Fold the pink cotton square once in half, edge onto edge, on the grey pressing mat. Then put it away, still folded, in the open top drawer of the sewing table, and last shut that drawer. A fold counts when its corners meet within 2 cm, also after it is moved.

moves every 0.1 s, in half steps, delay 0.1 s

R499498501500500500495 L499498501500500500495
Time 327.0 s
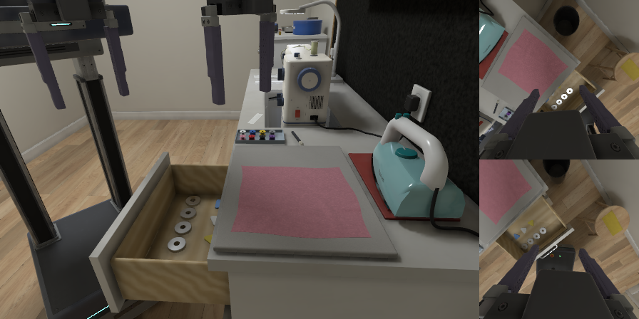C528 R446527353500600500424500435080e425464367 L502527352500600500424500435080e486464371

R510498499500496497500 L510498499500496497500
R527498497499488493488 L526498495499488493488
R548496493499480487500 L546496490498480486500
R564496492498474483484 L558496486498474483480
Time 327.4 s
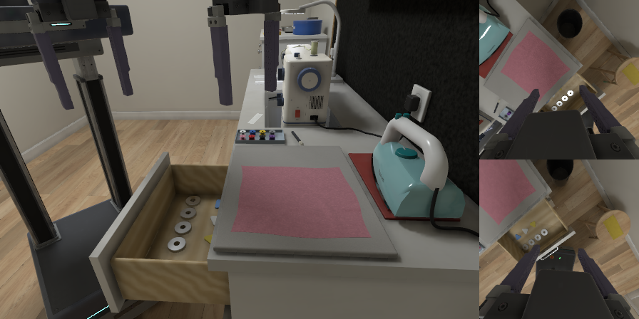C528 R449527353503600500427502431071e426464367 L506527352503600500428502431079e487464371

R572494489495470480500 L566494485496470481500
R575492489494468479492 L570492484495468480487
R574490488492470480500 L570490486492470480500
R572490489492470480492 L568488485492470480492
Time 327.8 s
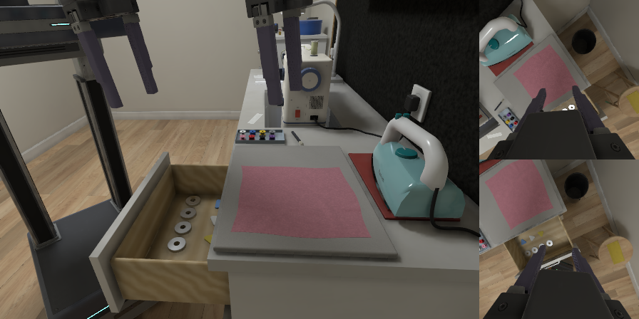C528 R464526350517599499444508417052e432464365 L520526348517599499444509417052e492464368

R572488489492470480500 L568488485492470480500
R574486491491470481492 L568486485491470481492
R572484489489472480500 L568484485489470480500
R572482489489472480492 L567482486488472481492
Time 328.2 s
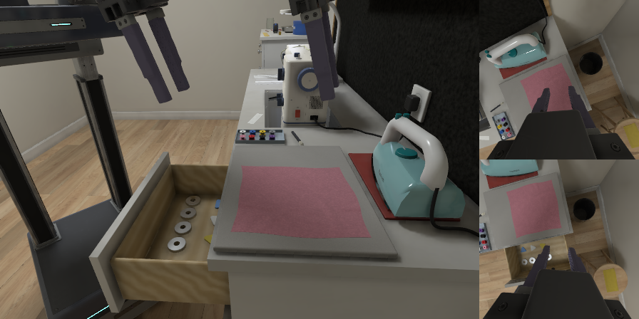C528 R480524348530595497465509407036e439464363 L534524345530595498465509407036e498464365

R572480489488472481500 L566480485486472480500
R572480489485472481496 L567480486486472480496
R564480492486476483500 L560480488486476483500
R548484493489480486500 L547484489490482487500
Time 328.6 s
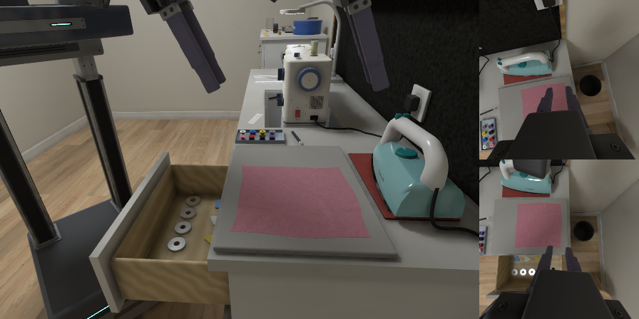C528 R495521345543590496485503401025e446464361 L548521342543590497485504401025e503464362

R530486497495488491500 L527486494495488491500
hold
hold
hold
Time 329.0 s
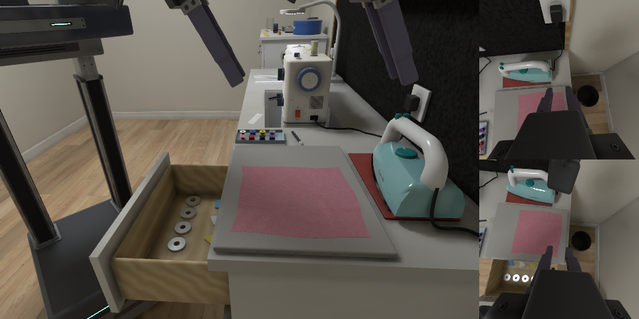C528 R501519345548588496492500400025e449464360 L553519340548588497492500400025e506464361

R497498500
hold
hold
hold
L497496503
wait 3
R499500501 L497500500
R499506501e499510501 L497506500e499510501
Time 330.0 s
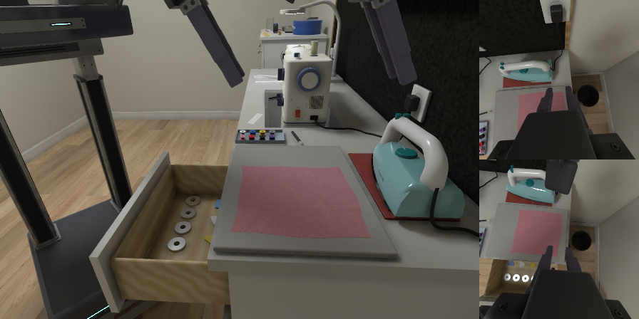C528 R501519344548588496492500400025e449464359 L553519340548588497492500400025e506464361

R499516501e499520501 L499516501e500520503
R499526501e499530501 L499526501e500530503
R499536501e501538501 L499536501e500538503
R497546500e503544500 L497546500e501544501
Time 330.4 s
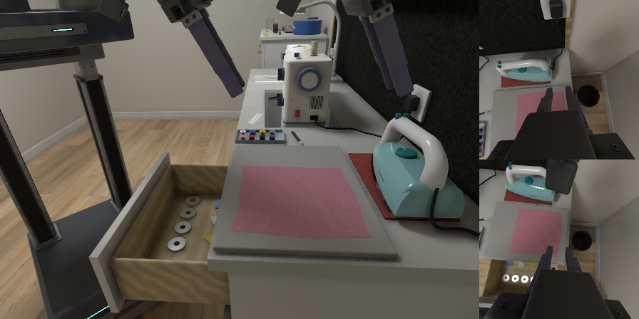C528 R501524344548588496492500400025e449467360 L553524340548588497492500400025e506467361

R497554500e506546500 L497554500e506546500
R499556501e507546499 L499554501499500499500e507546502
R499554501e506546500 L499554501e504546502
R499554501e503546500 L499554501e503546500
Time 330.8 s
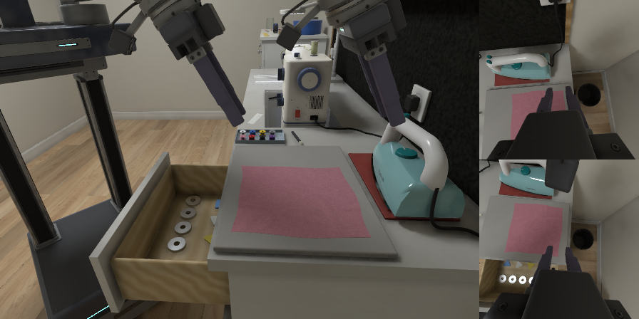C528 R501535344546589497492500400025e450480359 L553535340546588496492500400025e507480361

R497552500499500496500e501546501 L499552501e501546499
R499552501e500546500 L499550501e500546500
R499554501e503546500 L499552501e503546500
R499554501e503546500 L497554500e501546499
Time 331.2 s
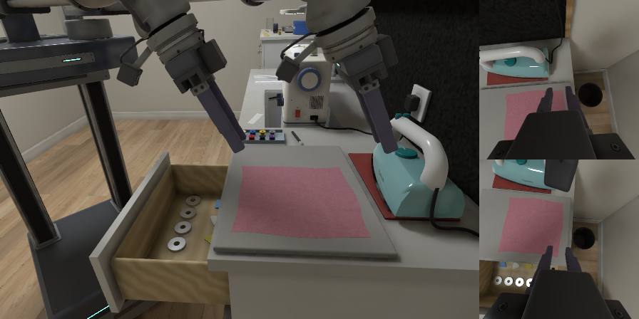C528 R501545344546589496492500400025e450490360 L553545341547588496492500400025e507490361

R497554500e501546499 L497554500e501546499
R499552501e500546500 L499552501e501546499
R499552501e500546500 L499552501e500546500
R499550501e500546500 L499550501e501546499
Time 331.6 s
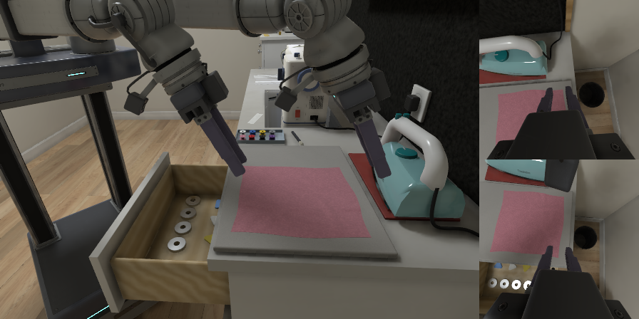C528 R501554344546589496492500400025e450497360 L553554340546589496492500400025e507497361

R497554500e501546499 L499552501e501546499
R497552500e501546499 L497550500e501546499
R499552501e501546499 L497552500e501546499
R499552501e501546499 L499552501e501546499
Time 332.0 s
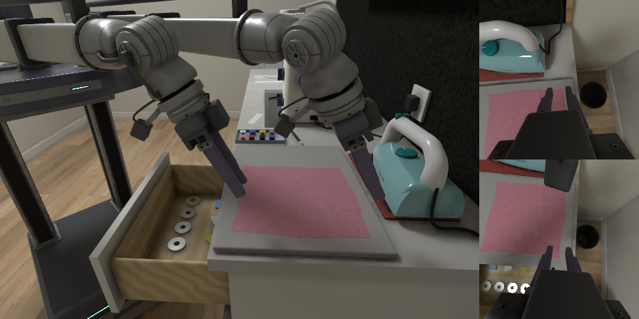C528 R501565344546589496492500400025e450510360 L553565340547588496492500400025e506510361

R499552501e501546499 L499552501e503546500
R499552501e501546499 L499552501e503546500
R500550500e501546499 L497550500e501546499
R500546500e497546500 L499546501e497546500
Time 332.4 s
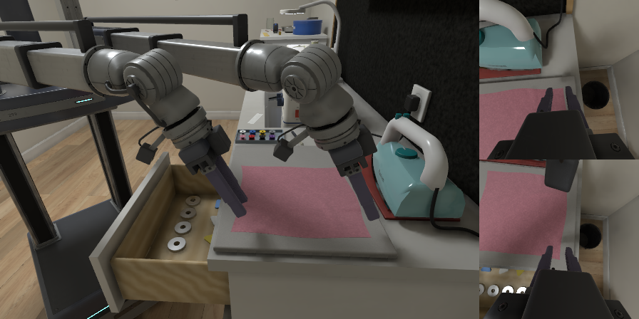C528 R501574345546588496492500400025e450517360 L553574341546588496492500400025e507517361

R497536500e493544501 L500536500e494544500
R497524500e494530500 L500524500e496530498
R497512500e497516500 L497512500e499516499
hold
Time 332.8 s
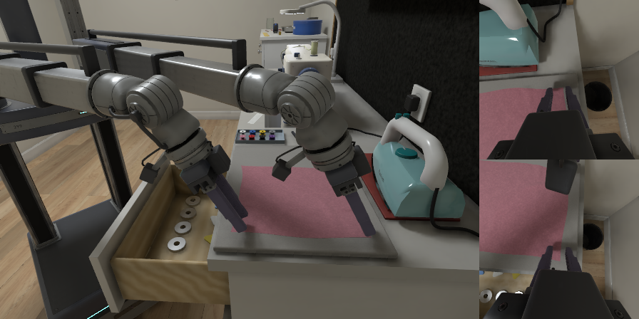C528 R501581344548588496492500400025e449526360 L553581340548588496492500400025e506526361

hold
hold
R497502506500500506500 L503502500500500506500
R496510507501500513500 L504508499501500513500
R498512507501500516500 L503512500501500516500
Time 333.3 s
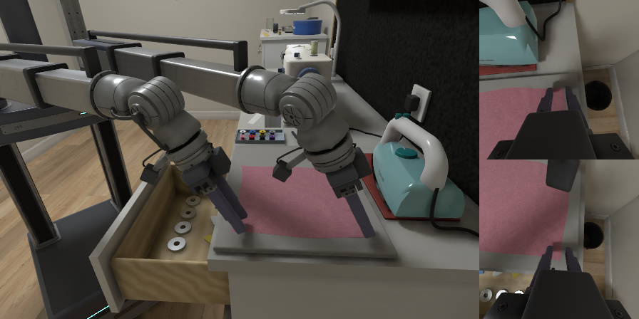C528 R500582345546589496492500400025e449526360 L553582340546589496492500400025e506526361

R498510504501500516500 L501510501502500514500
R497508503501500513500 L499506501501500513500
R499504501501500510500 L497504500500500508500
L497502500500500506500
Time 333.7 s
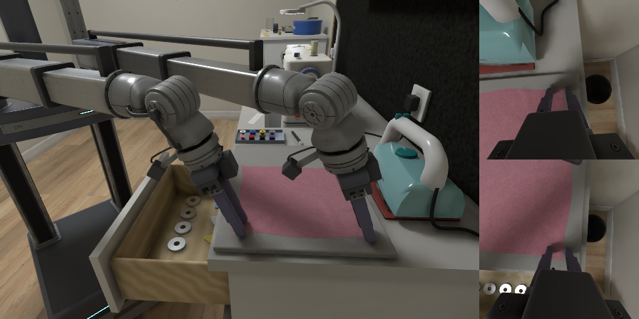C528 R500585345537593497492500400024e455526360 L554584340537593497492500400025e513526360

hold
hold
R500502500500498500476 L499500499500500500476
R500500500 L499500499499500499500
R500500500499500499500
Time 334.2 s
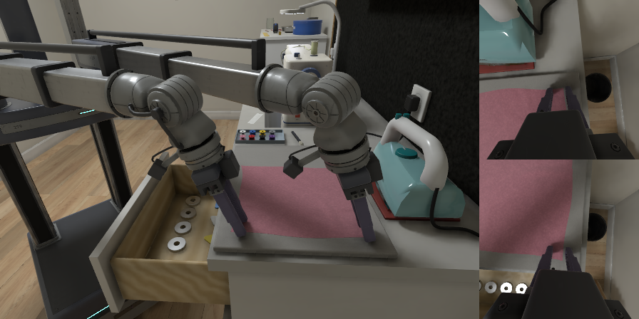C528 R500585345536593498492501400024e456526359 L554585340536593498492501400025e514526360

hold
R499500496
L499500496
hold
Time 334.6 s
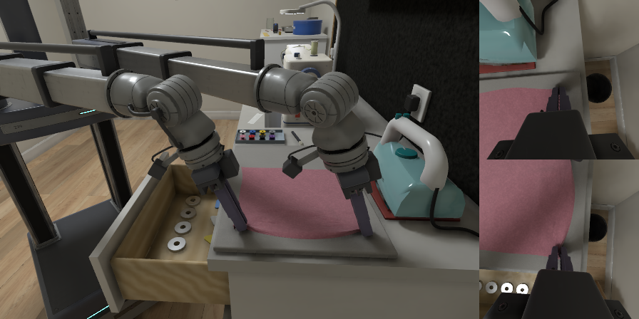C528 R500585346537593497492500400002e456526360 L554585341537593497492500400002e513526360

L499500496
L499500496500500500500
hold
hold
R500492497499500490500 L500490497498500489500
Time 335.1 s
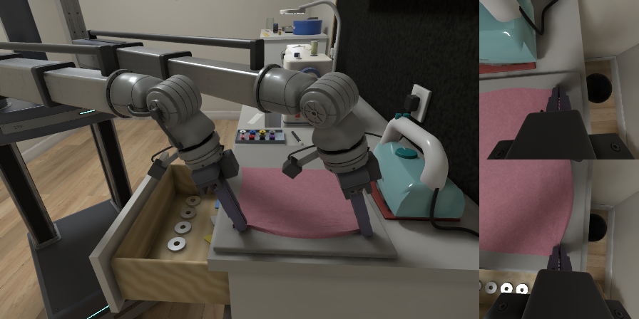C528 R500585346537593497492500400002e456526360 L554585341537593498492501400002e513526360

R500480500496500479500 L500480500496500479500
R500470511498500472500 L498470513498500472500
R499466525498500472500 L498464524498500472500
R500464538498500472500 L500464538498500472500
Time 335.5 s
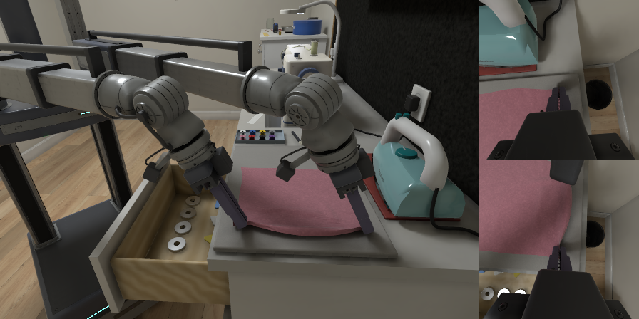C528 R500582346547588496492500400002e449526361 L554582341547588496492500400002e507526362

R504464551497500473500 L503464550498500474500
R504474565499500482500 L504474565499500482500
R506488577 L506486577
R507496584 L506496585
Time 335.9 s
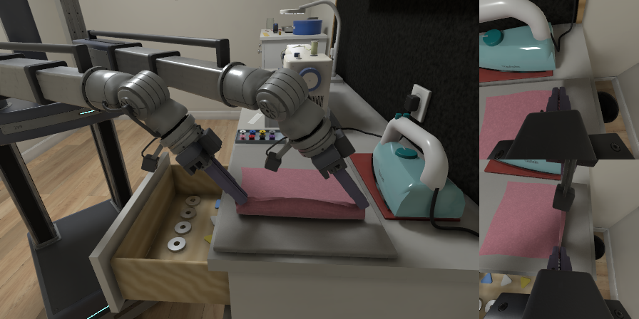C528 R501576356561579495492500400002e441526372 L555576351562579495492500400002e499526372

R506498588 L506498588
R506498591 L504498589
R507498587 L503498585
R506498577 L503498577
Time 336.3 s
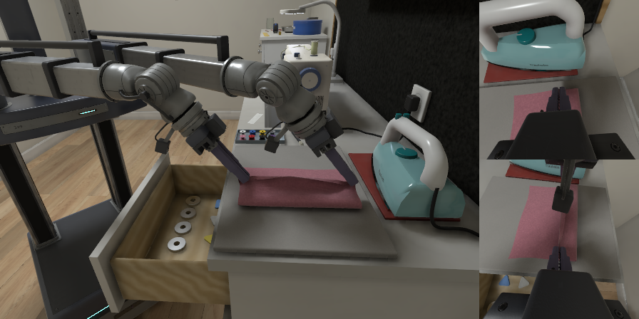C528 R503576374562578495492500400002e441526387 L556576369562578495492500400002e499526388

R504498562 L504498562
R502498537 L502498537
hold
R499498501
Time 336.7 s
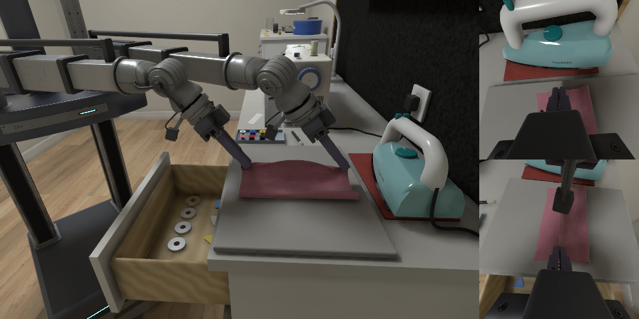C528 R504576387562578495492500400002e442526398 L557576382562578495492500400002e499526400

hold
hold
hold
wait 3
R497508517498500507500 L500508517500500508500
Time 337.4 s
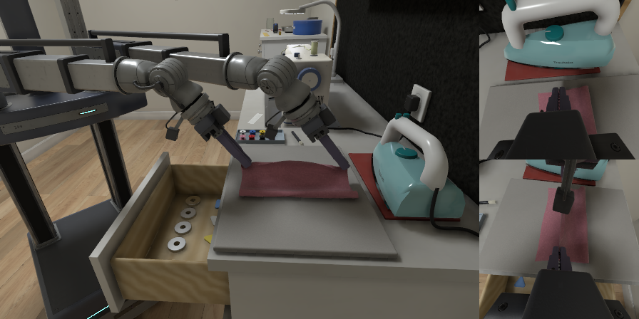C528 R504576387562578495492500400002e442526398 L557576382562578495492500400002e499526400

R498518532500500514500 L500518535501500516500
R499524542501500521500 L503522544499500520500
R497524538502500523500 L502522540501500521500
R498518527502500520500 L499518528502500520500
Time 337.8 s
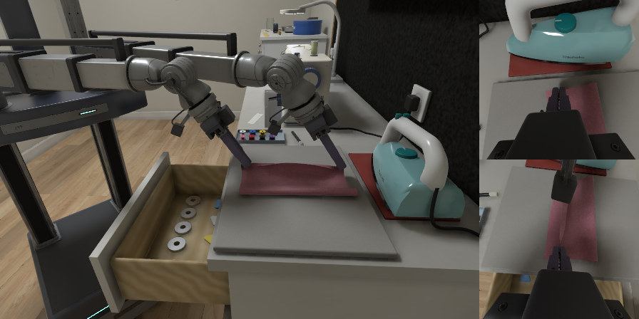C528 R504580393553585495492500400002e446527402 L558580388554584495492499400002e503527405

R498512518501500516500 L499512520501500516500
hold
R497500503500500503523 L498500504501500501523
hold
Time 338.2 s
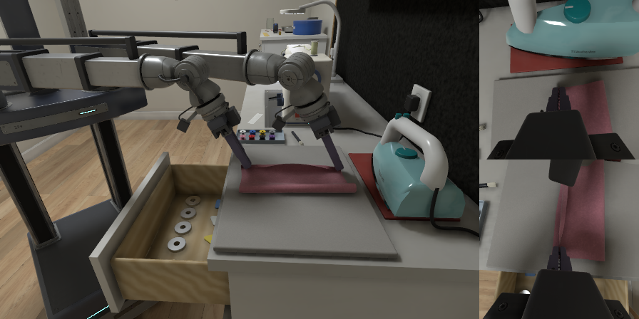C528 R504582397545589496492500400002e451526405 L558582392546589496492500400002e508526408

hold
L499498499
hold
hold
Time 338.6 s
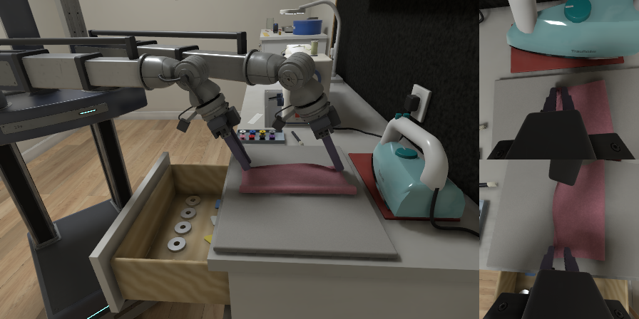C528 R504582397545589496492500400023e451526405 L558582392546589497492500400014e508526408

hold
hold
R499496501500498497513 L497496500499500499513
R499488501499498490500 L499488501499500490500
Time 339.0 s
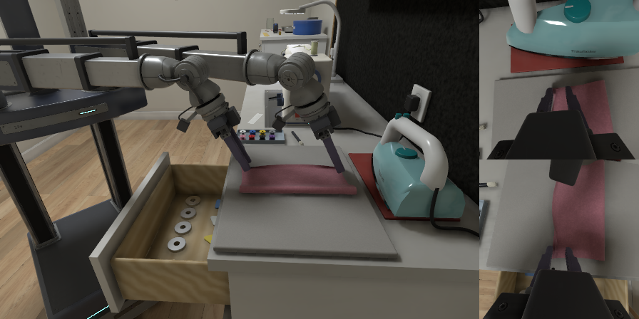C528 R504582397546589496492500400025e451526405 L558582392546589496492500400033e508526408

R499480501499500482500 L499480501498500483500
R497476500499500482500 L497476500499500482500
R497478500499500484500 L499478499499500484500
R499486499499500490500 L499484499499500490500
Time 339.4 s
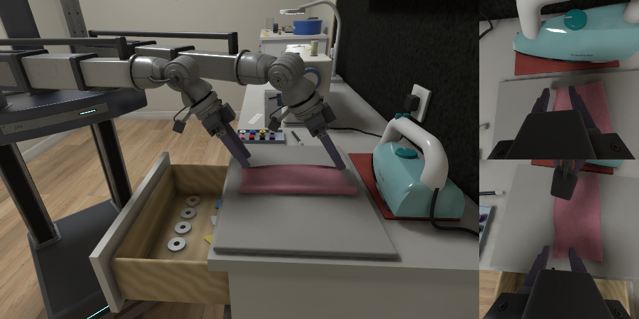C528 R504579397555584496493500400038e446526406 L558579392555584496492500400038e504526409

hold
R500496500
hold
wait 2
R499510499497502508500 L499508501497500508500
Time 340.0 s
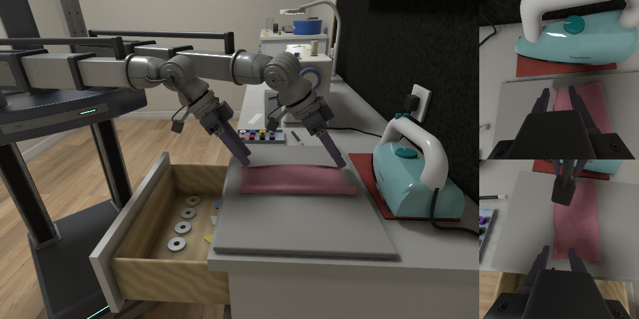C528 R504578397557582495492499400038e444526406 L558578392557582495492499400038e501526409

R499520499495502518500 L500518503495500518500
R503522500497502523500 L501522501497502523500
R501520499499500520500 L500520500499502520500
R499516499501500518500 L499514501501500516500
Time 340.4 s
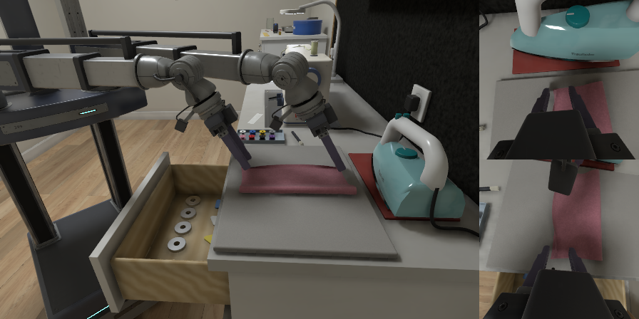C528 R504581397549587493492497400038e449526407 L558581392549587493492497400038e507526410

R497510500501500513500 L497508500501500513500
L497502500
R497500500500500503500
hold
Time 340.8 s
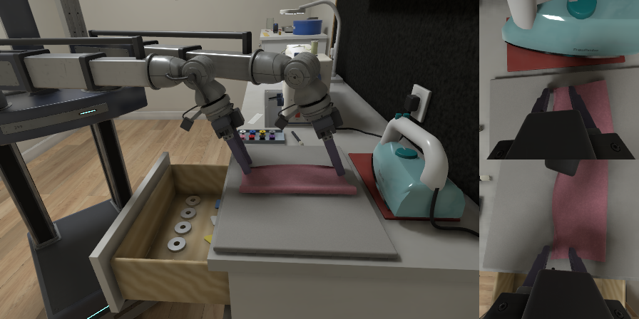C528 R505584397540591493492496400038e455526406 L558584392541591493492496400038e511526410

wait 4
L499498499
hold
hold
L499496499
hold
hold
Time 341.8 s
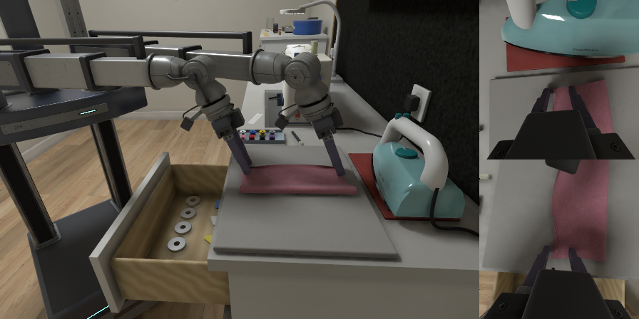C528 R504584397540592493492496400038e455526406 L558584392540591493492496400038e511526410

R500500500500500503500 L499500501500500503500
R500502500500500506500 L499504501500500508500
R500502500500500506500 L499504501500500508500
R497502500501502504492 L497502500500500506492
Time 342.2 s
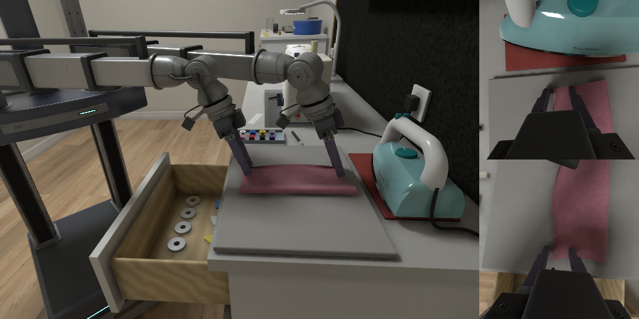C528 R505585397537593493492496400038e457526406 L558585392537593493492496400038e514526410

R499500499500502503500 L499500499
R500500497499500501482 L500500497499500501482
R500500494496500501500 L499500496496500501500
R500500494496500501477 L500500494494500500478
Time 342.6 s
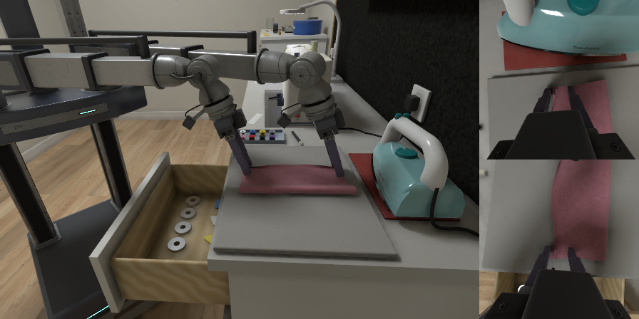C528 R504585396535593492492495400025e458526407 L558585392536593492492495400024e514526410

R500498494494500500500 L500500494
R502498490 L499498496497500500494
R500498494 L500498497
L500498500500500500503
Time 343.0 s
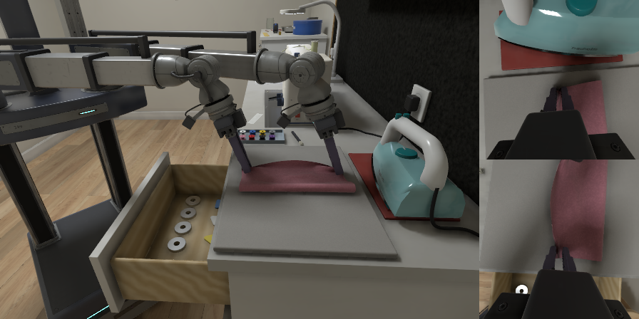C528 R504585396536593490492493401012e457526408 L558585391536593490492492401009e514526410

hold
R500498494500500500494 L500498500500500500495
R500498494500500500494
R500498494499500501494
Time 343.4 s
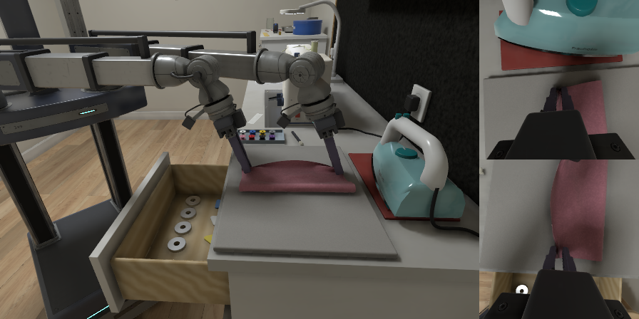C528 R504585396536593491492493401012e457526407 L558585391536593490492492401012e514526410

L500498497500500500494
R501498499500500500500 L500498497500500500494
L499500499500500500494
hold
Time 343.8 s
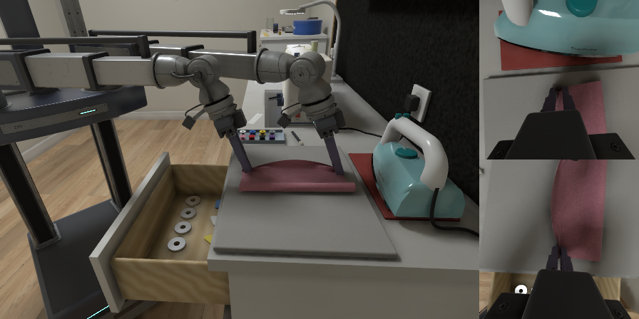C528 R504585396536593490492493401004e457526407 L558585391536593490492492401010e514526410

L500500500500500500495
L500500500
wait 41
R500496497502500496500 L500496500502500496500
R499490499503500489500 L500490500505498487500
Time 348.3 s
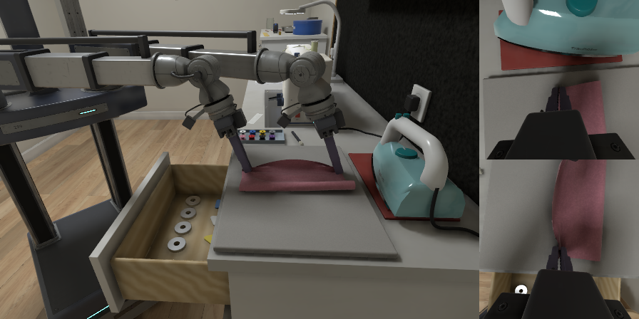C528 R504584396536593490492493401003e457526407 L558584391536593490492492401003e514526410

R500484500505498482495 L500484500506498483500
R499480501506498480500 L499480501506500480500
R499482501505500485500 L499482501505500485500
R499490501503500492500 L497490500503500492500
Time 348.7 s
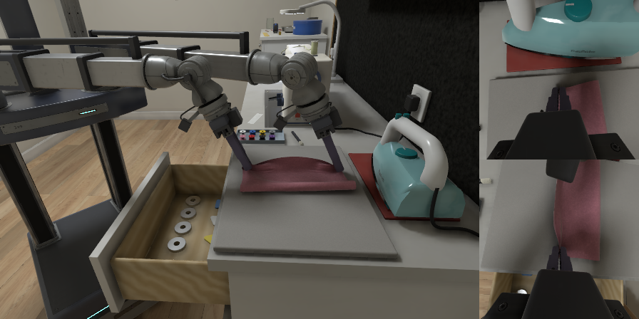C528 R504582396545589493492497400003e452526406 L558582391545589493492496400002e509526409

L500494500
hold
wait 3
R497494500 L497494500
R497482500e499484501 L497482500e499484499
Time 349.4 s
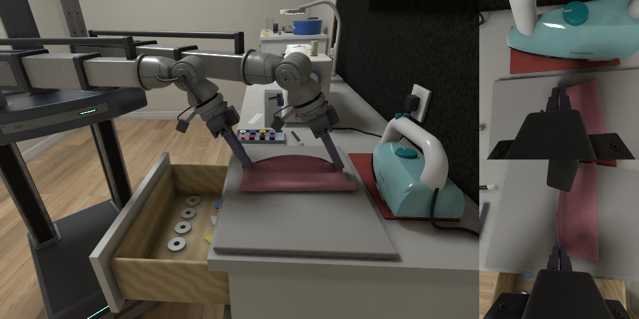C528 R504581396548588494492498400002e450526405 L558581391548588494492498400002e507526409

R497464500e499468501 L499464499e499468499
R499448499e496456501 L499448499e496456498
R500438500e493452501 L497438500e492452500
R499438501e493454501 L499438501e491454503
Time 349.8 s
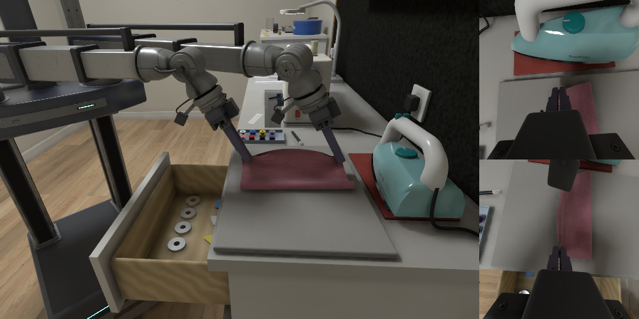C528 R504576396548587494492498400002e450521405 L558576391548587494492498400002e507521409

R497440500e494454503 L499440501e496454501
R497442500e496454501 L500440500e497454500
R499446499e500454500 L499446499e501454499
R499458499e507456499 L499458499e506456497
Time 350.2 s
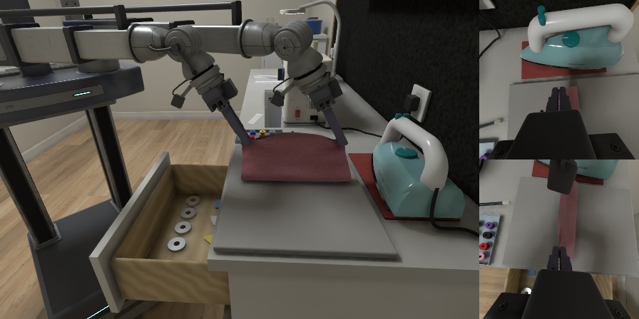C528 R504564396550587494492498400002e449508405 L558564391550587494492498400002e506508409

L499476501
L499492501
R499500501
hold
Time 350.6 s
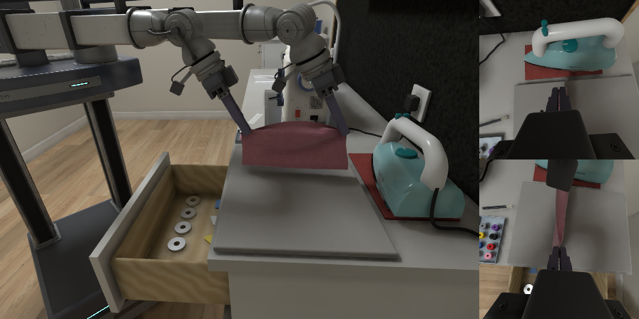C528 R504560396548588494492498400002e450505405 L558560391548588494492498400002e507505409

hold
hold
hold
hold
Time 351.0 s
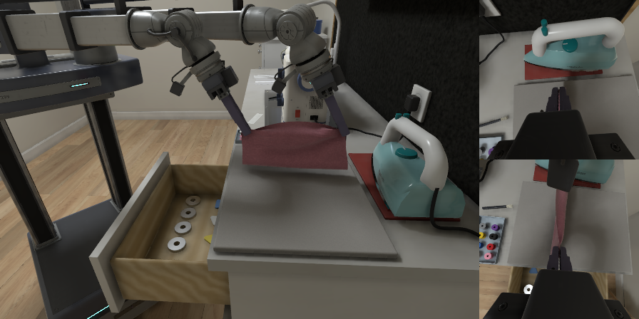C528 R504560396548588494492498400002e450505405 L558560391548588494492498400002e507505409

hold
hold
R486494488497492497500 L487494507497490497500
R474492478494482497500 L474492516494480497500
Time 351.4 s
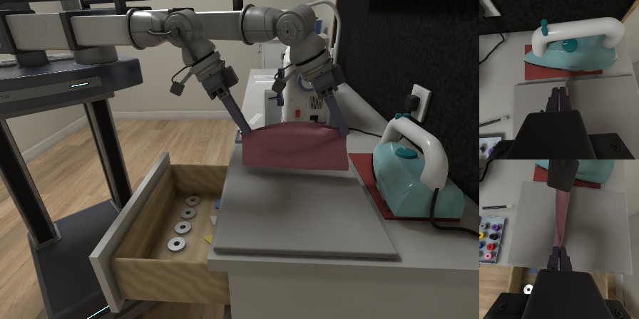C528 R504560396548588494492498400002e450505405 L558560391548588494492498400002e507505409

R460490466490472495500 L460490524492472494500
R456490462489466494500 L451490527489468494500
R456490459487464493500 L445490530487466493500
R457488458487464493500 L443488529487464493500
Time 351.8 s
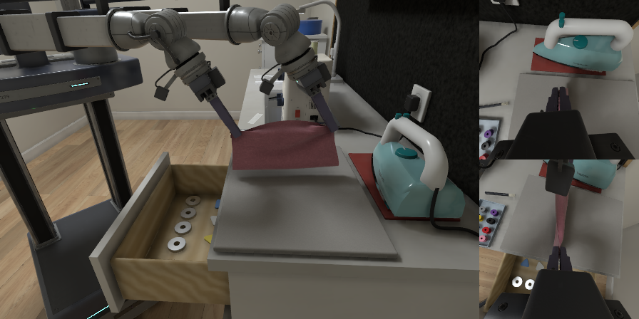C528 R498559390551586498509492401002e442505399 L551559395551586498509492401002e498505411

R460488458486466491500 L441488531489464491500
R462488459486466491500 L438486528488464490500
R466486461485464490500 L436486528485464490500
R467486462485464490500 L433486528485466490500
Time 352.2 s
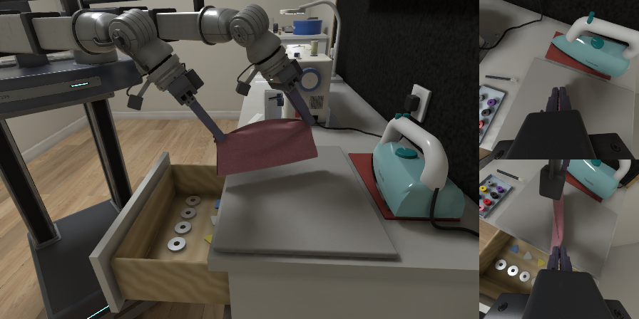C528 R490557381556583504532482407002e431505389 L539557402556583504533482407002e484505414

R471486464485466490500 L431486526485466490500
R473486465483466488500 L430486525485466490500
R474486467483466488500 L427486522485466490500
R475486468483468488500 L426486520483468488500
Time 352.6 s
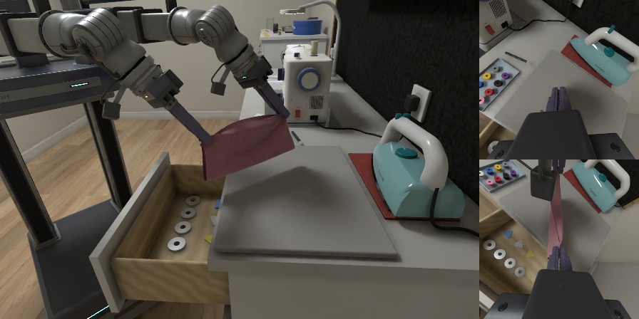C528 R483554373561578510554467423002e422505378 L524554408561578510554467423002e464505418

R480484470482468487500 L423484518483468488500
R481484471482468487500 L422484516483468485500
R482484475483468485500 L420484515483468485500
R482484475482468484500 L419486513482468487500
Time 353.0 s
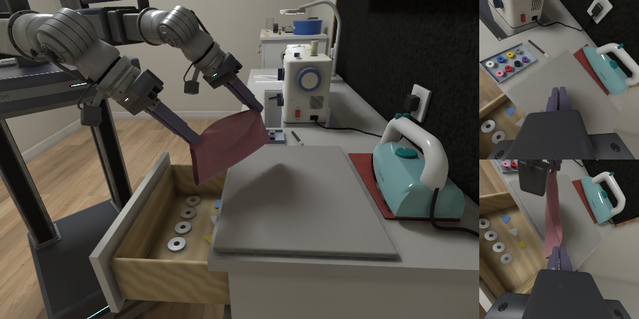C528 R479552367565574515566453441002e416505370 L508551411566574516566453441002e448505420

R485482478481468485500 L419484510481468485500
R485484481481470485500 L419482508481470485500
R486482483479470484500 L416482505482470484500
R488482487481472482500 L418484503482472484500
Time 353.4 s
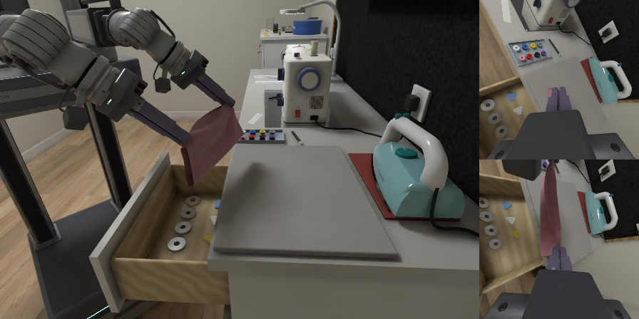C528 R476549363569570520571441461002e413505366 L493549413569570520571441461002e435505421

R490486490483476485500 L432486501483476485500
R492490494488484490500 L452490501488482490500
R496492498495492494500 L475494499
hold
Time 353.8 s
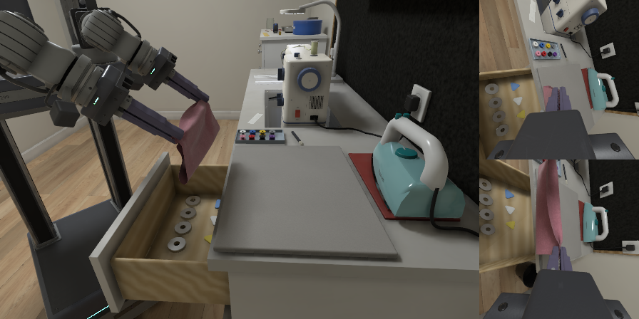C528 R474546361572565524569430481002e409505362 L478546414572565525569430481002e421505420

hold
hold
hold
hold
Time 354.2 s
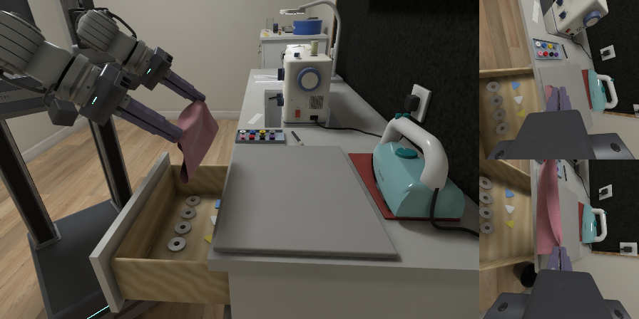C528 R474546361572565524569430481002e409505362 L478546414572565525569430481002e421505420

R501498501
hold
hold
hold
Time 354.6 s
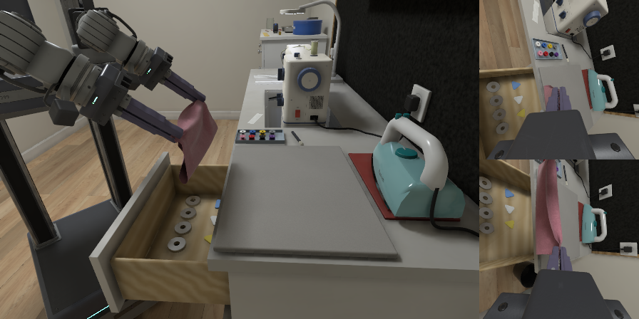C528 R474546361572565524569430481002e409505362 L478546414572565525569431481002e421505420

hold
R500500500 L500500500
R500508500e501508499 L500506500e500508503
R500518500e501518499 L499516501499500499500e499518501
R500528500e500530500 L499528501e499530501
R500538500e500538500 L500538500e500538500
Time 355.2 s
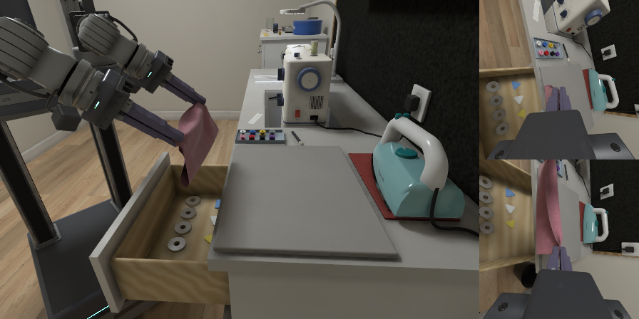C528 R474548361572565524569430481002e410507362 L478548414572565524569430482002e421507420

R500546500e503544500 L500546500e503544500
R500554500e504546502 L500554500e504546499
R499558501e507546502 L500558500e506546500
R499556501e504546502 L500556500e506546500
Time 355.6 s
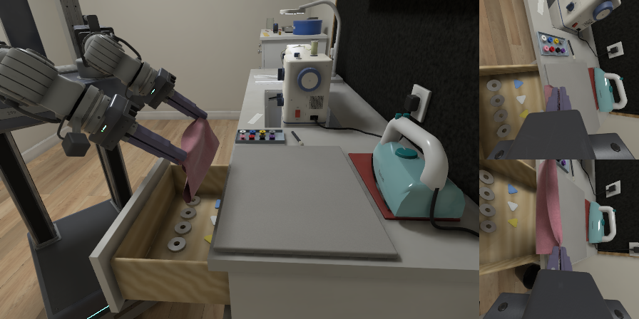C528 R474558361572566524570431481002e410516362 L478558414571566524570431482002e421516421

R500554500500498497500e503546500 L499554501e503546500
R500552500e503546500 L499552501e500546500
R500552500e500546500 L500552500e501546499
R499550501e499546501 L500550500e501546499
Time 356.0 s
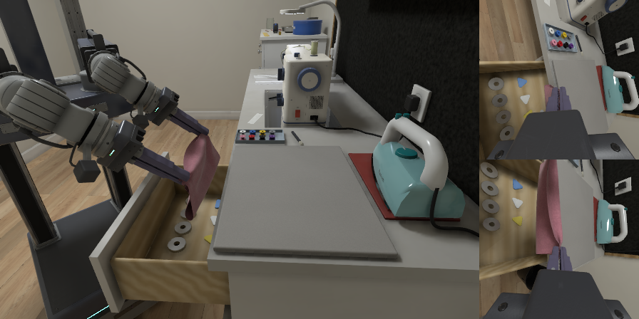C528 R474569361571567524571431482002e411526362 L478569414571567524571431482002e422526421

R500552500e501546501 L500552500e503546500
R500552500e501546501 L499552501e503546500
R500552500e500546500 L500552500e501546499
R499550501e499546501 L500550500e501546499
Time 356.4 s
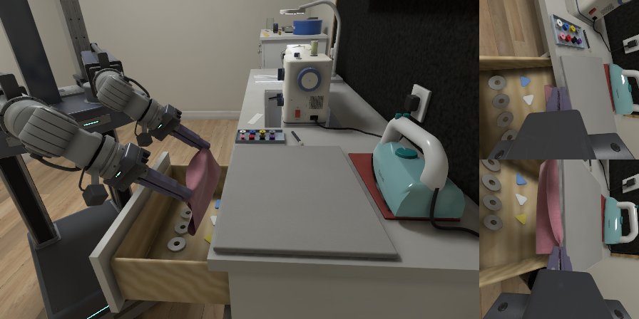C528 R474579361571567524571431483002e411536362 L478579414571567524571431482002e422536421

R499550499e499546501 L500550500e501546499
R499550499e500546500 L499552501e500546500
R500552500e501546501 L499552501e501546499
R500550500e501546501 L500550500e501546499
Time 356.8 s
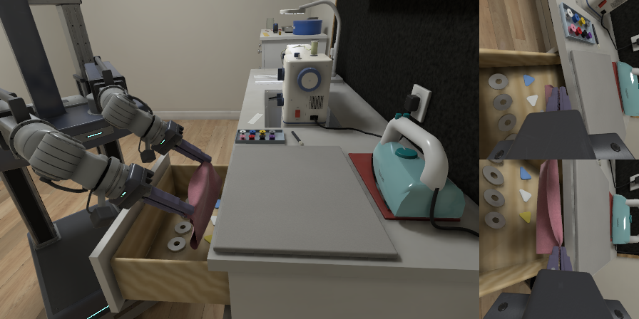C528 R474589361571566524570431482002e410546362 L478589414571566524570431482002e422546421

R500550500e501546501 L500552500e501546499
R500552500e501546501 L500552500e501546499
R499552501e501546501 L500552500e501546499
R499548501e499546501 L500548500e499546499
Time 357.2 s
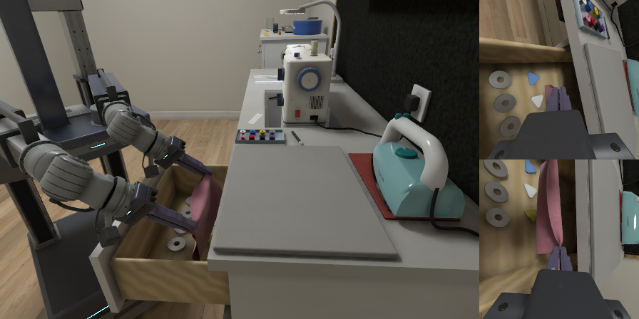C528 R474599361571567524571431483002e411556362 L478599414571567524571431482002e422556421

R500540500e494546500 L500540500e496546498
R500528500e496536498 L497528500e496536498
R500516500e497520500 L497516500e499520499
hold
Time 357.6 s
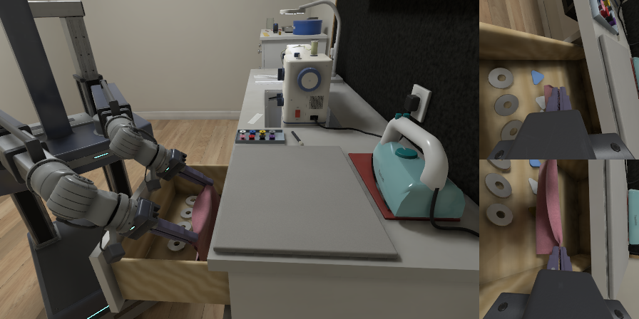C528 R474607361572565525569430482002e410566361 L478607414572565524569430482002e421566421

hold
L500498500
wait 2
R486502502500500503500 L487502501500500503500
R473510503498500507500 L474510502498498507500
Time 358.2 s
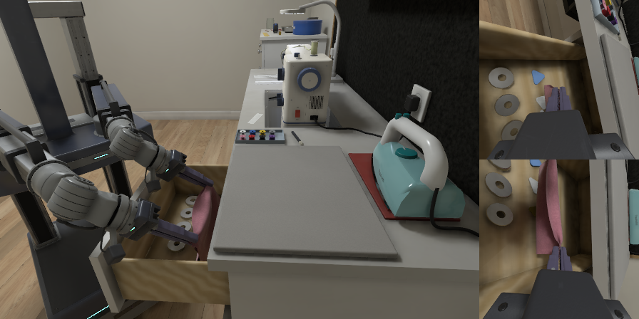C528 R474607361572565525569430482002e410566361 L478607414572565524569430482002e421566421

R467528503497500520500 L469530505497498520500
R472546502493498531500 L472546505495498532500
R474554502493498539500 L476554504493498539500
R473552503492496541500 L474550502492496541500
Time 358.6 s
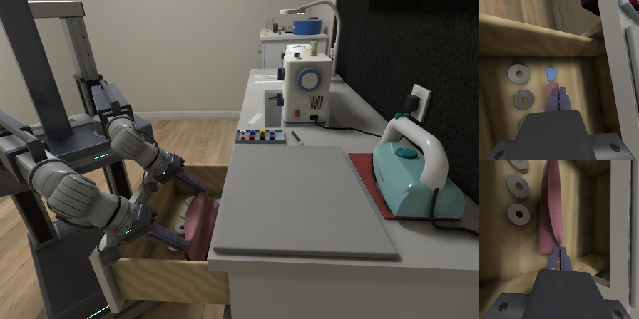C528 R468614362561576523580441484002e410566363 L472614415560576523580442484002e421566422

R469546505492496541500 L469544502492496541500
R465540503492498541500 L463540505492496541500
R462534503493498539500 L460534504493498539500
R460528504493498539500 L460528504493498539500
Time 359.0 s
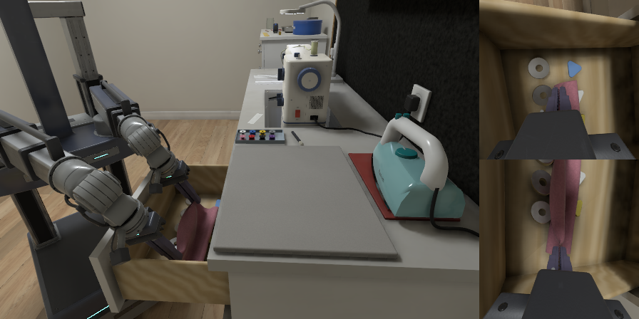C528 R461623362536591519593466488002e418566365 L465623415535591520593466489002e428566423

R459522506495496541500 L460522504493498539500
R459516506493496539500 L460516504493496539500
R467510503495498532500 L467508503495496532500
R480504502495498524500 L479504501497498523500
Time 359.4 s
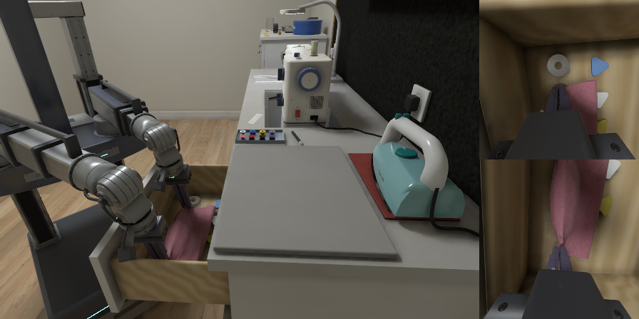C528 R453627363509598516599492491002e425566367 L457627416509598516599493492002e435566425

R490500501498498513500 L490500501498500513500
R496498501500500506540 L497498500498500504540
R497498500500502500540 L500498500500500500540
R500498500500500500540 L500498500500500500540
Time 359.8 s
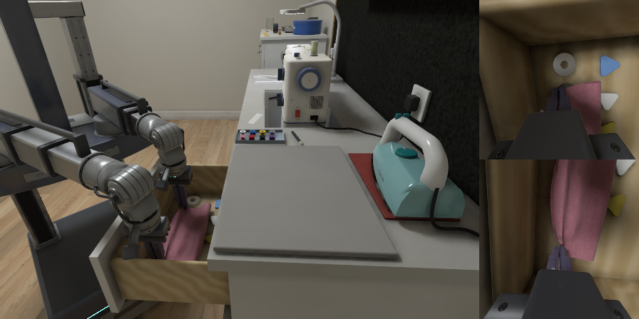C528 R451628364501599515600500492002e429566368 L456628416501599515600500492002e439566426

R500498500500500500540 L500498500500500500540
R500498500500500500539 L500498500500500500537
R500498500
hold
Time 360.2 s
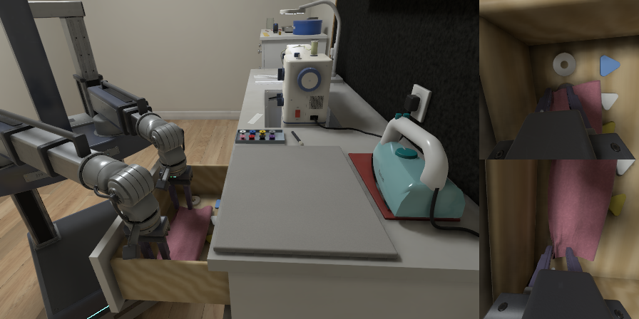C528 R451628364501599515600500491035e429566368 L456628416501599515600500492038e439566426

L499498501
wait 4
L500498500
R500496500
R500488500e500490500 L500488500e500490500
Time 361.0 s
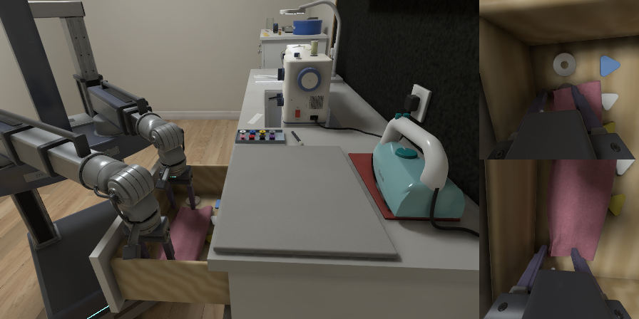C528 R451628364501599515600500491047e429566368 L456628416501599515600500492048e439566426

R500472500e500474500 L500472500e500474500
R500454500e499460499 L500454500e501460499
R500444500e500454497 L500444500e500454497
R500442500e499452496 L500444500e500452497
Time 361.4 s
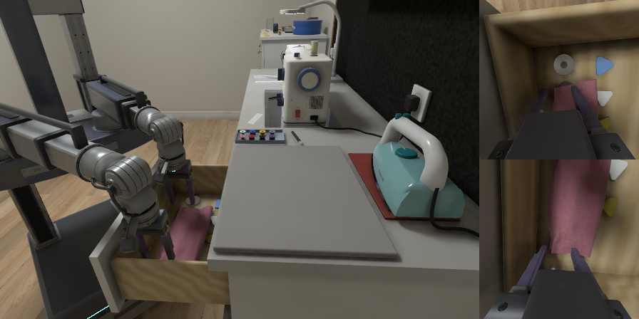C528 R451622363501599515600500491047e429561368 L456622416501599515600500492048e439561426

R499448501e499454499 L499450501e500454500
R497462500e499462501 L499462501e500462503
hold
R500496500
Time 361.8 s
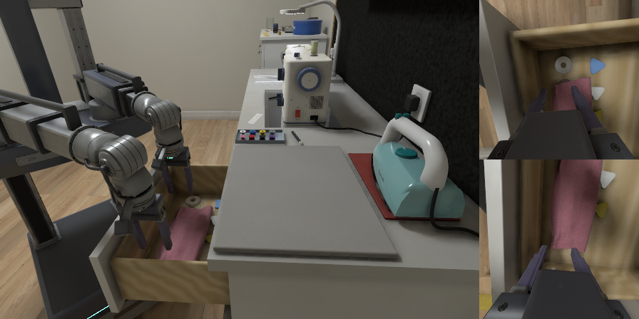C528 R451613364501599515600500491047e429552368 L456613416501599515600500492048e439552426

L500500500
hold
hold
R500496497503500486460 L500494503513500493500
R499492496508502471460 L503488506523500487500
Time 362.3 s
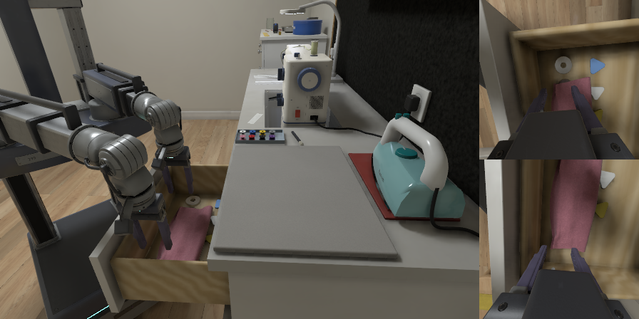C528 R451613364502599515600499492047e429551368 L456613417501599515600500492048e439551426

R493486496508504462460 L507482513529500484500
R492478497508504462500 L509476524529500484500
R489472497508502462460 L512472533530502485500
R485468495508502462463 L514468539532502484500
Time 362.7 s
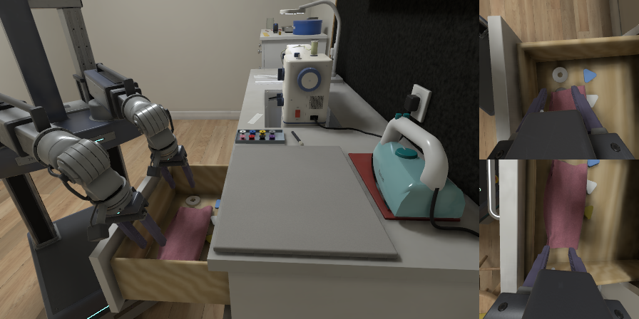C528 R450610363530593521595472488028e411551365 L458609421513592537599489490048e435551418

R479462498510502461500 L520464547530502482500
R476456498510502461500 L522460556530502482500
R470452498508504462500 L526456566529500484500
R463448499508504462500 L529454574530500485500
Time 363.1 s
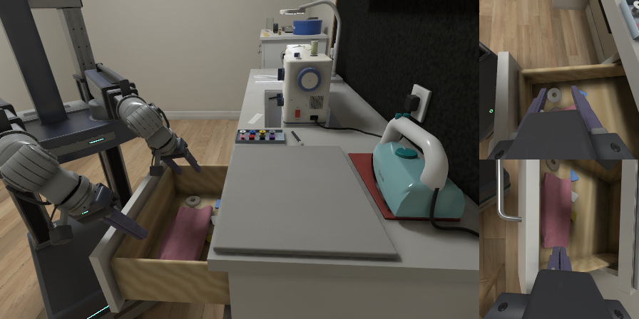C528 R446603362552582525585450485000e398551364 L461602430523581553597481486048e433551417

R455444501510502463500 L532450580530502485500
R443444504509502466500 L534448583529502484500
R426462506506502478500 L533464579519500488500
R413486507500500492500 L530484576
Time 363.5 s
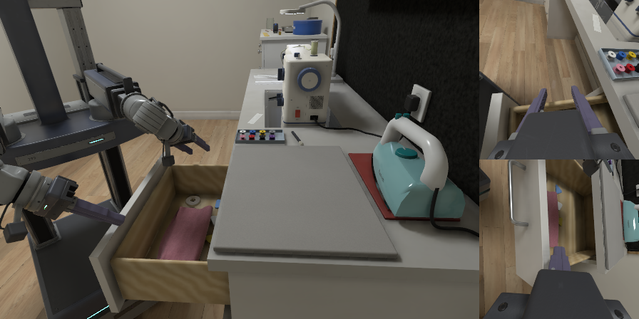C528 R436592362571565528570432480000e378551364 L468593447531567568595474482048e433551423

R423518506490502510500 L525496564
R445542505482504522500 L520498547
R470552503478504529500 L513498529
R484550501476504530500 L507498516
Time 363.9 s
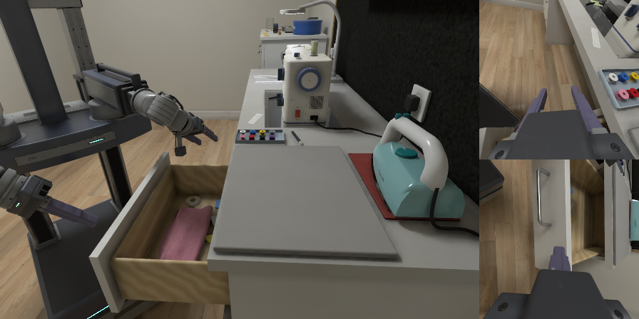C528 R421598364564574520577438485000e366551372 L473592459532565569595473482048e437551434

R497544500475506529500
R504538499477506528500
R513534499475506529500
R517528498478506526500
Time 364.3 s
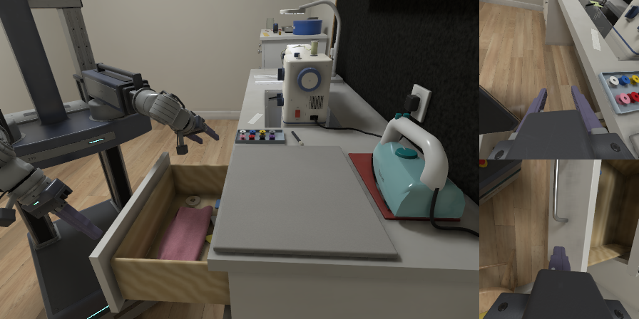C528 R422606364548588504588453491000e374551379 L474592460532565569595473481048e437551435

R513516499485504517500
hold
R499500501499500501500
hold
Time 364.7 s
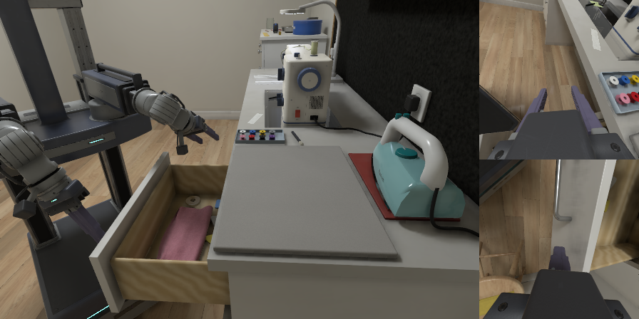C528 R423609363541591497591459492000e379551382 L474592460532565569594473481048e437551435

hold
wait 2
L501500501
hold
hold
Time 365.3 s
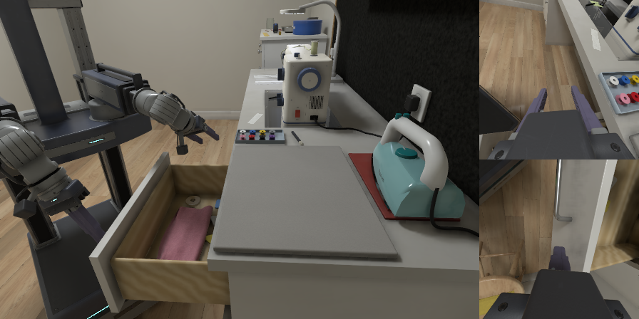C528 R423609364541591497591459492000e379551382 L474592460532565569595473481048e437551435

hold
R517498498
R537498495
R555498495501500499500
R564496495500500497500
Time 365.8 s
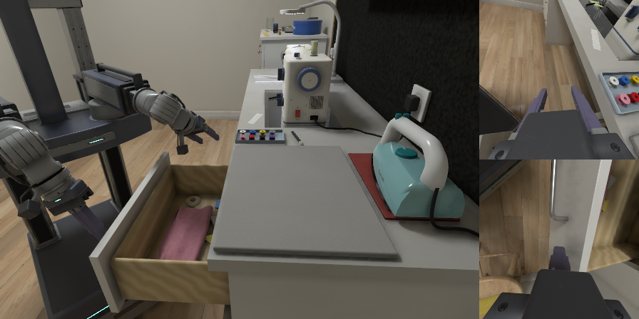C528 R427609363541591497591459492000e382551382 L474592460532565569595473481048e437551435

R581496495
R592494493 L501500499
R598494493500500494500
R596494494
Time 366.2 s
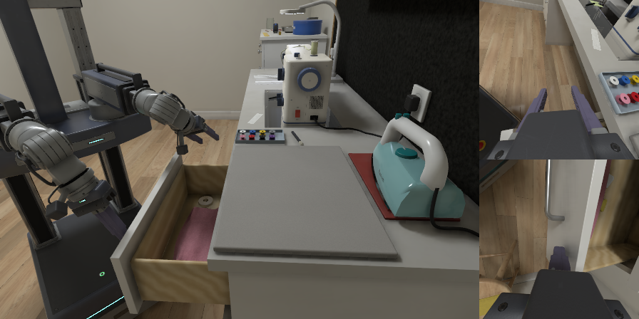C528 R443609362541591497591459492000e399551378 L474592460532565569595473481048e437551435

R594492494
R595492493500500494500
R596492494500500492500
R596490494
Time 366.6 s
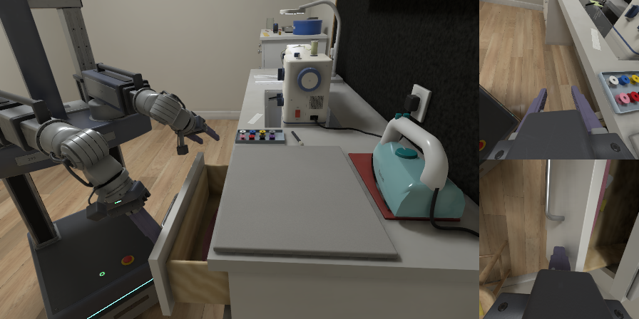C528 R458609361541591497591459493000e411551376 L474592460532565569595473482048e437551435

R596490494
R594490494500500494500
R581490495
R565490496500500494500
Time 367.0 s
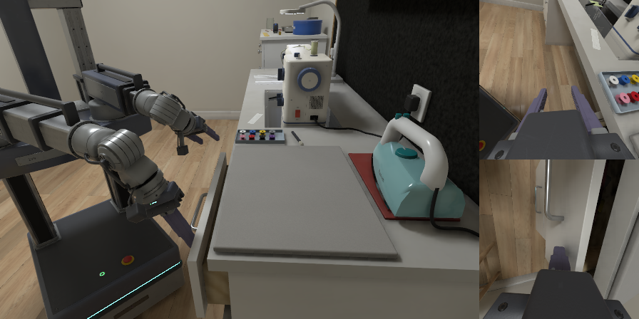C528 R478608359543590497590457492000e431552373 L474593460532565569595473481048e437552435

R550490497
R540490498
R533492500499500496500
R527492499
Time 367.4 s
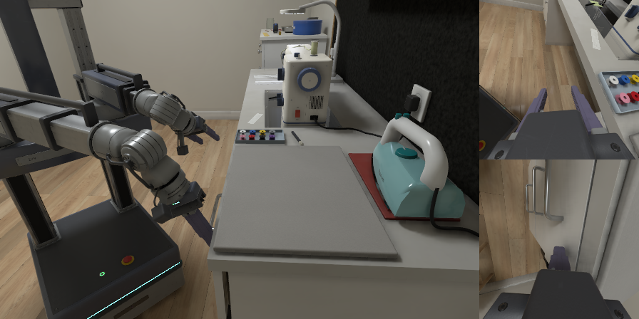C528 R487608358544590497589456492000e437552372 L474593460532565569595473481048e437552435

R520492501
R500498500500500500510
R500498500500500500505
hold
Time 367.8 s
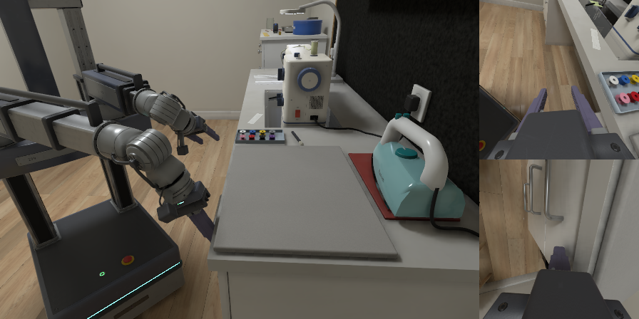C528 R487608358544590497589456493000e438552372 L474592460532565569594473481048e437552435

hold
hold
hold
R493492501500500494500
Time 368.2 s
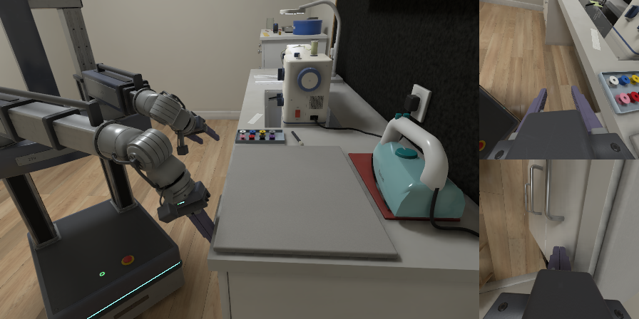C528 R487608358543590497590457493000e438552372 L474593460532565569595473481048e437552435

R479490504500500492516
R452492504
R431498505500502500540
R419502505500502506540
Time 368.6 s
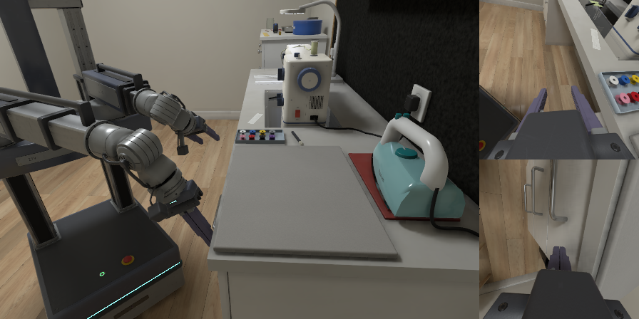C528 R481607359547588497588453492001e428552374 L474593460532565569595473481048e437552435

R422504508500500506540
R439504505500500506540
R456502503501500504540
R479500501
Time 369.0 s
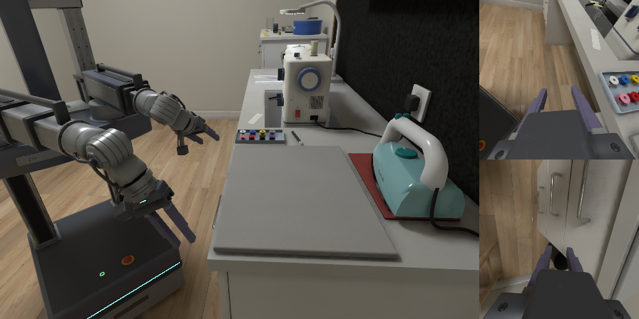C528 R467608360543590496590456492037e418552376 L474593460532565569595473481048e437552435

R492498500
hold
hold
hold
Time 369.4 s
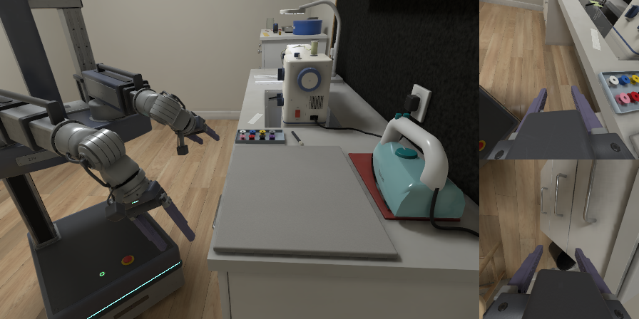C528 R465608360543590497590457492064e417552375 L474593460532565569595473481048e437552435

hold
hold
hold
hold
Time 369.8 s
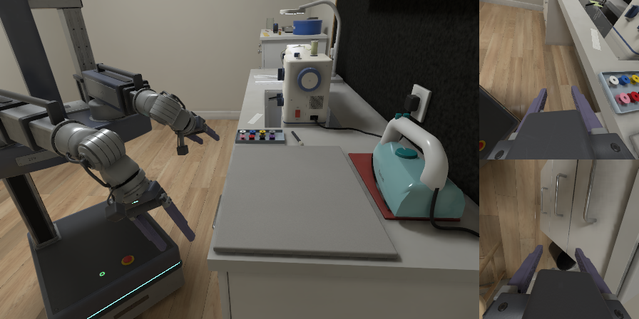C528 R465608360543590497590457492064e417552375 L474593460532565569595473481048e437552435

hold
hold
hold
hold
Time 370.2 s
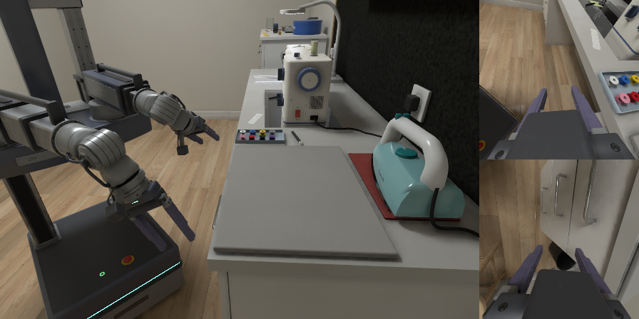C528 R465608360543590497590457492064e417552375 L474593460532565569595473481048e437552435

done
